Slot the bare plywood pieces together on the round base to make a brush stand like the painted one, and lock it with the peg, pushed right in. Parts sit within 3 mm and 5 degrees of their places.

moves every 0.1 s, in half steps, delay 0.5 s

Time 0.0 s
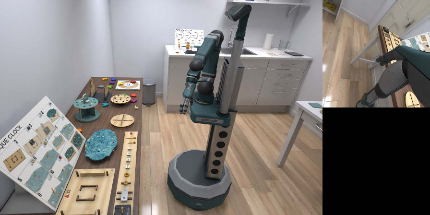C528 R542630497501600500451500413096t515488623i521606624m504606625e592552599

hold
R500498500
R500492500e500492500
R500482500e500482500
R500472500e500472500
R500466500e500464500
R500458500e500458500
R500450500e500456502
R500446500e502456504
R500448500e502456502
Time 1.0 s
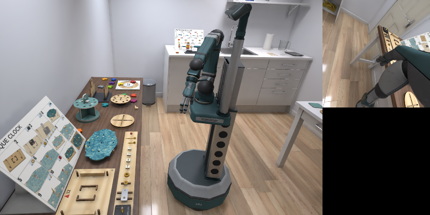C528 R542628497501600500451500413096t515488623i521606624m504606625e593549599

R500454500e500456500
R500456500e500456500
R500456502e500456500
R500454502e500456500
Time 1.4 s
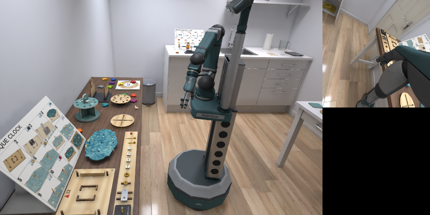C528 R542617497501600500451500413096t515488623i521606624m504606625e593540599

R500458500e500456500
R500458500e500456500
R500458500e500456500
R500454500e500456500
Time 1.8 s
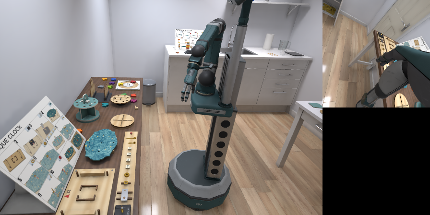C528 R542609497501600500451500413096t515488623i521606624m504606625e593531599

R500456500e500456500
R500458500e500456500
R500458500e500456500
R500458500e500456500
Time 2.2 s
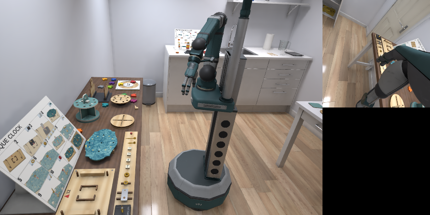C528 R542600497501600500451500413096t515488623i521606624m504606625e593522600

R500454500e500456500
R500454500e500456500
R500456500e500456500
R500458500e500456500
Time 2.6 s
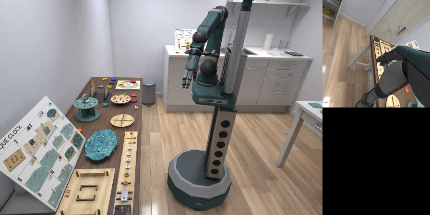C528 R542590497501600500451500413096t515488623i521606624m504606625e593513599

R500458500e500456500
R500456500e500456500
R500454502e500456500
R500456502e500456500
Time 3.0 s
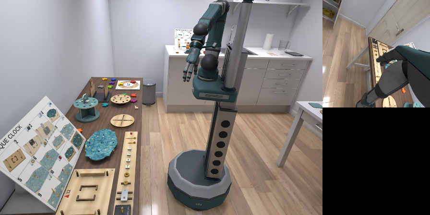C528 R542582497501600500451500413096t515488623i521606624m504606625e593504599

R500456500e500456500
R500456500e500456500
R500458500e500456500
R500462500e500456498
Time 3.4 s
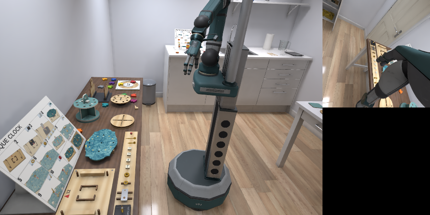C528 R542573497501600500451500413096t515488623i521606624m504606625e593495599

R500470500e498456496
R500478500e498468496
R500488500e500484498
hold
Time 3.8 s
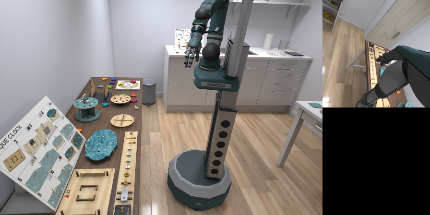C528 R542563497501600500451500413096t515488623i521606624m504606625e593486599

hold
hold
B500500498
B500500494
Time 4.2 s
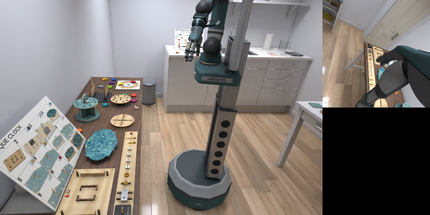C528 R542558497501600500451500413096t515488623i521606624m504606625e592479599

B500500488
B500500483
B500500478
B500500473
B500500468
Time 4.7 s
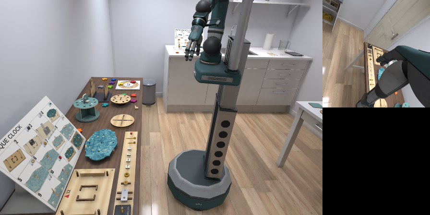C528 R541558498501600500451500413096t515488623i521606624m504606625e593479599

R498498502 B500500463
B500500458
B500500454
B500500450
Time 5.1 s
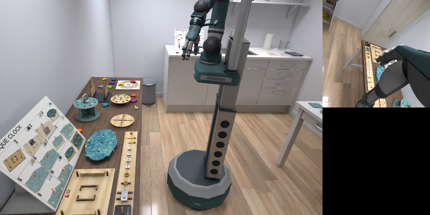C528 R537558501501600500447500415096t515488623i521606624m504606625e594479599

B500500445
B500500441
B500500437
R498500501 B500500434
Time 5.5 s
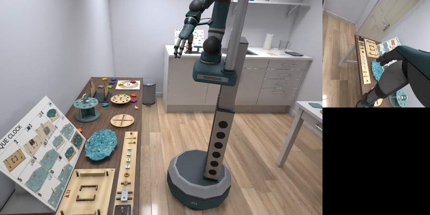C528 R529558508501600500438500422096t515488623i521606624m504606625e596479600

B500500430
B500500427
B500500423
B500500420
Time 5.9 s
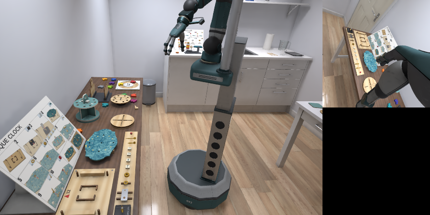C528 R516558522500600500425500434096t515488623i521606624m504606625e599479600

B500500418
B500500416
B500500414
B500500412
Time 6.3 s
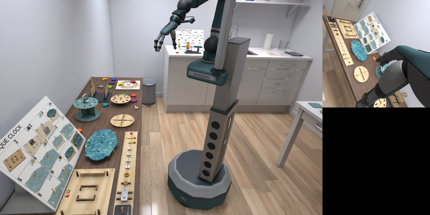C528 R507558538500600500414500449096t515488623i521606624m504606625e602479600

B500500411
B500500409
B500500408
B500500408
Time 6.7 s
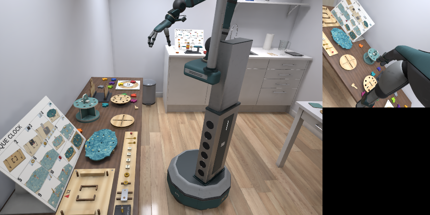C528 R499558561500600500405500470096t515488623i521606624m504606625e607479599

B500500408
B500500407
B500500407
B500500408
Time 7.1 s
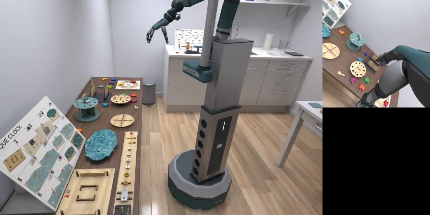C528 R497558587500600499400500495096t515488623i521606624m504606625e611479596

B500500409
B500500410
B500500411
B500500413
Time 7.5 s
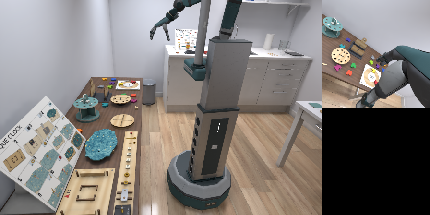C528 R502558613500600499402500522096t515488623i521606624m504606625e614479593

B500500415
B500500417
B500500420
B500500422
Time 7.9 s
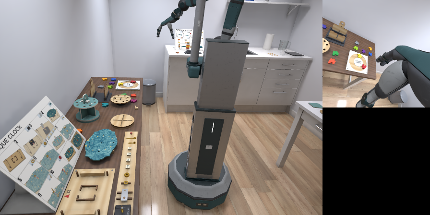C528 R513558637500600499411500546096t515488623i521606624m504606625e616479589

B500500426
B500500429
B500500433
B500500436
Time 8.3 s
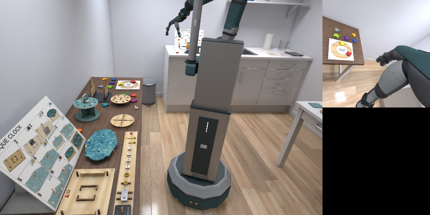C528 R529558656500600499425500566096t515488623i521606624m504606625e617479584

B500500439
B500500443
B500500448
B500500453
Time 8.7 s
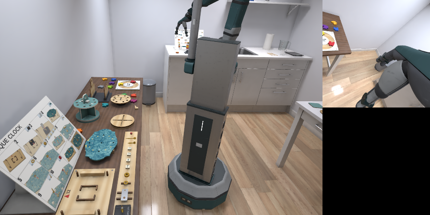C528 R546558669500600500440500580096t515488623i521606624m504606625e617479581

B500500457
B500500462
R499500499 B500500467
B500500471
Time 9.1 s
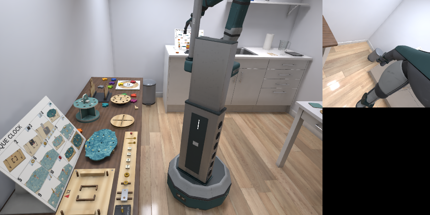C528 R561558677500600500455500589096t515488623i521606624m504606625e617479578

B500500476
B500500482
B500500487
B500500492
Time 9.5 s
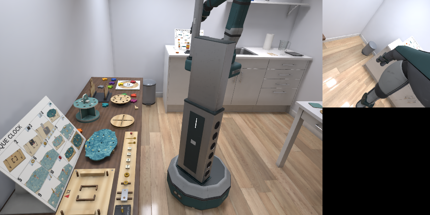C528 R573558681499600500466500594096t515488623i521606624m504606625e616479576

hold
B497500504
B492500513
B485500523
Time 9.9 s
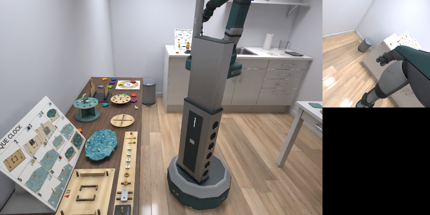C528 R579558682499600500472500596096t515488623i521606624m504606625e616479575

R495500496 B479499532
B474499540
B469499547
B464498554
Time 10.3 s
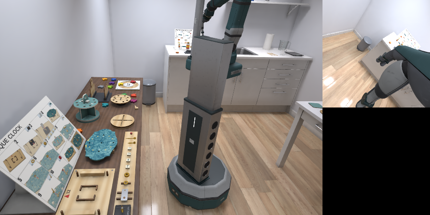C528 R578558682499600500471500596096t515488623i521606624m504606625e615479574

R499498499 B459498562
B455497568
B452497572
R500500497 B449496577
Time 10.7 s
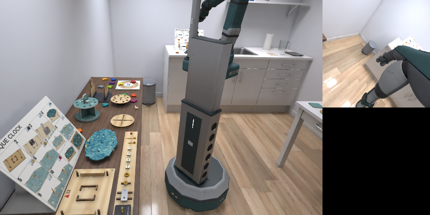C528 R562558674499600500463500593096t515488623i521606624m504606625e608479569

B446496580
B444496584
B442495586
B442495587
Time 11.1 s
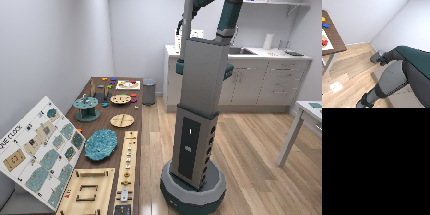C528 R533558654499600499447500585096t515488623i521606624m504606625e597479559

B442495586
B443495585
B444495584
B446496580
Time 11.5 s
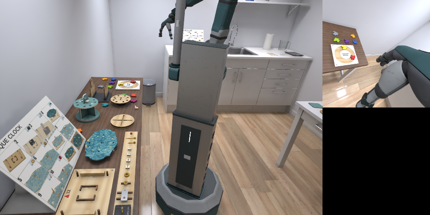C528 R499558616500600499426500567096t515488623i521606624m504606625e586479544

B448496576
B450496574
B454496569
B458497561
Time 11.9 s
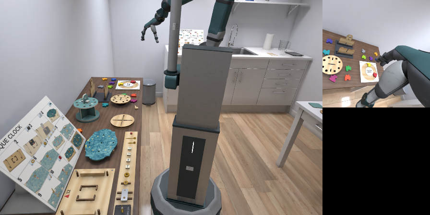C528 R478558579500600499413500550096t515488623i521606624m504606625e579479525

B463497554
B468498547
R500500502 B473498540
B479498531
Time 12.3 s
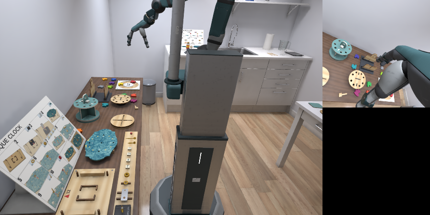C528 R467558538500600499404500529096t515488623i521606624m504606625e577479508

B484499523
B490499514
R501500504
hold
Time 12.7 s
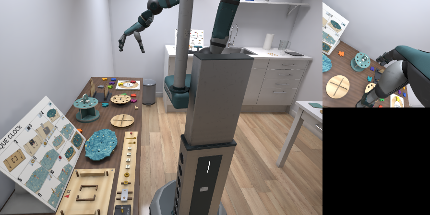C528 R464558509500600499401500514096t515488623i521606624m504606625e577479496

hold
hold
hold
hold
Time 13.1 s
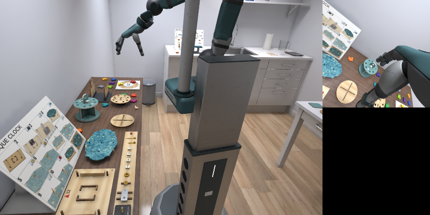C528 R464558497500600499400500509096t515488623i521606624m504606625e578479492

hold
hold
R479520514504498501500t500511501i500489501m500488500 B500500500
R455540530508496502500
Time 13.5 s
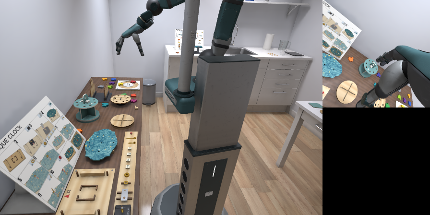C528 R464558497500600499400500509096t515488623i521606624m504606625e578479492

R434558542511494504500t500513501i500487500m500488500
R428562551513494504500t500512500i500489500m500488500
R432564558513494504500t500512500i500488500m500488500
R433564561513494504500t500512500i500488500m500488500
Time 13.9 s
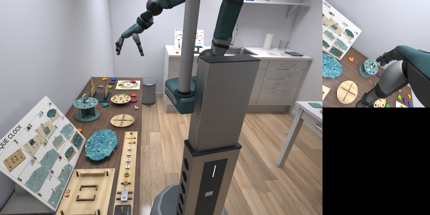C528 R463559498500600500400500508096t515490624i521603625m504604625e576479493

R434564565515494505500t500511500i500488500m500488500
R435564568515494505500t500510500i500488500m500488500
R438564571515496505500t500509500i500488500m500488500
R442562572514496502500t500509500i500495500m500493500
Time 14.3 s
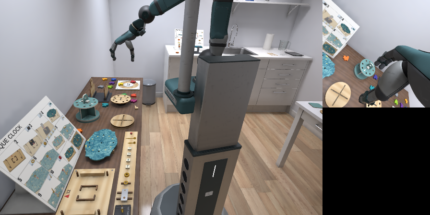C528 R451570506498600507400498505069t515505625i521588625m504589625e556478494

R443562575514496502500t500509500i500495500m500495500
R447562578516496503500t500501499
R448562580516496503500t501509498i500490498m500494499
R452560581516496503500t500503499i500498499m500499499
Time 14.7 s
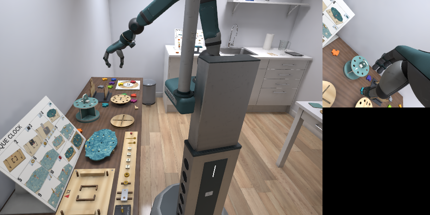C528 R437583519496598517400496500040t515518625i521573626m504574625e536481499

R453560584516496503500t501510498i500495498m500497499
R455560584516496501500t500498501i500502501m500500501
R458560588515498500500t500503500i500498500m500498500
R462558589515498500500t499498501i500502501m500501500
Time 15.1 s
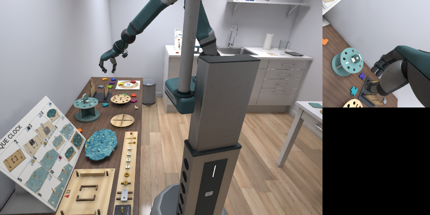C528 R426595534494596527400495497026t515525624i521566625m504567625e520489507

R464558589516498501500t499498501i500503501m500501500
R466558590516496501500
R470558591515498498500
R474558592515498498500t500499500
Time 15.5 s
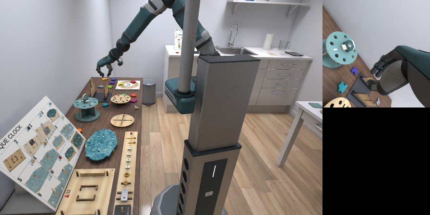C528 R416608551494593536400495494017t516531623i521562625m504564625e507500515

R475556595515498498500
R478554592515498500500
R483548583513498500500
R488538565511498499500
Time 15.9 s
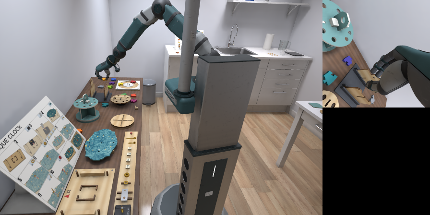C528 R408620570493589545400497492021t515529624i521565626m504565625e498514525

R494520540
R498506514504500501500
hold
hold
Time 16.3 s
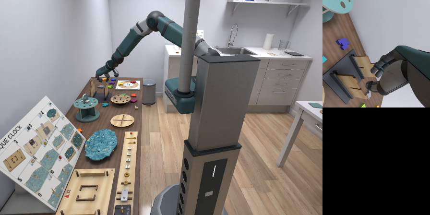C528 R403631588494584554400499491022t515529624i521565626m504565625e493530534

R498522512
R497546524500502500500
R499562531500504500500
R498562533t500505500i500494500m500495500
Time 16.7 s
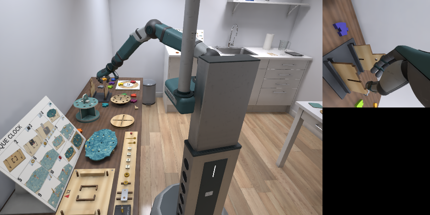C528 R402635595494582557401500490022t515528624i521565626m504565625e492534536

R498552527500502500500
R498540520500502500500t500505500i500493500m500495500
R500528515t500504500i500493500m500495500
R501522511t500504500i500493500m500495500
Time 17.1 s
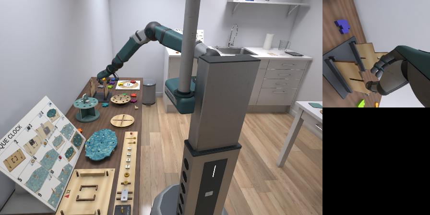C528 R401641598495582557400500491022t515528624i521565626m504565625e491542538

R500512506t500504500i500493499m500495500
Rt500505500i500495499m500495500
Rt500499500i500498499m500495500
Rt500504499i500496499m500500499
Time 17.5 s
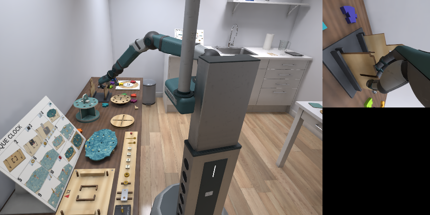C528 R401651604497582557400501493011t515533624i521559626m504560625e490553541

Rt501508497i499493498m500500499
Rt501510497m500500499
R502490501t501510497i499492497m500498499
R502472501
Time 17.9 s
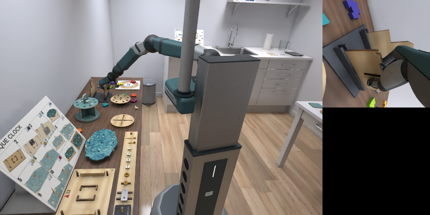C528 R401653605497582557400500493003t515536625i521554626m504554626e490554541

R503446499
R505426497500500500500
R519432487
R545458470
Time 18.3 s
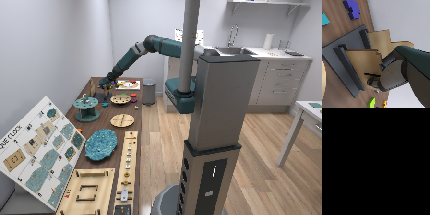C528 R401653605497582557400500493003t515536624i521553626m504554625e490554541

R559482460
R556494463
R537498474
R518502489
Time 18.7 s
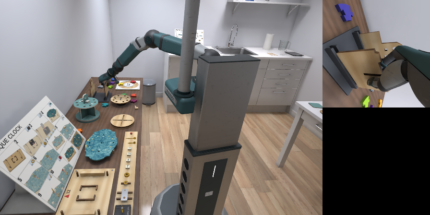C528 R402642604496582558400500493002t515536624i521553626m504554625e492542540

hold
hold
hold
hold
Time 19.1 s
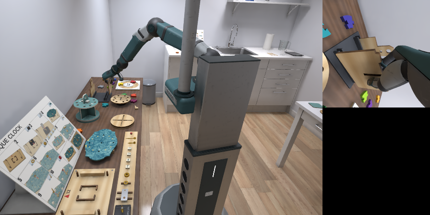C528 R412638597496582558400500493002t515536624i521553626m504554625e495530537

hold
B494500500
B485500501
B473500501
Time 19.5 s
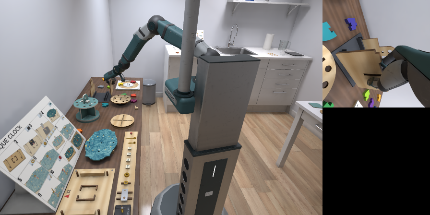C528 R413638596496582557400500493002t515536624i521553626m504554625e495530537

B462500501
B452500501
B443500501
B437500502
B432500503
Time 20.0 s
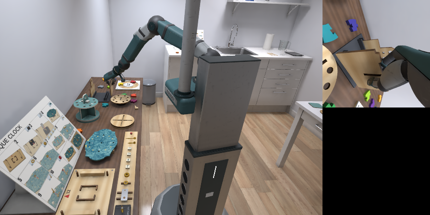C528 R414639592496582557400500493002t515536624i521553626m504554625e496530532

B430500505
B429500505
B430500505
B433500505
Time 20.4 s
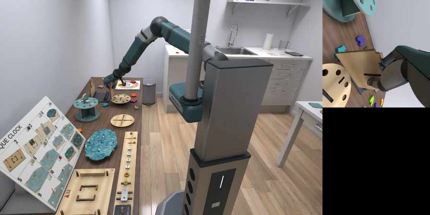C528 R419638572496582557400500492002t515536624i521553626m504554625e502530510

B439500505
B446500504
B454500503
B464500502
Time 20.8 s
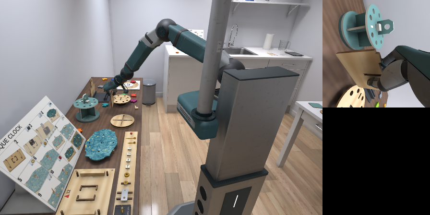C528 R427638539495582557400500491002t515536624i521553626m504554625e510530482

B475500502
B487500501
hold
hold
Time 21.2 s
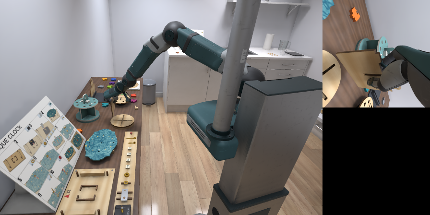C528 R432638517494582557401500490002t515536624i521553626m504554625e517530459

hold
R501498498
hold
hold
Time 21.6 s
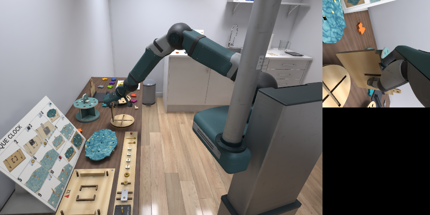C528 R435638508494582557401500490002t515536624i521553626m504554625e519530452

R504500501501500503500
R516500508507502511500
R533502516512504519500
R545504522519506526500
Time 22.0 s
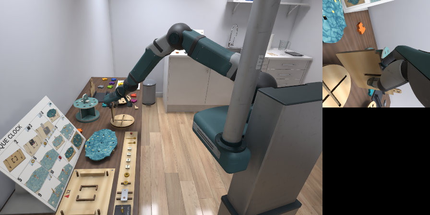C528 R435638508494582557401500490002t515536624i521553626m504554625e519530452

R550508522522506529500
R550516522522506529500
R546524520520506526500
R529532514513504517500
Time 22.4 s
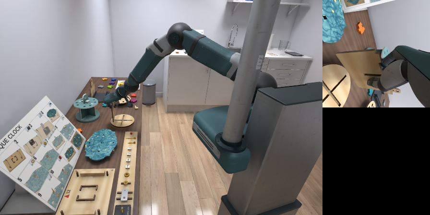C528 R436638509491580560401496491002t515536624i521553626m504554625e520529453

R513536507
R504524501
hold
hold
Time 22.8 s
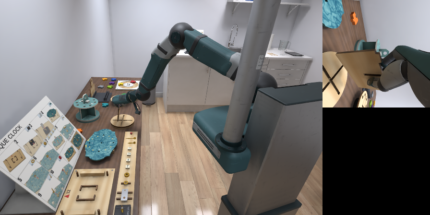C528 R446640514478566572403476493002t515536624i521553626m504554625e520532457

hold
R500504500499502502500
R502508501497502503500
R506506500
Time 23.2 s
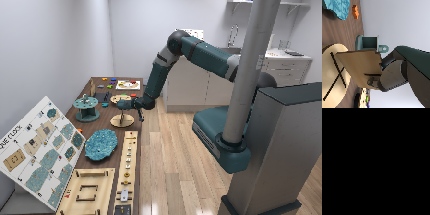C528 R448645515477564574404473493002t515536624i521553626m504554625e520537459

R507502498
R507500498
R505502498502500501500
R504502499
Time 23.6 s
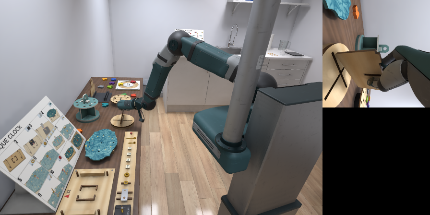C528 R448646515477564573404472494002t515536624i521553626m504554625e519538459

R503504499498500499500
R497504503492502493500
R491506507485502488500
R488508509482502485500
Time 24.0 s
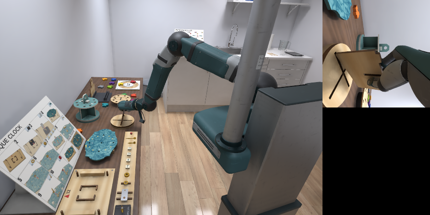C528 R449647515477564573404471495002t515536624i521553626m504554625e520538459

R490508509483502483500
R491508507484502484500
R491508507486502485500
R488510509486502485500t502510497m500499500
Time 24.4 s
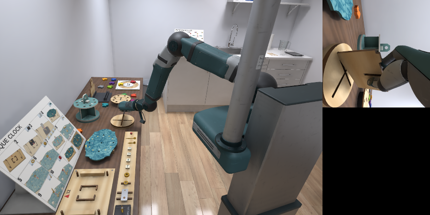C528 R449648515479567571404474496002t515536624i521553626m504554625e520537459

R488510509486502485500
R491508507488500485500
R494506504493500489500
R497502501496500494500
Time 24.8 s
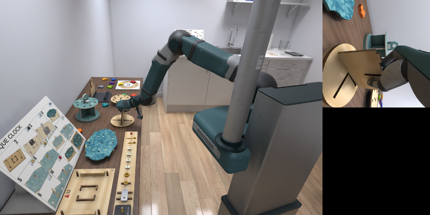C528 R448650517488577563401485500002t515536624i521553626m504554625e520537459

hold
hold
Rt501507498i499495498
Rt501502500i500498500m500499500
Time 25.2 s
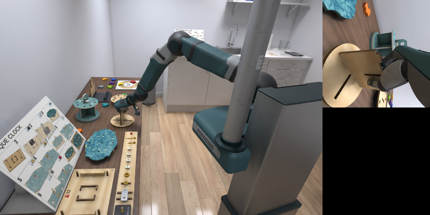C528 R446652518497583556400496501002t515537624i521553626m504555626e520538460

Rt500499500i500501500m500501500
Rt500497500i500504500m500503500
Rt500495500i500505500m500506500
Rt501495500i500511499m500506500
Ri500512499
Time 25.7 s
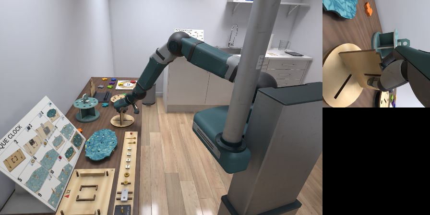C528 R446652518498583555400497502003t515536625i521553626m504555626e520538460

Rt501500500i500507499
Rt500502500i500502500
Ri500498500
R500496500t500497500i500502500m500504500
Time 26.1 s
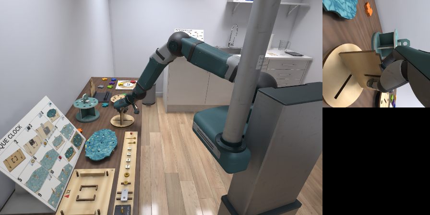C528 R446652518498583555400497502012t515531625i521556627m504560626e520538460

R501476492
R502450484500498500500i500503500
R506424483
R515414495
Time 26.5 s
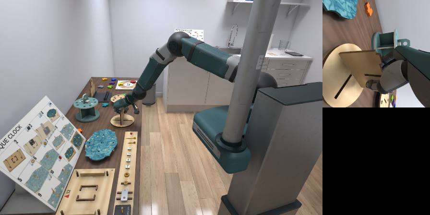C528 R446652518498583555400497502016t515531625i521563626m504562626e520538460

R529430531501506498500
R543454570501512498500
R550470592501516498500
R554474595501516498500
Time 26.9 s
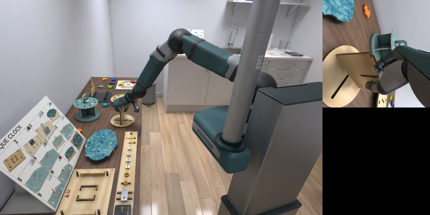C528 R446646516498583555400497501022t515528625i521565626m504565626e522530458

R559474593501516498500
R563474592501516498500
R564474590501516498500
R567476587501516498500
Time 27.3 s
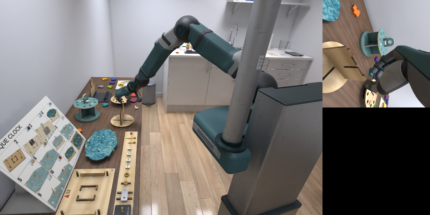C528 R452633524501583556400497506023t515528625i521565626m504566626e528523460

R570476584503514499500
R571476582503514499500
R565480569501512498500
R553484555501510498500
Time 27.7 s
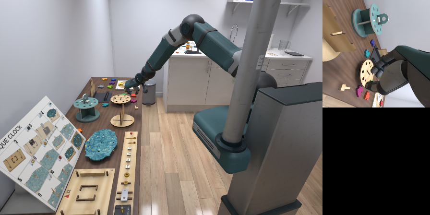C528 R464628543508583555401499517023t515528625i521565626m504566626e534522466

R533490533
hold
hold
R502500501500500500500
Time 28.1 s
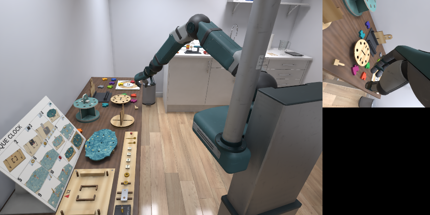C528 R478623560515582555404499527023t515528625i521565626m504566626e541523472

R502500501
hold
hold
R502500501
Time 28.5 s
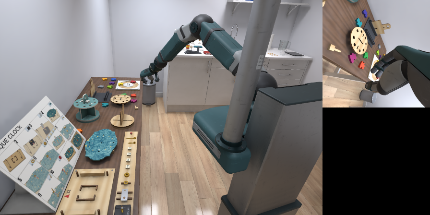C528 R483621565518582555405500531023t515528625i521565626m504566626e543523473

hold
hold
hold
hold
B505500503
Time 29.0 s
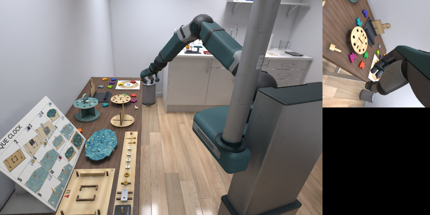C528 R484621566518582555405500531023t515528625i521565626m504566626e543523473

B514500509
R499502502 B526500516
B536501523
R497504501 B545501529
B553502534
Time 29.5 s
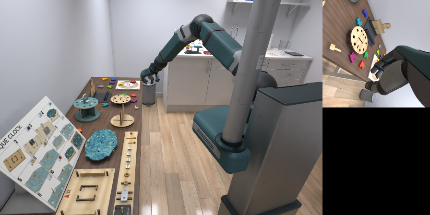C528 R483621566518582555405500531023t515528625i521565626m504566626e543523474

B561502537
B567502541
R498502504 B570503543
B572503546
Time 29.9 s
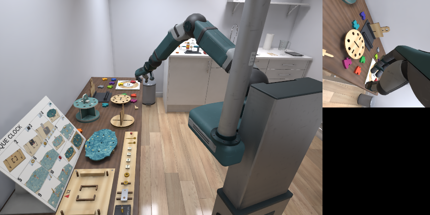C528 R469621571514582556403500525023t515528625i521565626m504566626e533523483

B572503545
B571503543
B568503543
B563503539
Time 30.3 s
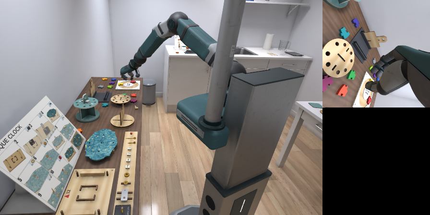C528 R440621581508582557401500513023t515528625i521565626m504566626e514523501

B557502535
B549502530
B540501524
B531501518
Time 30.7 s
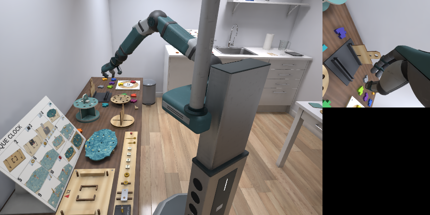C528 R406622587500582557400500501023t515528625i521565626m504566626e491523517

R503496500 B520501511
R503498500 B509500506
hold
hold
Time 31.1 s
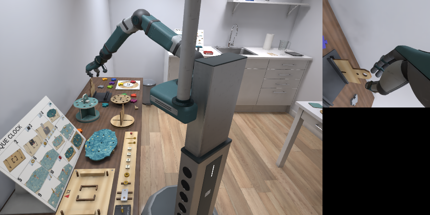C528 R381622590495582557400500491023t515528625i521565626m504566626e473523527

hold
hold
hold
hold
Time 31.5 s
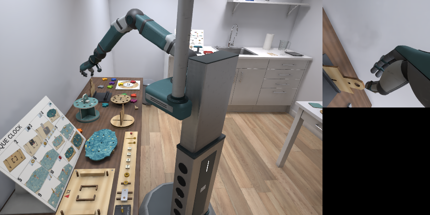C528 R377621590494582557401500490023t515528625i521565626m504566626e468523530

hold
hold
R500522511500502500500
R499546521
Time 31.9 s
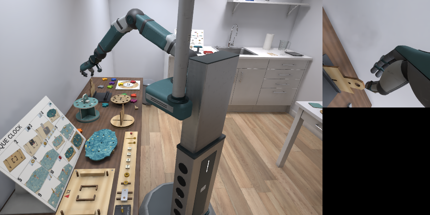C528 R377621590494582557401500490023t515528625i521565626m504566626e468523530

R499562530500504500500
R498562531500504500500t500507500i500493500m500494500
R499552527
R499540518501502501500t500507500i500493500m500494500
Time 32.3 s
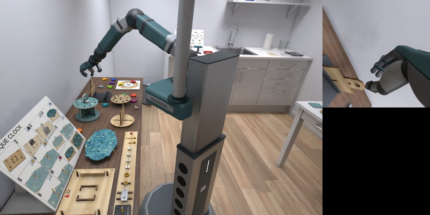C528 R377623590494582557401500490023t515528625i521565626m504566626e468524530

R499528513501502501500t500506499i500493499m500494499
R500522511t500506499i500493499m500494499
Rt500505500i500493500m500494500
R500504503t500499500i500499500m500495500
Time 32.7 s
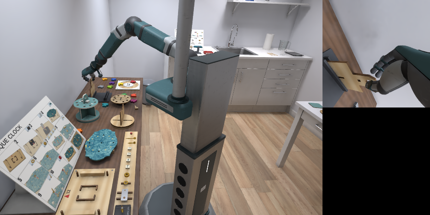C528 R377635596496582557400501492014t515532625i521560626m504561626e465534534

Rt500503499i500497499m500500499
Rt501508497i500496498m500500499
Rt501511497i500495498
Ri499494498m500498500
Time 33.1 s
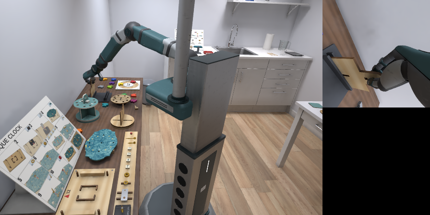C528 R377639598496582558400500493003t515536625i521554626m504555626e464539536

R500486500m501498499
R500462500i499493497
R507434501500502500500m500497498
R526418502
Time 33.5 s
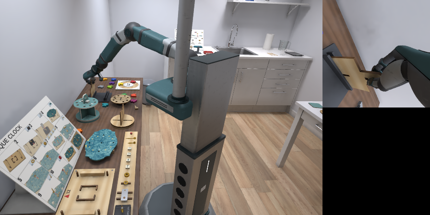C528 R376639599496582558400500493003t515537624i522554626m504555625e464539536

R550420506500506500500
R577436509499508499500
R595452510499510499500
R603458507499512499500
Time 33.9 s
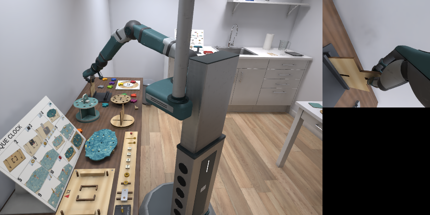C528 R377633599496582558400500493002t515537625i521554626m504555625e466534535

R606460504500512500500
R605460503500512500500
R605460500499512499500
R606460495499512499500
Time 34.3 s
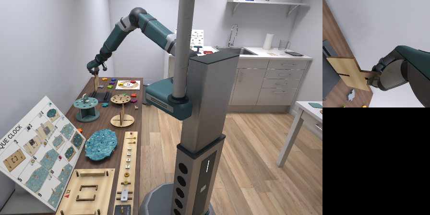C528 R390619600499582558400500498002t515537625i521554625m504555625e474517533

R606460493499512499500
R604458488499512499500
R603458487499512499500
R604458483501512499500
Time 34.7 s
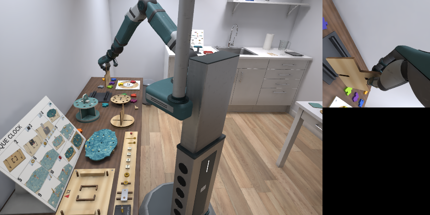C528 R411611599503582557400499506002t515537625i521554625m504555625e486503530

R603458479501512499500
R601458474499512499500
R594460476499512499500
R579466478499510499500
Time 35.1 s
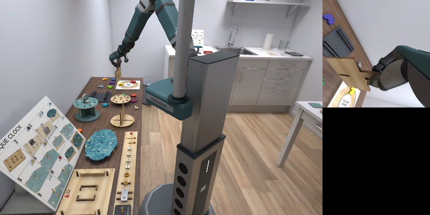C528 R432602597508582557401499514002t515537625i521554625m504555625e499492524

R555478486
R527490495499504499500
hold
hold
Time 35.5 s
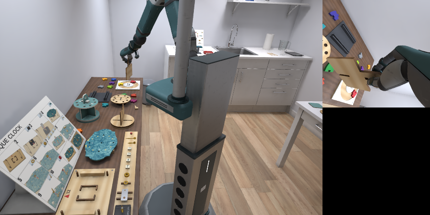C528 R454593590512582556403499522002t515537625i521554625m504555625e513483514

hold
hold
B500500503
B500500508
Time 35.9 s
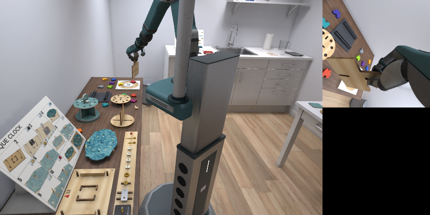C528 R459591589514582555403500525002t515537625i521554625m504555625e518481509

B500500513
B500500517
B500500522
B500500526
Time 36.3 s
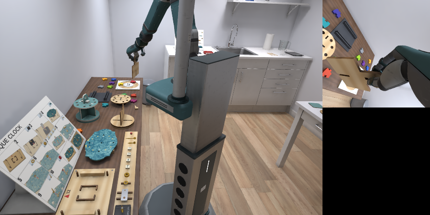C528 R459591589514582555403500525002t515537625i521554625m504555625e517481509

B500500530
B500500533
B500500538
B500500542
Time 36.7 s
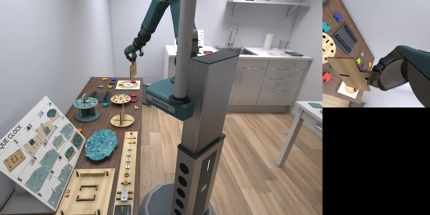C528 R453591584511582556402500519002t515537625i521554625m504555625e516481508

R499500498 B500500546
B500500549
B500500553
B500500557
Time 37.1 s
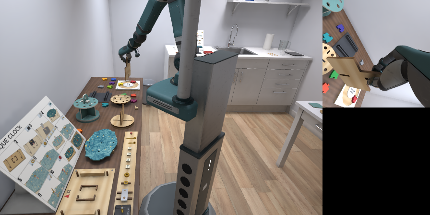C528 R444591576506582557401500511002t515537625i521554625m504555625e514481505

B500500560
B500500563
B500500566
B500500569
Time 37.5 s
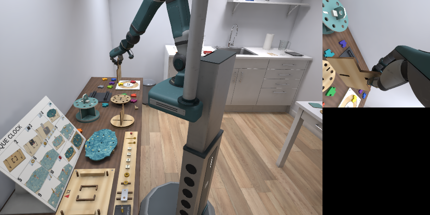C528 R431591562498582557400500497002t515537625i521554625m504555625e510481501

R499498498 B500500573
B500500576
B500500578
B500500579
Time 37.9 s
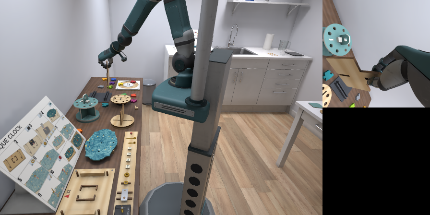C528 R419591541488582556402500479002t515537625i521554625m504555625e507481495

B500500582
B500500584
B500500586
B500500587
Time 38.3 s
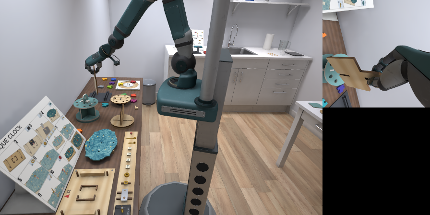C528 R408591513477582552409500459002t515537625i521554625m504555625e504481487

B500500589
Rt500509497m501498500 B500500590
B500500592
B500500593
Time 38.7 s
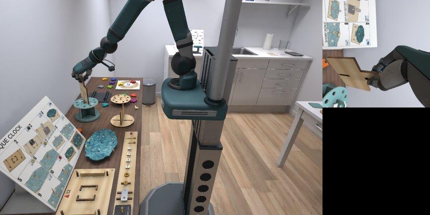C528 R404591480465582545421500438002t515537625i521554625m504555625e504481478

B500500593
B500500593
Ri500495498m500497498 B500500594
B500500594
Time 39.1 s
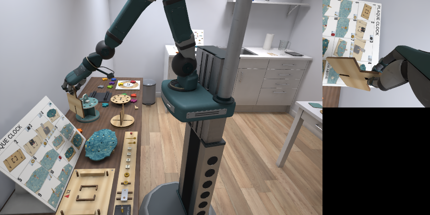C528 R410591440454582533442500418002t515538625i521554625m504555626e505481468

B500500593
B500500593
R501500499500498500500 B500500593
B500500592
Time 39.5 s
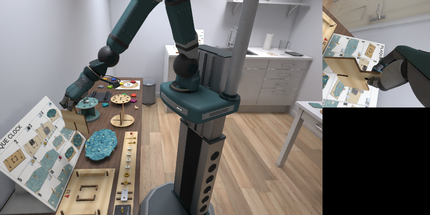C528 R422591411447582521462500407002t515538624i521554625m504555626e510481458

B500500591
B500500589
B500500588
B500500586
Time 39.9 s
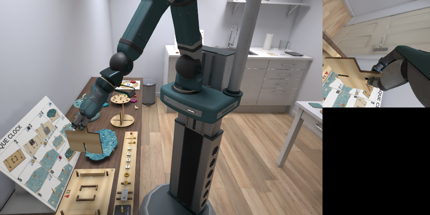C528 R445591381443582507488500401002t515538624i522554625m504555625e516481450

B500500584
B500500582
R499500503498500501500 B500500580
Rt502509497m500496498 B500500579
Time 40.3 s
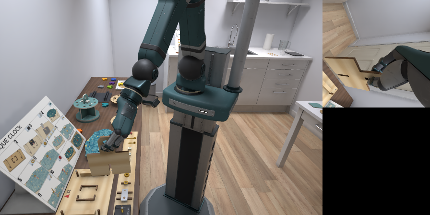C528 R473591360443582492514500401002t515538624i522554625m504555625e524481445

R500500500500500500500 B500500575
B500500572
R500500500 B500500569
B500500567
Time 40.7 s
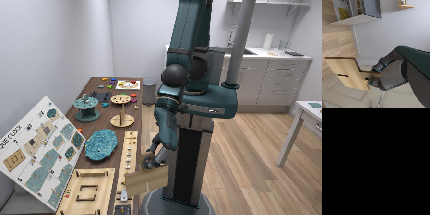C528 R503591347447582479537500407002t515538624i522554625m504555625e533481441

B500500564
B500500560
B500500556
B500500553
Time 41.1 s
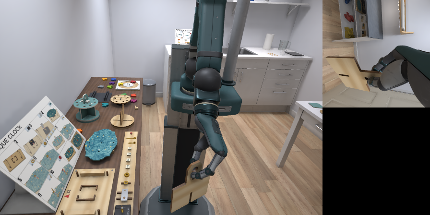C528 R531591341452582468555500417002t516538624i522554626m504555625e541481440

B500500550
B500500546
B500500542
R498500499 B500500538
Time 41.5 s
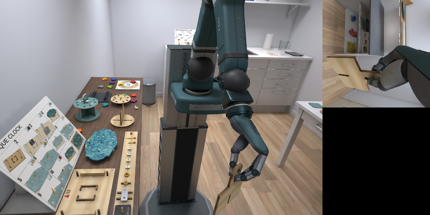C528 R555591341458582460569500428002t516538624i522554626m504555625e548481440

B500500534
B500500529
B500500525
B500500521
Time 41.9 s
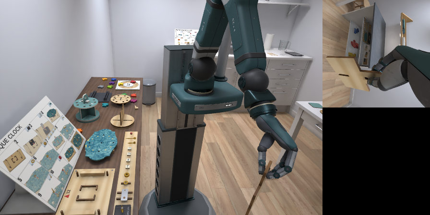C528 R573591344464582455578500438002t516538624i522554626m504555625e553481442

B500500517
R498498499 B500500513
B500500509
hold
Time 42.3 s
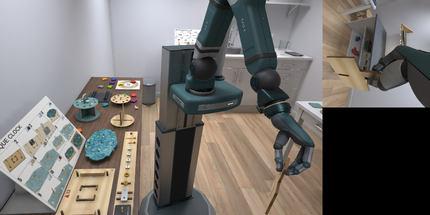C528 R586591348468582452584500445002t516538624i522554626m504555625e556481443

B497500499
B492500493
B484500487
B477501481
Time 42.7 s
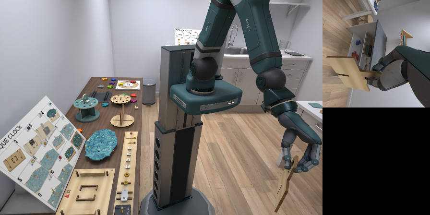C528 R590591349470582451585500448002t516538624i522554626m504555625e558481443

B470501476
B463501471
R497500501 B456501467
B450502461
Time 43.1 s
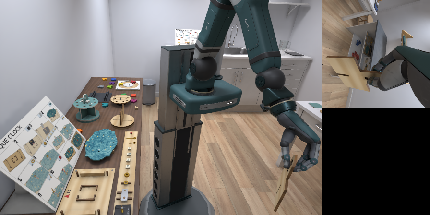C528 R587591351469582451585500447002t516538624i522554626m504555625e556481446

B445502457
B440503454
R499498502500500500500 B436503450
R499498502 B432503447
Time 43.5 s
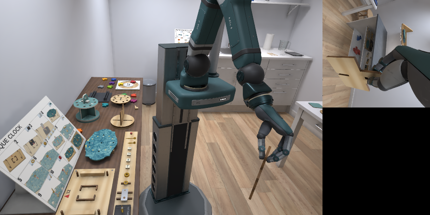C528 R571591361465582454580500440002t516538624i522554626m504555625e547481458

B428504446
B426504443
B425504442
B423504441
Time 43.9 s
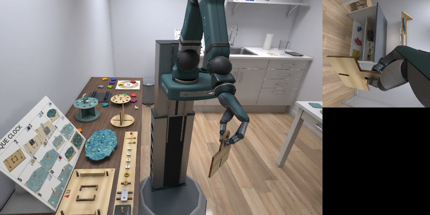C528 R546591381460582459571500430002t516538624i522554626m504555625e536481480

B423505440
B423505440
B425504443
B427504446
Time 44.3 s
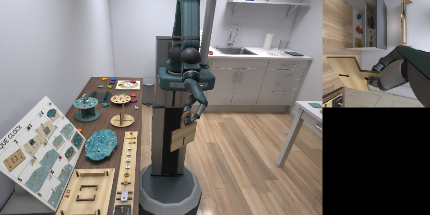C528 R519591410454582466559500419002t516538624i522554626m504555625e526481509

B429504446
B432504448
B436503451
B441503455
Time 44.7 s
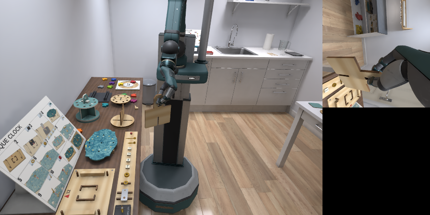C528 R495591449448582476543500410002t516538624i522554626m504555625e520481541

B446503459
B451502463
R500500500 B458502469
B464502473
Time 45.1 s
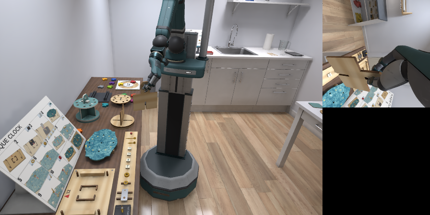C528 R481591482445582484529500404002t516538624i522554626m504555625e520481570

B471501478
B478501486
R501500497 B486501491
B493501494
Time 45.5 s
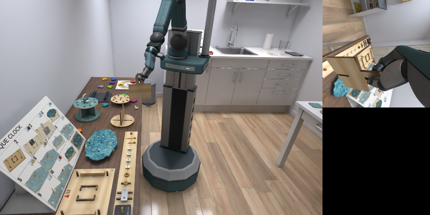C528 R475591504444582489519500402002t516538624i522554626m504555625e523481591

hold
hold
hold
hold
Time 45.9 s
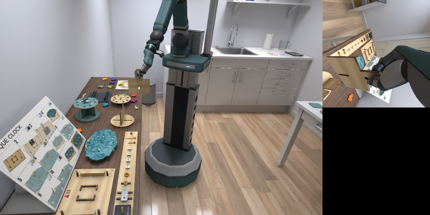C528 R474591517443582492515500401002t516538624i522554626m504555625e525481601

hold
hold
hold
hold
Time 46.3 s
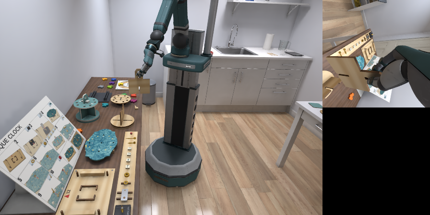C528 R473591517443582492514500401002t516538624i522554626m504555625e525481602

R481518498500504500500 B500500500
R459538492500506500500
R440554490501510502500
R431560489501510502500
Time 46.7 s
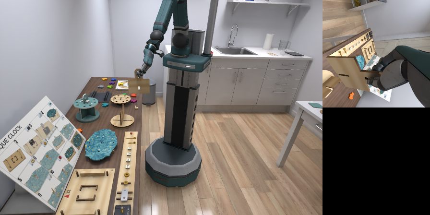C528 R473591517443582492514500401002t516538624i522554626m504555625e525481602

R429562495501510502500
R430562497501510502500
R435556497500510500500
R446546498500508500500
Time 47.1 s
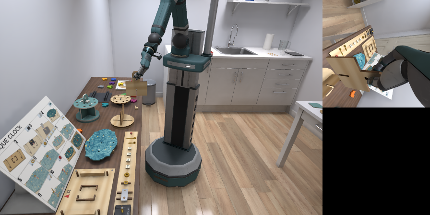C528 R466597516443582495510500401002t516538624i522554626m504555625e520484595

R468526502
R488510503
hold
R498498501500500500500
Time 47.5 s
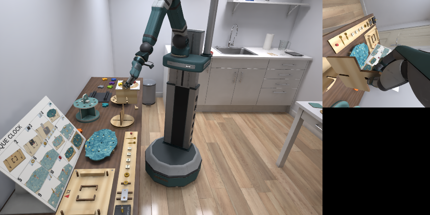C528 R452610514442582499503501400002t516538624i522555626m504555625e509492584

R498498501
hold
hold
hold
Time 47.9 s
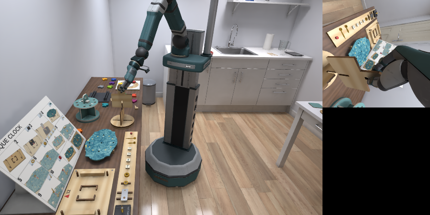C528 R448614515442581501501501400002t516538624i522554626m504555625e505495582

R502500499
hold
hold
hold
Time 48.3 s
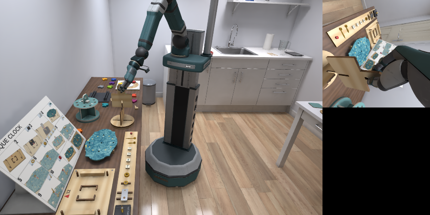C528 R448613515442581501501502400002t516538624i522554626m504555625e505495582

R501518502496498506500
R503536503495496509500
R503552503497496508500
R503554501
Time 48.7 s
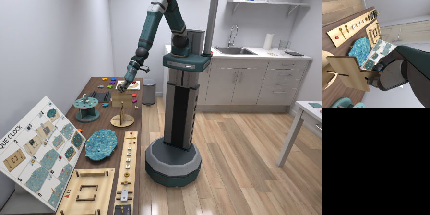C528 R448613514442581501501502400002t516538624i522554626m504555625e505495582

R501556502
R500556500
R500554500
R500550500
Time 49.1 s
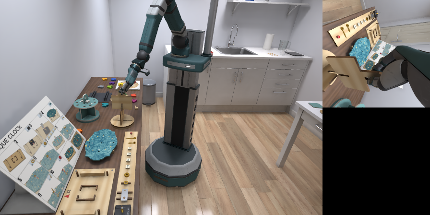C528 R449621515438579498503499400002t516538624i522555626m504555625e503498578

R500536500
R500522500
hold
R502502499
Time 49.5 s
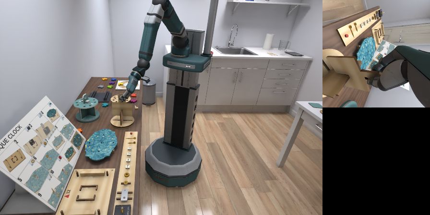C528 R449631515438579498503499400002t516538624i522555626m504555625e498506572

R502502499
hold
R500502500502500499500t501506498i499495499m500497499
Rt501502500i500498500m500499500
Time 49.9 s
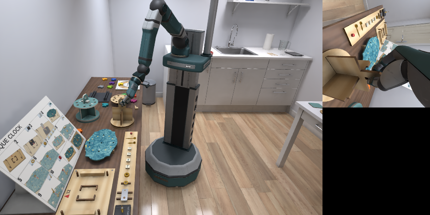C528 R448636515438579498503499400002t515538624i522554626m504555625e496510569

Rt500499500i500501500m500501500
Rt500497500i500504500m500504500
Rt500496500i500506500m500506500
Rt500495499i500506499
Rt500497500
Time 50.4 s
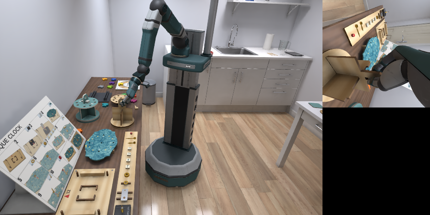C528 R449636515438579498503500400003t515537624i522555626m504555625e496510569

Rt500499500
R503504501i499500500
R513522500500500496500
R522542501499500494500
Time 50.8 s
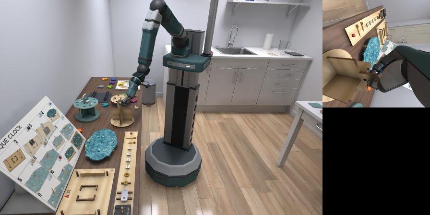C528 R449637515438579498503500400012t515533624i522560626m504560625e496510569

R522558499499500494500
R515564500500500496500
R509566500
R504558498
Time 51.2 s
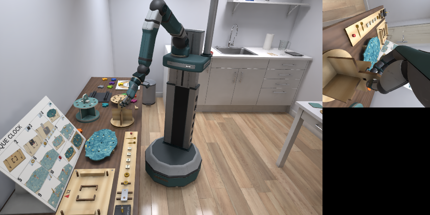C528 R450638515439579498503500400014t515532624i521561625m504561625e496511568

R501540502
R500518504
R501506506
R502504504
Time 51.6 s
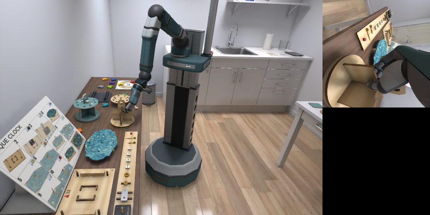C528 R453651515442581499503500400014t515532624i521561625m504561625e493521563

R502506504
R500506504500502500500
hold
R500502504
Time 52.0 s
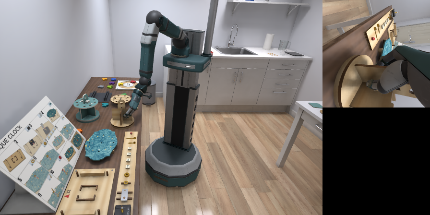C528 R453656516442581499503500400014t515532624i521561625m504561625e491525561

hold
R500502504
hold
R500498500
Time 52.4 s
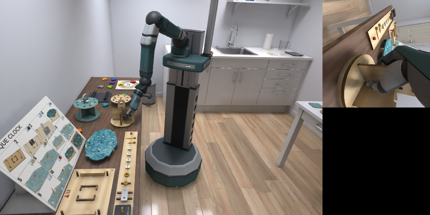C528 R453657516442581499502500400014t515532624i521561625m504561625e491526561

R501494493i501500500
R500492487500498500500
R500494487
R499496494
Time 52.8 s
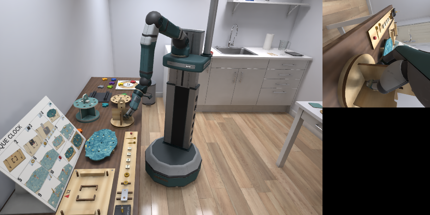C528 R453658517442581499502500400015t515532624i521562625m504562625e491526561

Ri499500500
hold
R503496501t500499500i500501500m500501500
R513476500500498500500
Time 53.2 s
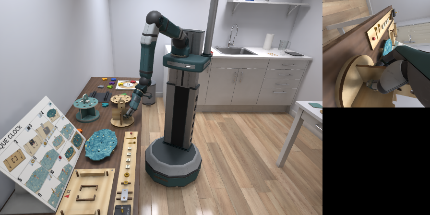C528 R453656515442581498503500400015t515532624i522561625m504561625e491526561

R527452501500496500500t500495500i500505500m500505500
R540426501500494500500i500504500
R545410508499496498500
R530406528495510489500
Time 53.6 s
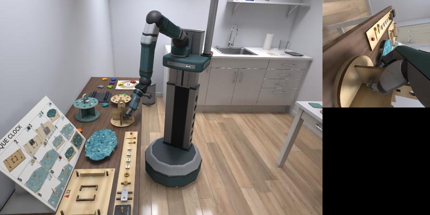C528 R453656515442581498503500400015t515532624i521562625m504561625e492525561

R509410553488528479500
R493414571483540473500
R487418578481548469500t500497500i500503500m500503500
R486418581481552467500
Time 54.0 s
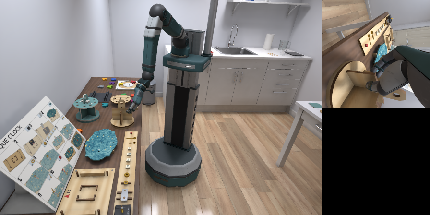C528 R460643515442582496506499400024t515527624i521566625m504566625e498512565

R487418583479552468500
R486418581478554471500
R482420576478554471500
R469420562478554471500
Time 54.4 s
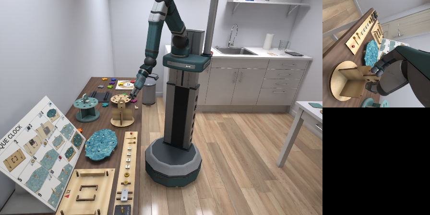C528 R461623530459591499476489403027t515526624i521567625m504568625e505496581

R458418548476554471500
R448418539474554472500
R442420537475554474500
R442418537475554474500
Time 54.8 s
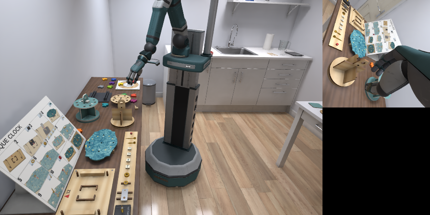C528 R460607545479598495440484421030t515524624i521569625m504569625e514484600

R445420538474554477500
R453430537476548480500
R461446531482538484500
R476468520490522492500
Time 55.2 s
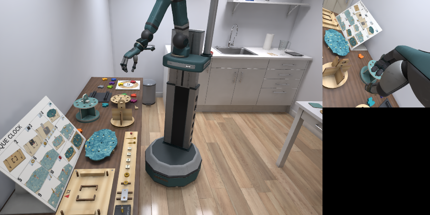C528 R451590552494598483413487453030t515524624i521569625m504569625e524479613

R489488509
hold
hold
hold
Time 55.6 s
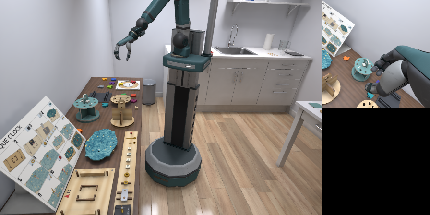C528 R443578557500595469402494481030t515524624i521569625m504569625e531478619

hold
B502500502
B507500509
B514500520
B522501531
B529501541
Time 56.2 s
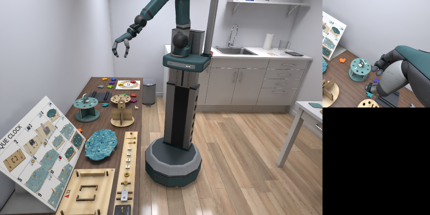C528 R442576558500595468401494484030t515524624i521569625m504569625e532478619

B536502550
R501500497 B543502559
B548503567
B553503572
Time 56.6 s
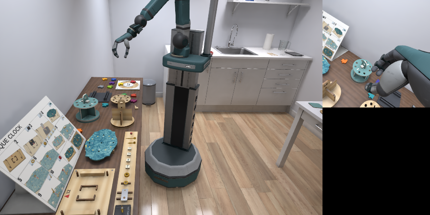C528 R444576548501595467402494479030t515524624i521569625m504569625e530478614

B556504578
R502500498 B558504581
B559505584
B560505584
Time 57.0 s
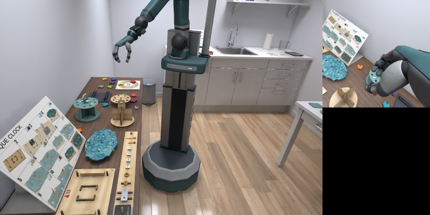C528 R452576523506595468406494466030t515524624i521569625m504569625e528478597

B560505584
B558504580
B556504576
B552504572
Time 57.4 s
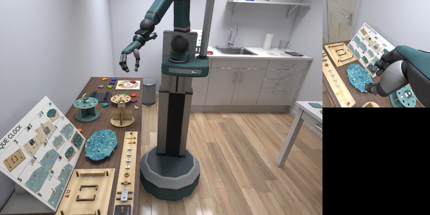C528 R472576483513595470416495446030t515524624i521569625m504569625e530478572

B547503566
B541503556
R499498504 B535502548
B528502539
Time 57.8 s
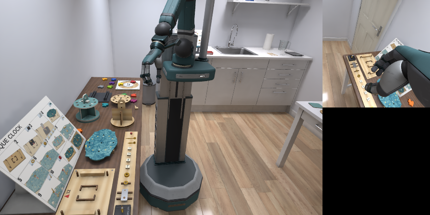C528 R507576444520595475433495426030t515524624i521569625m504569625e537478548

B521501528
R499500502 B514501518
R497500501
B502501501
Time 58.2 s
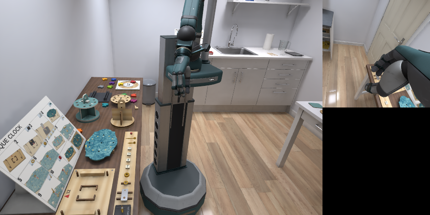C528 R532576425524595478446495416030t515524624i521569625m504569625e546478532

B503501494
B506501487
B509501478
R499500497 B511500471
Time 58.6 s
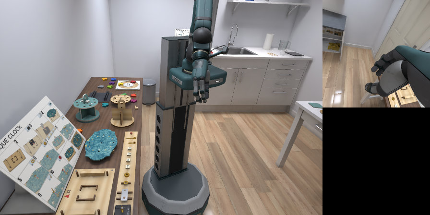C528 R544577418525595480452494413030t515524624i521569625m504569625e550478526

B514500464
R497500501 B516500457
B519500451
B522499444
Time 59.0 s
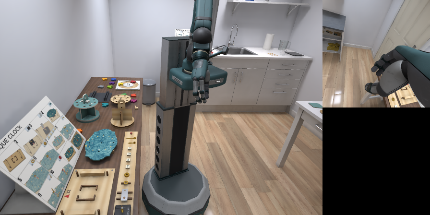C528 R541576416525595479450494414030t515524624i521569625m504569625e550478524

B524499438
B526499432
R498500499 B527498427
B529498421
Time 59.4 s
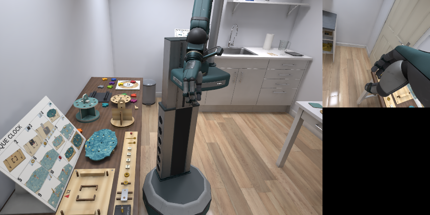C528 R531576412523595477441494419030t515524624i521569625m504569625e550478518

B531498418
B533497416
B534497411
R498500500 B535497410
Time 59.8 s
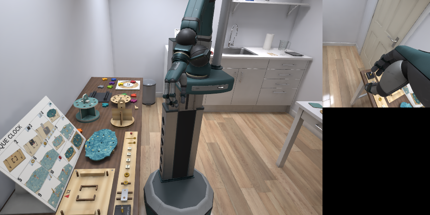C528 R513576407519595474429494430030t515524624i521569625m504569625e549478508

B536496409
B537496406
B537496406
B537496408
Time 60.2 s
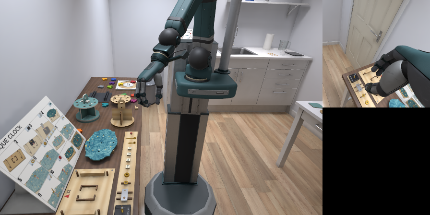C528 R488576405512595470415494447030t515524624i521569625m504569625e545478495

B537496408
B537496409
B537496410
B537496412
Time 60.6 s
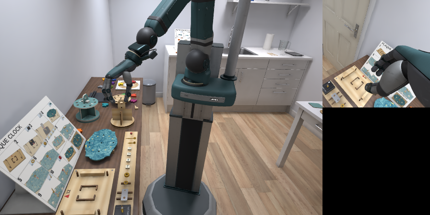C528 R455576411503595468404494473030t515524624i521569625m504569625e538478483

B536496414
B534496417
B533496420
B532497425
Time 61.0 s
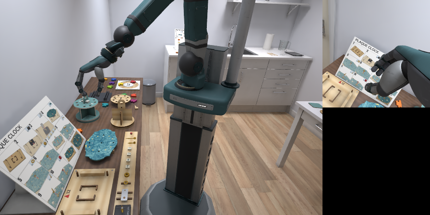C528 R432576423496595468400494496030t515524624i521569625m504569625e527478472

B531497428
B529497431
B528497434
B526497440
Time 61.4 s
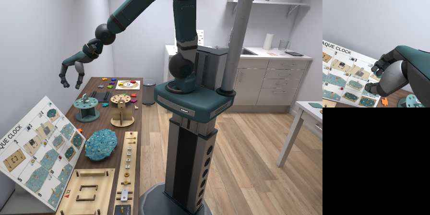C528 R410576441488595470402494521030t515524624i521569625m504569625e514478465

R500500500 B523498445
B521498450
B519498455
B516498460
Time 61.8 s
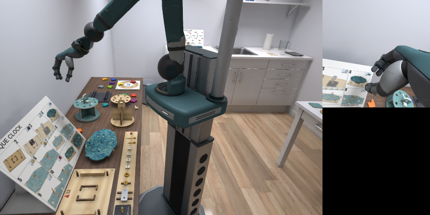C528 R395576460482595473409494541030t515524624i521569625m504569625e502478462

R500500500 B513498467
B511498472
B509498478
R500500500 B506499484
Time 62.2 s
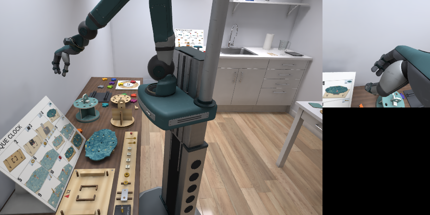C528 R386576476478595476417494555030t515524624i521569625m504569625e493478461

R501500498 B504499490
hold
hold
hold
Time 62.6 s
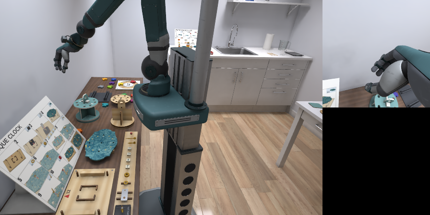C528 R383576486476595478422494562030t515524624i521569625m504569625e488478461

hold
B500500500 E496501
E479503
E450506
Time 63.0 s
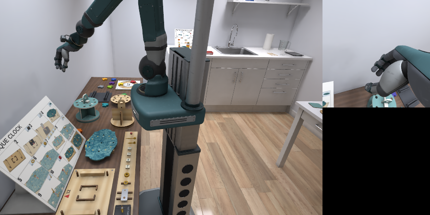C528 R382576488475595479423494564030t515524624i521569625m504569625e487478461

E416510
E384514
E360517
E345519
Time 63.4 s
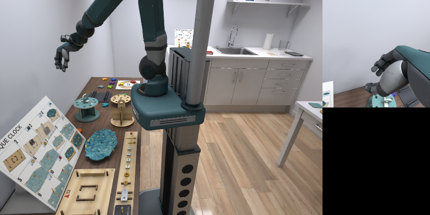C528 R382576488475595479423494564030t515524624i521569625m504569625e487478461

E341520
E348519
E367517
E395513
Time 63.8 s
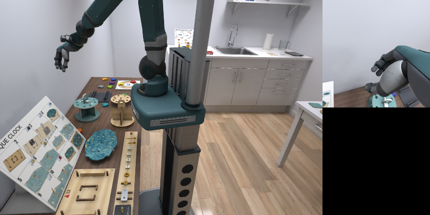C528 R382576488475595479423494564030t515524624i521569625m504569625e487478461

E430509
hold
hold
hold
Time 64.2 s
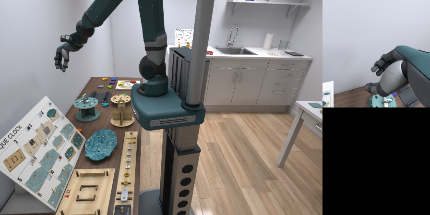C528 R382576488475595479423494564030t515524624i521569625m504569625e487478461

hold
hold
hold
R501502503497502501500
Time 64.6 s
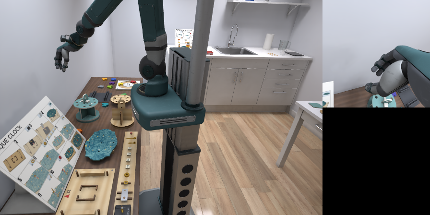C528 R382576488475595479423494564030t515524624i521569625m504569625e487478461

R503516518489518503500
R506530539478534505500
R509542555470546507500
R512550561466554510500
R517552564465556511500
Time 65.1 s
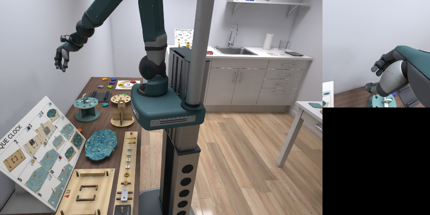C528 R382576488475594479424495564030t515524624i521569625m504569625e487478461

R520552566467558512500
R522552567466558514500
R524554569467558515500
R525554567467558515500
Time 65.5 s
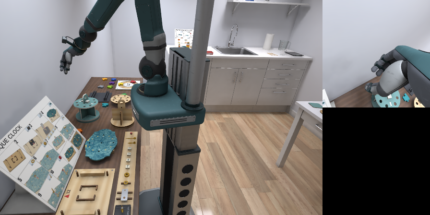C528 R383584497463588470446506584030t515524624i521569625m504569625e481479464

R528554564467558515500
R531554564469558516500
R531554564469558516500
R533554565469558516500
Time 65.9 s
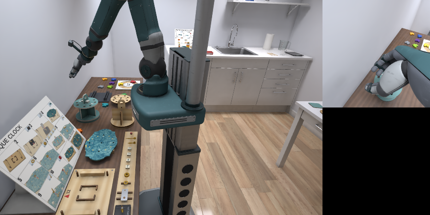C528 R386594509442576469482525595030t515524624i521569625m504569625e472481471

R534554563471558517500
R536554560471558520500
R539554559471560520500
R539554559471558520500
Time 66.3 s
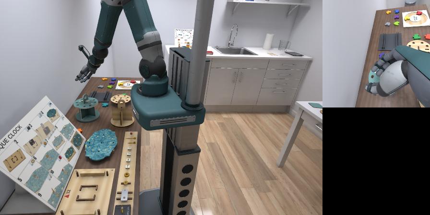C528 R390605522424562480516547587030t515524624i521569625m504569625e464485479

R540554557471558520500
R543554557473560521500
R543554557473560521500
R544552555473560521500
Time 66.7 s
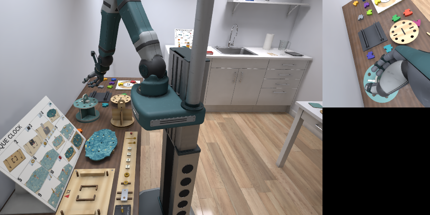C528 R396615534413549503539567563030t515524624i521569625m504569625e458491489

R545552553473560521500
R547552553476560520500
R547552550477558521500
R542546542480552518500
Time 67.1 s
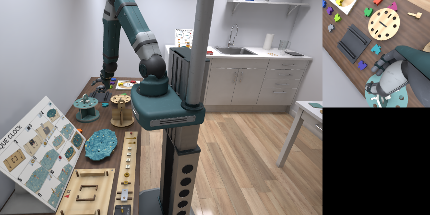C528 R405628548414538534547585524030t515524624i521569625m504569625e453499500

R533536534483542516500
R521520520490524508500
hold
hold
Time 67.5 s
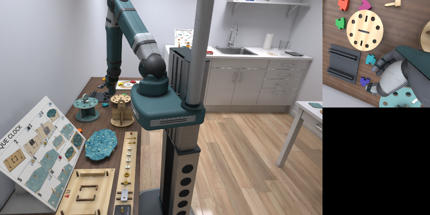C528 R413637558427535558539592494030t515524624i521569625m504569625e452507509

hold
R498532499
R498564496500498500500
R499580497
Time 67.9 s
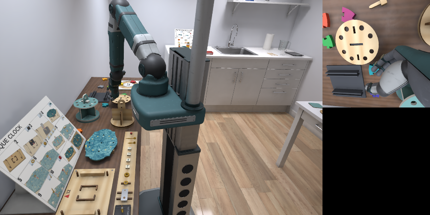C528 R418642563437535569530593480030t515524624i521569625m504569625e452511513

R503574499
R511552505500502500500
R516526512500504500500
R518508516500506500500
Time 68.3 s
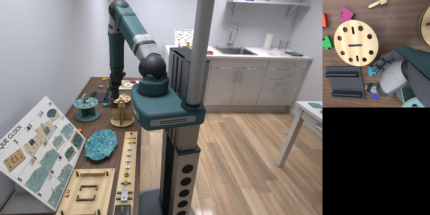C528 R417648563437535569530593480030t515524624i521569625m504569625e450516516

R521504515500506500500t500506500i500496500m500495500
R521502515500506500500
R519502514500506500500t500506500i500496500m500495500
R514502511t500505500i500495500m500495500
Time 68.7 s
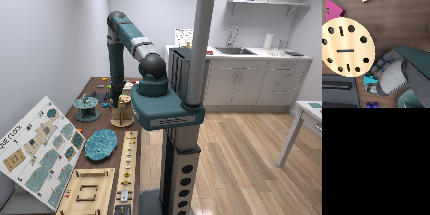C528 R419659564437535570530593480030t515524624i521569625m504569625e447526521

R507504504t500504500m500495500
R502504501t500504500i500495500m500495500
R500504500t500505500i500495500m500495500
Rt500505500i500495500m500495500
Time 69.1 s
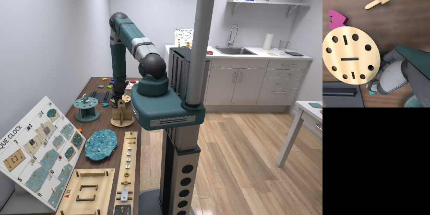C528 R423660567440535572529593479020t515530624i521565625m504565625e450527523

R500502500t500505500i500494500m500494500
Rt500505500i500494500m500494500
Rt500503499i500498499m500499499
Rt501510497i499495498m500498498
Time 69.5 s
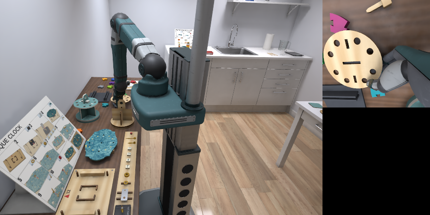C528 R424661568441535573529593479010t515535625i521560626m504559626e450528524

Rt502516494i499492496m500497497
R500496500502500501500t502516493i499490496m501495497
R501478498507500504500t502516494i499489496m501493497
R501454498514500508500
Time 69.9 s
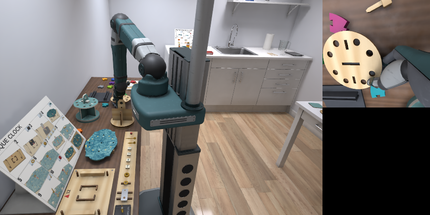C528 R424661568441535573529593479004t515537625i521556626m504554626e450528524

R498428499522498514500m500494498
R496412500527496514500t500516494m500496499
R487402502521494511500
R478400501516492505500
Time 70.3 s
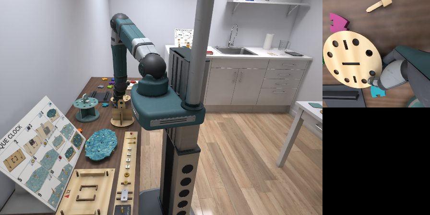C528 R424659568440533573528594481001t515539624i521556625m504555625e450527524

R470398503512490500500
R466402502507488497500
R468414502505490496500
R474434500502492497500
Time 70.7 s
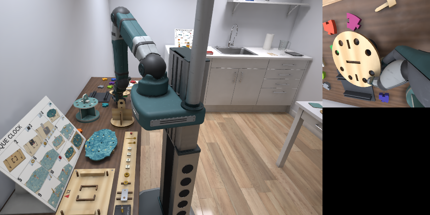C528 R422639568436515575519598497001t516539624i520556626m504553625e453517519

R484462499501494498500
R493486500
hold
hold
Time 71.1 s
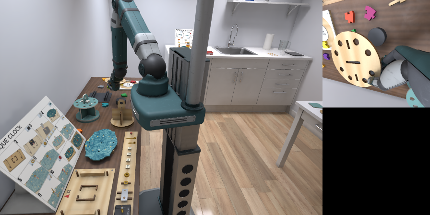C528 R416622568431513571521598503001t516539624i520556626m504553625e458503508

hold
hold
B497500504
B491500511
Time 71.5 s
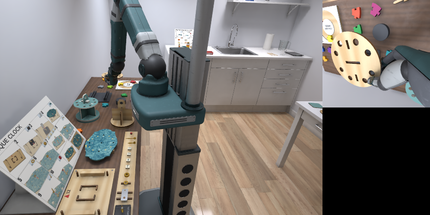C528 R414617568430513570522597504001t516539624i520556626m504553625e459499504

B483500520
B475499527
R503498499t499516494 B468499535
B462499542
B456498549
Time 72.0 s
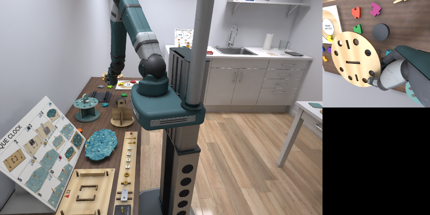C528 R414617567429513569522597504001t516539624i520556626m504553625e460499504

R500500500 B450498557
B445497563
B440496568
B435496574
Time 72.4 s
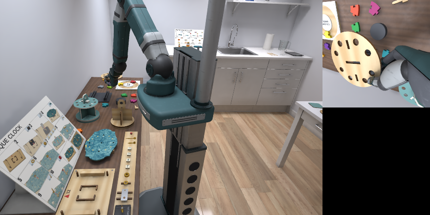C528 R415617562423513563521598506001t515539624i520556626m504553625e468499503

B431495577
R501500502 B429495582
B426494584
B424494585
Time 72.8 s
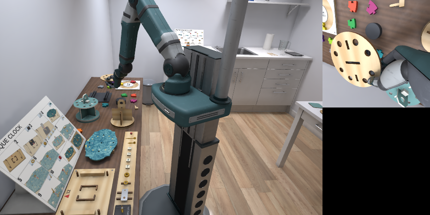C528 R420617552414513549520598509001t515539624i520556626m504553625e482499503

B423494587
B423493587
B424493588
B425493585
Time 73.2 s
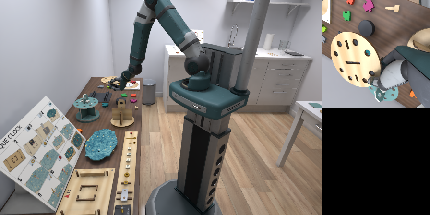C528 R428617541405513529517598513001t515539624i520556626m504553625e500499507

B426494582
B428494579
B431495577
B436495573
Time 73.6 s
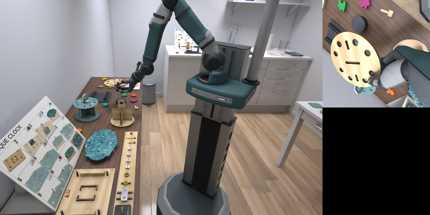C528 R440617531401513504514598517001t515539624i520556626m504553625e519499516

B440495568
B445496563
B450497554
B455497548
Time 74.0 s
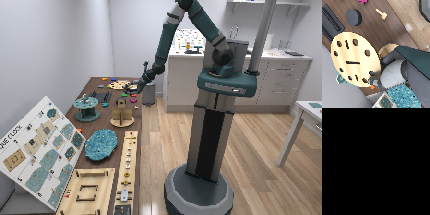C528 R454617525403513480509598520001t515539624i520556626m504553625e533499529

R500500500t498515494 B462498541
B469498533
R498500500 B476499524
B483499517
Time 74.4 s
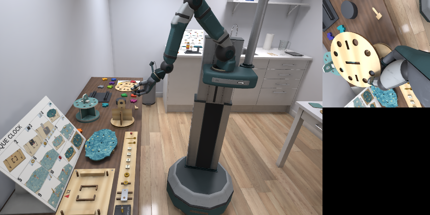C528 R466617522409513462505598521001t515539624i520556626m504553625e542499540

R498500501 B490499508
hold
hold
R500500500
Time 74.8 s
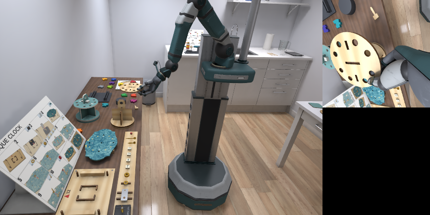C528 R474617521414513451502598522001t515539624i520556625m504553625e547499548

R499500502500500500500
hold
hold
hold
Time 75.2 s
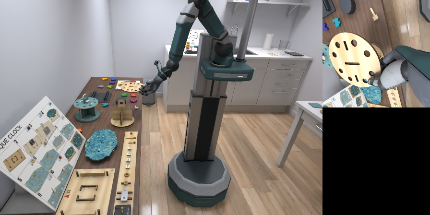C528 R474617523415513449502598522001t514539624i520556625m504553625e547499550

hold
hold
R485502487507496492500 B500500500
R467504473512492483500
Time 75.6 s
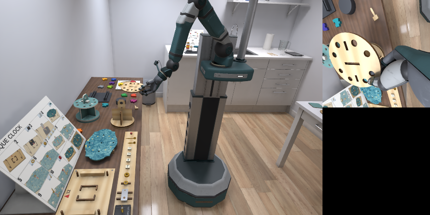C528 R474617522415513449502598522001t514539624i520556625m504553625e547499550

R452504460516490476500
R449506455519488472500
R448506452520486471500
R450506453519488472500
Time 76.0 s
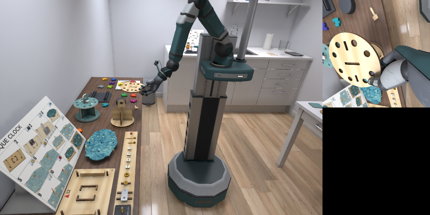C528 R474617522415514449502597522001t514539624i520556625m504554625e547499550

R461516463513490477500
R475524473509492484500
R489518488t501516495i500490496
R497506497
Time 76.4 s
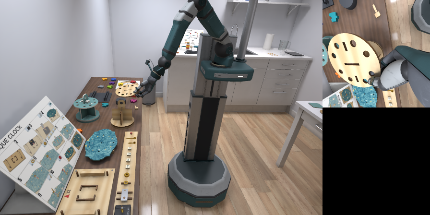C528 R465619513423534446517592535001t514539624i520556625m504554626e546501548

R500498500500500500500
hold
hold
R506516502490508514500
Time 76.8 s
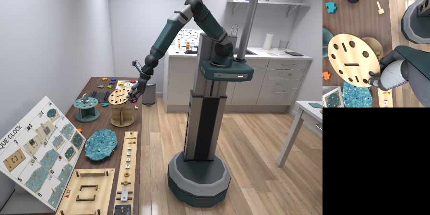C528 R458624506433550445527585544001t514539624i520555625m504554626e541507544

R510530503480516523500
R511528504484514518500
R506514502
R501504503
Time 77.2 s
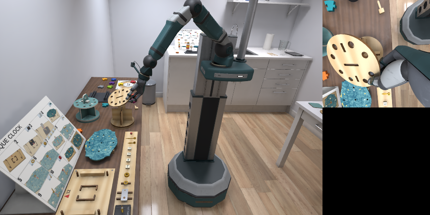C528 R458624506433550445528585545001t514539625i521555625m504554626e541507544

R501502504
R501502504499500502500
hold
R499500504
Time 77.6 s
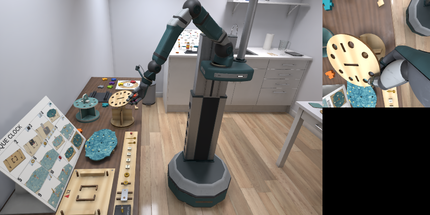C528 R459628506424537446521592534001t514539625i521555625m504554626e540509543

R499502504499500502500
R501506503495502509500
R502512501490504518500
R503516499486504525500
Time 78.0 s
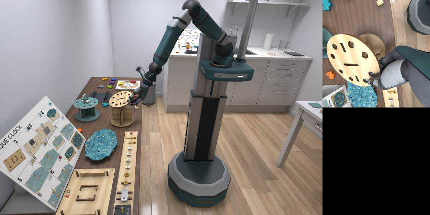C528 R459628507424537446520592534001t514539625i521555625m504554626e539509543

R501516498483504526500
R501516498487504523500
R503514499488502519500
hold
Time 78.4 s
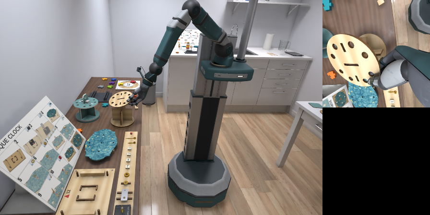C528 R459629507421530446515594530001t514539625i521555625m504554626e539511543

R502502501
Rt502516493i499491496m500495497
hold
R500502500499500502500
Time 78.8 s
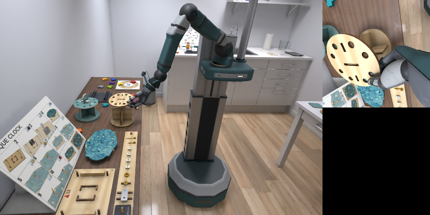C528 R459632507417513445502598521001t514539625i521555625m504554626e535516541

R498510499498500508500
R498516499496500511500
R498518499496500513500
R500516500495500511500t501512496i500492497m500497498
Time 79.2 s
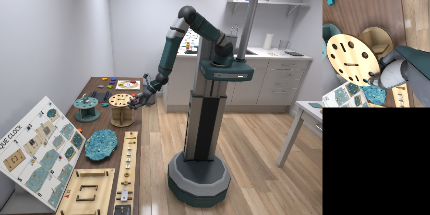C528 R459632507417509446499598519001t515539624i521555625m504554625e535517541

R502510501496500507500t500504499i500497499m500499500
Rt500499500i500501500m500501500
Rt500497500i500503500m500503500
Rt500496500i500504500m500504500
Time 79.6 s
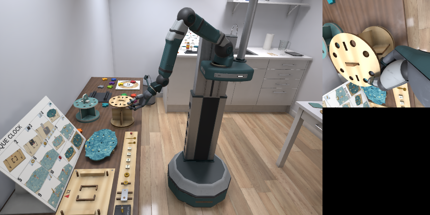C528 R459634507417504445493598517001t515539624i521556625m504554625e532521540

Rm500504500
hold
Ri500499500m500503500
Ri500499500
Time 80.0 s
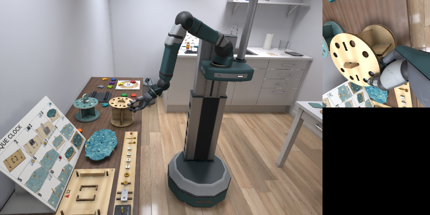C528 R459636507416499445489598515004t515537625i521558625m504554625e531524539

R500504500
R500508500t500499500i500501500
R500516500
R500522500
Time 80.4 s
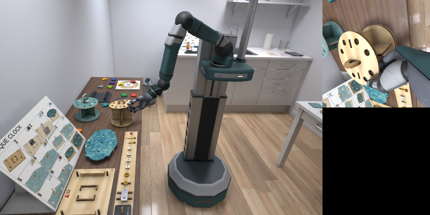C528 R459636507416499445489598515011t515534624i521560625m504559625e531524539

R500524500
R500520500
R500516500
R500514500
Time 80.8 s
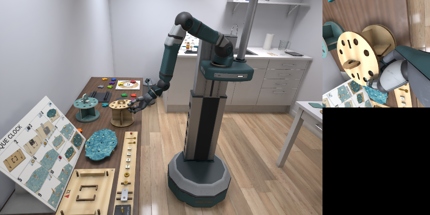C528 R459637507416499445489598515013t515533624i521561625m504561625e531525539

R499514502
R499512502
R500508500
R500508500
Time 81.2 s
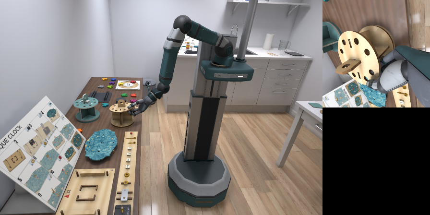C528 R459642507416499445489598515013t515533624i521561625m504561625e529529538

hold
hold
hold
Rt500496500i500503500m500504500
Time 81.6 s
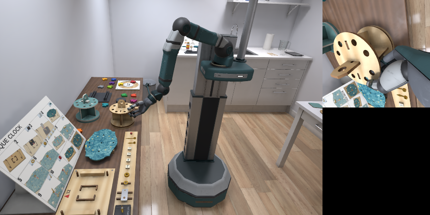C528 R459644507416499445489598515013t515533624i521561625m504561625e528531538

hold
Rt500497500
hold
R507500490500498500500t500496500i500504500m500504500
R518500474500494500500i500504500
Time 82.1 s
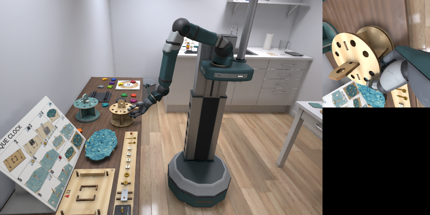C528 R459645507416499445489598515016t515531624i521562625m504563625e528532537

R528484465500492500500
R534458465500490500500
R533432475500492500500
R531416487
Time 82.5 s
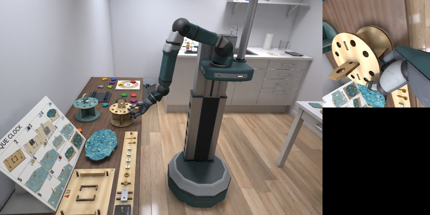C528 R460645505417499444489598515023t515528624i521566625m504566625e528532537

R525416495500496500500t500489500i500511500m500511500
R520428498t500477500i500523500m500520500
R513452498t500467500i500532500m500528501
Rt501472498i500524499m500523501
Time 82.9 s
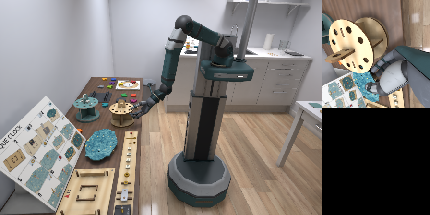C528 R466637500420499440488598514028t515526624i521568625m504568625e533524535

R501496498m500519500
Ri500505498m500511499
R500500500i500506498
Rm500501499
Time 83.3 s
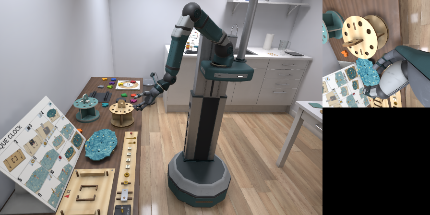C528 R470622499421500439488598514081t515499625i521597627m504592626e541511538

Ri498505498m500482499
Ri496503499m501455486
Ri495503499m502443463
Rm502460455
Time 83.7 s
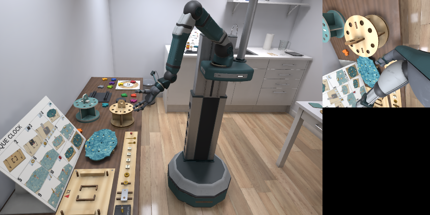C528 R470622499421499439488598514096t516489623i521601626m504606626e541511538

Rm502482468
hold
Rm500498493
hold
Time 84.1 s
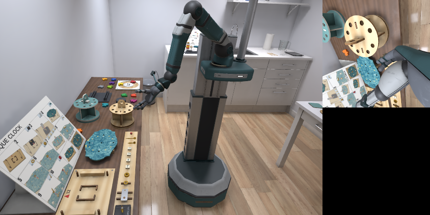C528 R470622499421499439488598514080t516488623i517605624m504561611e541511538

Rm500500496
Rt499502501i499498501
R499500510509494505500t499517501i499487501
R494500525525486514500i500488501
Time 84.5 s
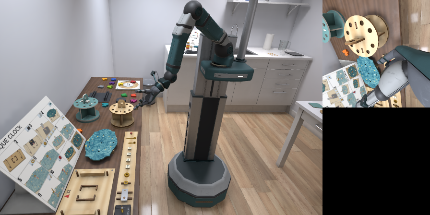C528 R470622499421499439488598514071t516488623i516604624m506543577e541511538

R492502539540478521500t500513500i500488500
R491502548547474523500t500511500i500490500
R491502550552472522500t500515500i500489500
R490502551554470523500t500514500i500489500
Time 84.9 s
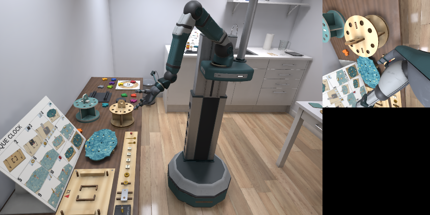C528 R470622500422500438487598516064t515492624i515599625m506544574e541511538

R492502552554470521500t500505500i500493500
R492500552555470519500t500503500
R495500551555470519500i500495500
R495500549555468517500t500503500i500496500
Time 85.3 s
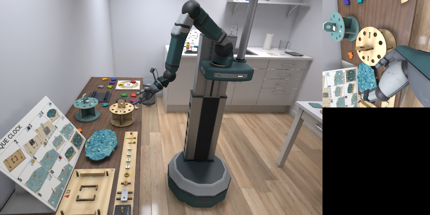C528 R469623508433510426468585541038t515511624i515584626m506544574e539510543

R496502547556468515500t501504499i501493499m500500499
R497500545554468515500t501500500i500498500m500500501
R498500546554468515500t501500500i500501500m500500501
R499500544555466513500t500499500
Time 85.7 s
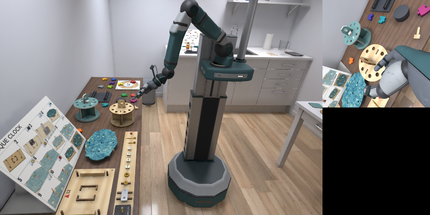C528 R468625519449534421443555561026t515519624i515575626m506543574e537509549

R500500542555466511500i500501500
R500500542555466511500
R502502540555464511500
R503502539554464508500
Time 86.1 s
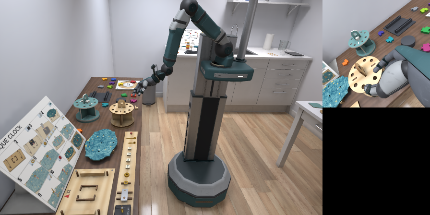C528 R468626528461559429424523561023t516520624i515573625m506543575e538507555

R505502537555464506500
R505502537555462506500
R504502533548466507500
R504502528541472504500
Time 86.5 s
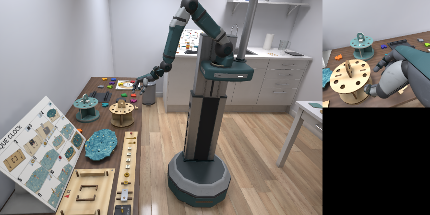C528 R468626536470578446412499547023t515520624i515573625m506543575e539504560

R503502518527480502500
R501502509
R501500503504498501500
hold
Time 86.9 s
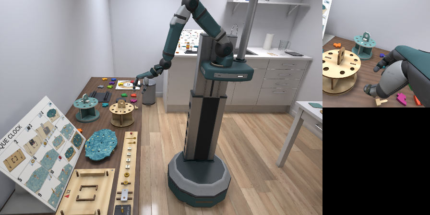C528 R470628546477594474403480516023t515520624i515573625m506543575e540502563

R500500500500500500500
B504500497
B513500489
B527499477
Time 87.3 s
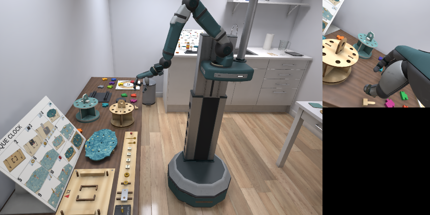C528 R470628548477595481403479508023t515520624i515573625m506543575e540502563

R499500496 B541499466
B552498459
B560498452
R500500502 B565497446
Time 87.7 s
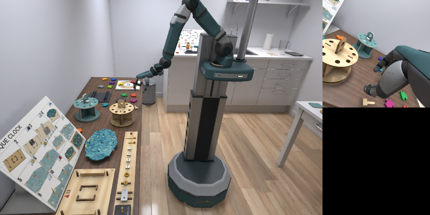C528 R470628548477595481403479509023t515520624i515573625m506543575e540502562

B566497445
B565497446
B560497451
B552498457
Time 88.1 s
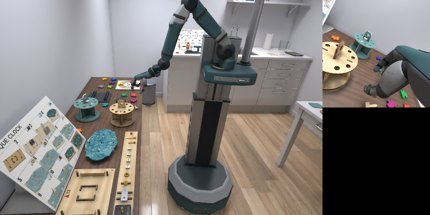C528 R465628543475595484404479520023t515520624i515573625m506543575e537502549

R500500502 B542498466
B529499477
R500500502 B515500488
R502500500
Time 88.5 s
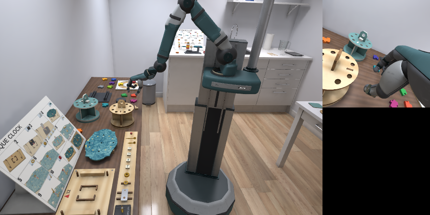C528 R458628537473596488409479536023t515520624i515573625m506543575e531502533

R502498502
hold
hold
hold
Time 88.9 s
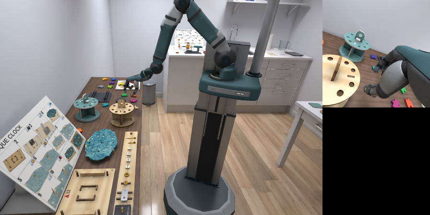C528 R455628534472596490411479541023t515520624i515573625m506543575e527502525

hold
hold
hold
R504510506512490497500
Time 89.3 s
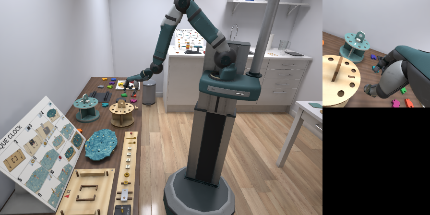C528 R455628534472595490411479541023t515520624i515573625m506543575e527502525

R511522513526480493500
R515532521538472490500
R517536523541468488500
R519536523543466488500
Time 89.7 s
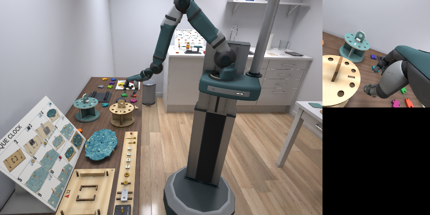C528 R455628535472596490411478541023t515520624i515573625m506543575e527502525

R519538523543464488500
R521538523545464488500
R521540523543464488500
R523540521543464486500
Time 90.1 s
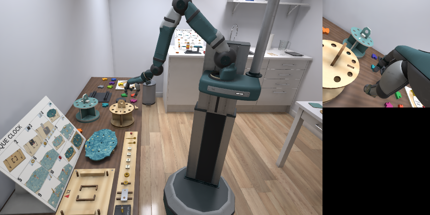C528 R458634539478597508405477519023t515520624i515573625m506543575e524505527

R521538521541466486500
R519532519535470488500
R515526515528476493500
R508514508516486495500
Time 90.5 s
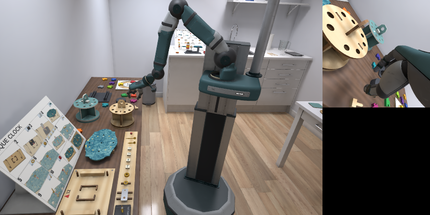C528 R462641545481593533402484488023t515520624i515573625m506543575e520510529

R504506502506494498500
hold
R502500500
R500504502
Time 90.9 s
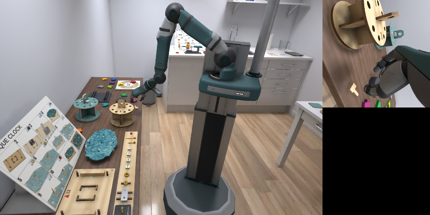C528 R466648549479582552407499464023t515520624i515573625m506543575e517515531

R499522512502500502500
R495544522506500502500
R491560528506502502500
R490564531
R493554524502504502500
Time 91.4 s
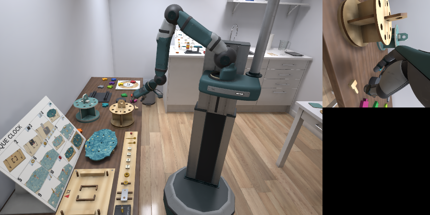C528 R466649549479582553407500463023t515520624i515573625m506543575e516516531

R495540518500504502500
R497528514
R497522510500502500500
R498512506
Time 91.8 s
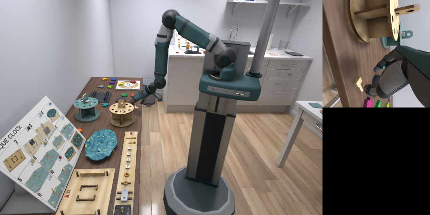C528 R465658554478580556407500464023t515520624i515573625m506543575e511527536

hold
R500500500
Rt500504500i500495500
hold
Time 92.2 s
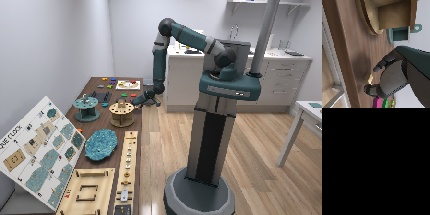C528 R464666558479580557406500466023t515520624i515573625m506543575e509534538

Rt500504500i500495500
Rt500503500i500495500
Rt500503500i500495500
Rt500503500i500495500
Rt500503500i500495500
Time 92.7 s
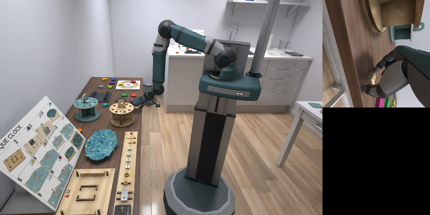C528 R464667558479580557406500466020t515522624i515571626m506543575e509535538

Rt499503500i500494500
Rt499503500i500494500
Rt500502500i500497499m500500499
Rt501506498i501494497m500500497
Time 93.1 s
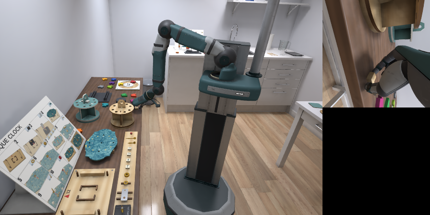C528 R464667558479580557406500466014t516526624i516565626m506543575e509535538

Rt501508498i501493497
Rt501509498i501492498m500500497
Rm500500497
Rm500500497
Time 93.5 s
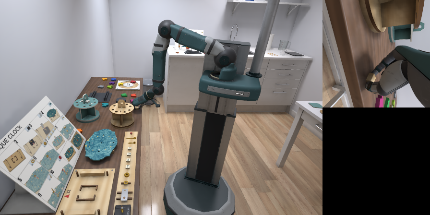C528 R464667558479580557406500466010t515527625i515561626m506543575e509535538

Rm500500497
hold
R500496500m500500497
R500472500
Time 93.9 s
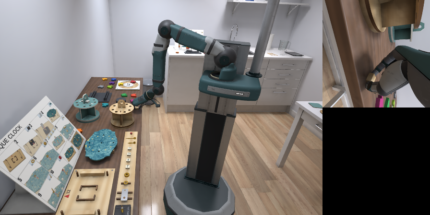C528 R464667558479580557406500466009t515528624i515561625m506544571e509535538

R502444498m500500497
R506414494498500500500
R515400487496502498500m500500497
R535404472490504497500
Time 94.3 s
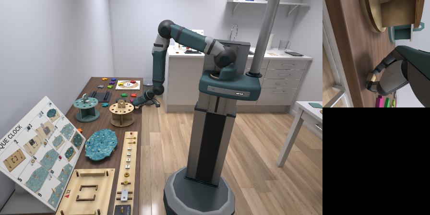C528 R464667558479580557406500466009t515528624i515561626m507544568e509535538

R554418457484508495500
R567430448480510493500m500501499
R571436446480510493500
R566444453484510495500
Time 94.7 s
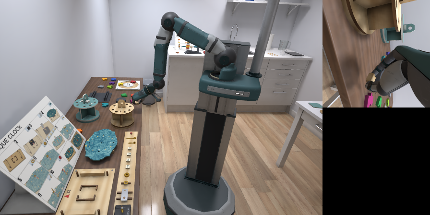C528 R466649556480581555406500467009t515528624i515561626m507544564e515520536

R554456463486508495500
R531476478
hold
R500500500
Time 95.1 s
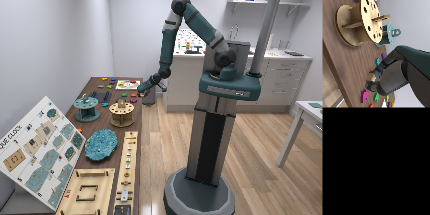C528 R478636547486588546404499472010t515528624i515561626m507545563e528502529

hold
hold
B507500498
B518500495
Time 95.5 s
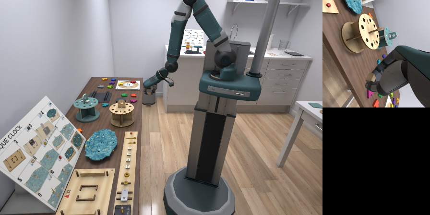C528 R485630541489591541403500475010t515528624i515561626m507545563e536495526

B531500490
B543499485
B553499481
B561499480
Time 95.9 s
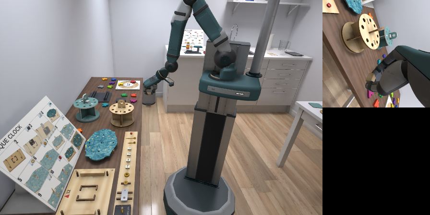C528 R485630541489591541403500475010t515528624i515561626m507545563e535495525

B565499480
R500500500 B568498479
B568498480
B564499482
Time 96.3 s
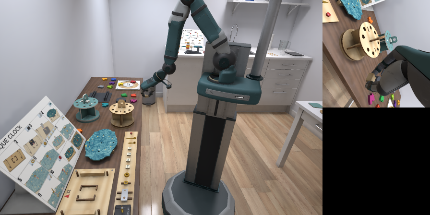C528 R480630529491591541402500479010t515528624i515561626m507545563e530495512

B558499485
B549499486
R500500502 B538499489
B526500493
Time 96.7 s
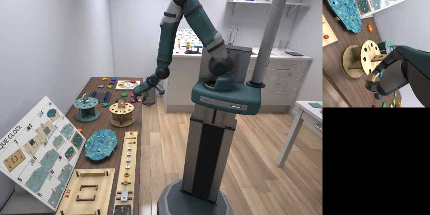C528 R471630510493591542401500485010t515528624i515561626m507545563e520495490

B513500497
hold
hold
hold
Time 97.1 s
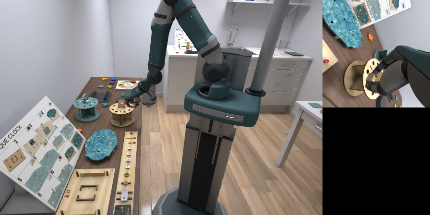C528 R463630495495590542401500489010t515528624i515561626m507545563e511495473

hold
R473508507500498502500
R447516521503498504500
R434530525503498504500
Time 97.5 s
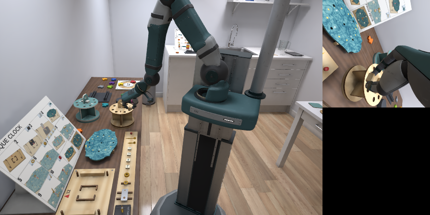C528 R462630494495591542401500489010t515528624i515561626m507545563e509495471

R437536522503498504500
R460536516
R485530509t501506499i501494498
R499518504t500502500i500498500
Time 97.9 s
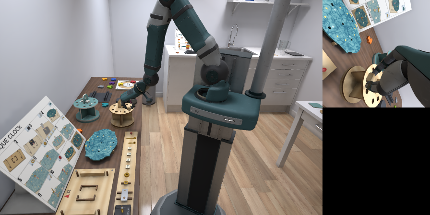C528 R457632495494590543401499488010t515528624i515561626m507545563e507497472

Rt500499500i500501500
Rt500497500i500503500
Rt500496500i500504500
hold
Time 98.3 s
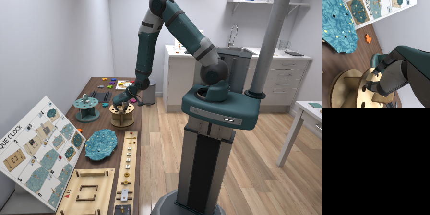C528 R448639499493590544401498488010t515528624i515561626m507545563e499505475

Rt500501500i500504500m500500502
Rm500499507
Rm500499505
Rm500497505
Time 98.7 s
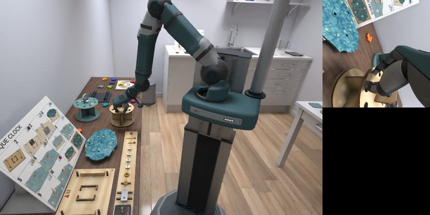C528 R448640499492589544401498488015t515525624i515564626m507545563e498506475

Rt500505500i500493500m499500506
hold
Rt499505500i500493500
Rt500501500i500496499
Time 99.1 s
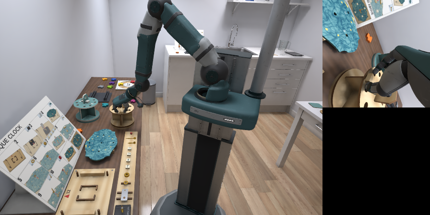C528 R448640499492589544401498488015t515526624i515567626m507544568e498506475

Rt500505499i501493498m500500499
Rt501509498i501490497m500500497
Rt501509497i501492497
Rt501511497i501491497m500500497
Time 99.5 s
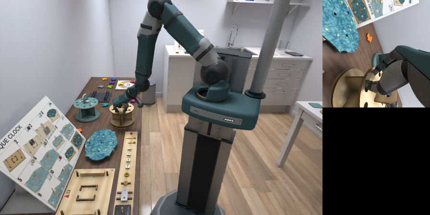C528 R448640499492589544401498488010t515529625i515563626m506544574e498506475

Rt501510498m500500497
Rm500500497
hold
Rm500500497
R494500503
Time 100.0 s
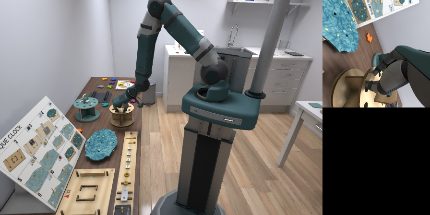C528 R448640499492589544401498488009t515529625i515561626m506544571e498506475

R489500508500502500500
R491500514m500500497
R495500517500504500500
R498500513
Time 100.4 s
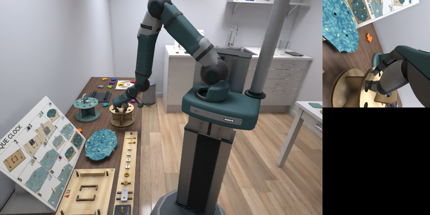C528 R448640499492589544401498488009t515529625i515561626m506544568e498506475

R501500506m500501498
R503500504500502500500
R505500503
R505500503
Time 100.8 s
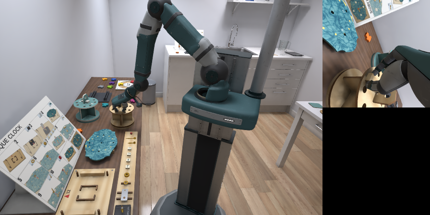C528 R446640502493589544401498489009t515529625i515561626m506544564e498506476

R504500501
R503502504
R499502504
R497500505
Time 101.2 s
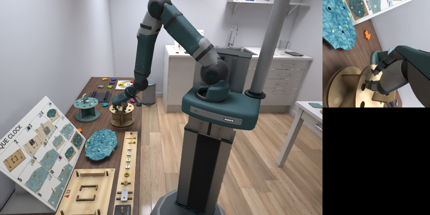C528 R447640503494590544401498490009t515529625i515561626m506545563e499506477

R495500507500502500500
R496500509
R498500509500502500500
hold
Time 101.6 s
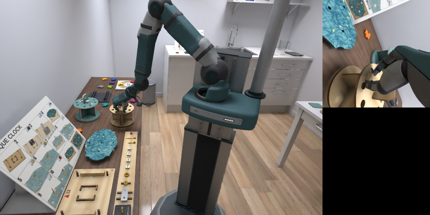C528 R447640503494590544400498491009t515529625i515561626m506545562e499506477

hold
hold
hold
hold
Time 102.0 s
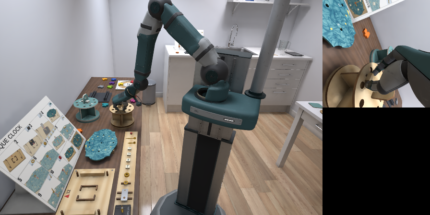C528 R447640505494590544400498492009t516529625i515561626m506545562e499506478

R500502498
hold
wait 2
R497502507
R495502515502502500500
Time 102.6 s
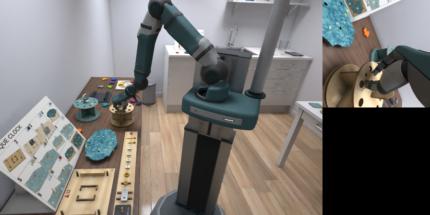C528 R447640505494590544400498492009t515529625i515561626m506545562e499506478

R496500521
R498500521500504500500
R498500519
R497500515500504502500
R498500513
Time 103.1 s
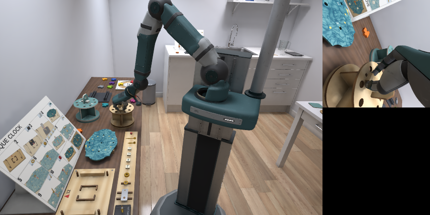C528 R446640506495589544400498492009t515529625i515561626m506545562e499507478

R498500511500502500500
R498502509
R499502506
hold
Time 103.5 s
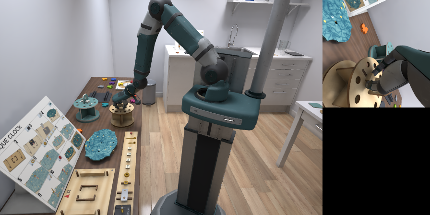C528 R446640509496589545400498494009t515529625i515561626m506545562e499507480

hold
hold
Rt501505499i501496499
Rt499500500i500499500
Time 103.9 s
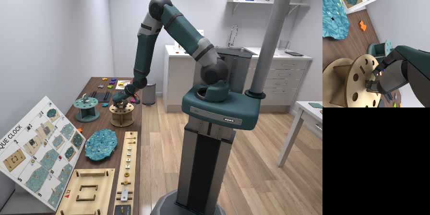C528 R446640511496589545400498496009t515529625i515561626m506545562e499507481

Rt500498500i500502500
Rt500496500i500504500
Rt500495500i500507500m500500502
Rm500497504
Rt500500499i500503500m500499505
Rm500499507
R501490494m500500503
R500476482500496500500m500498504
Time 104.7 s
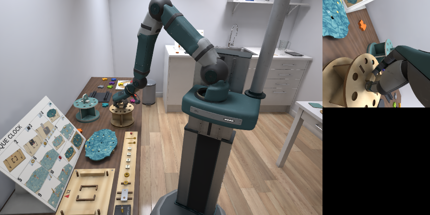C528 R446640512496589545400498496014t515526625i516564626m506545562e499508481

R502454467500494500500m500499503
R502436459500492500500m500500502
R504422456500492500500t500488500i500512499m500501502
R504418458500492500500t500476500i500524499
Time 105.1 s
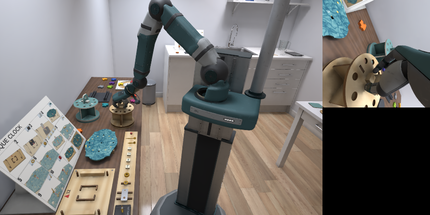C528 R446640512496589545400498496017t515525624i516569626m506543569e500507480

R505424462500492500500t500469500i500530500m500501502
R504436467500494500500t500476499i500523499
R502458477500496498500t500485498i500512498
R500480490t500493498i500505498
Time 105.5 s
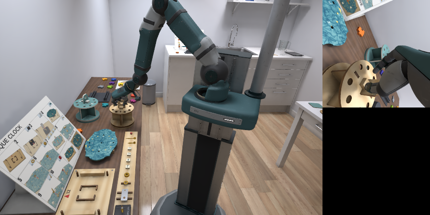C528 R446630505494589545400497491016t515525624i516569626m506542572e507497473

Rt500496499
R500500500500500500500i500506498
hold
hold
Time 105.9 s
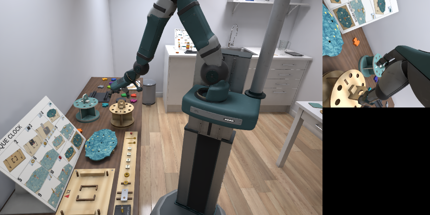C528 R447615498491589544401497486064t515493624i515601625m506543574e518489466

hold
hold
hold
hold
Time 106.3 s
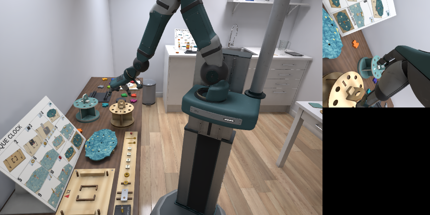C528 R447614497492589544401498486070t515488623i515602625m506544574e519488466

hold
hold
hold
hold
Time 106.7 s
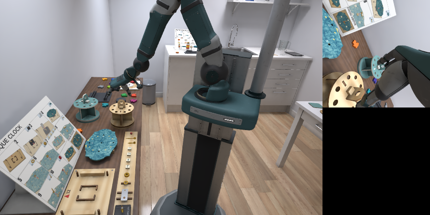C528 R447614497492589544401498486071t515488623i515603625m506544574e519488466

hold
hold
hold
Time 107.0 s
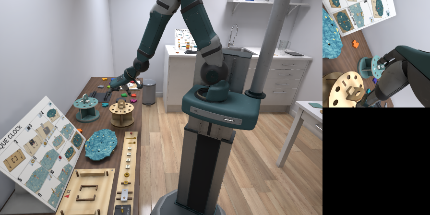C528 R447614497492589544401498486071t515488623i515603625m506544574e519488466

hold
hold
hold
hold
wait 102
done
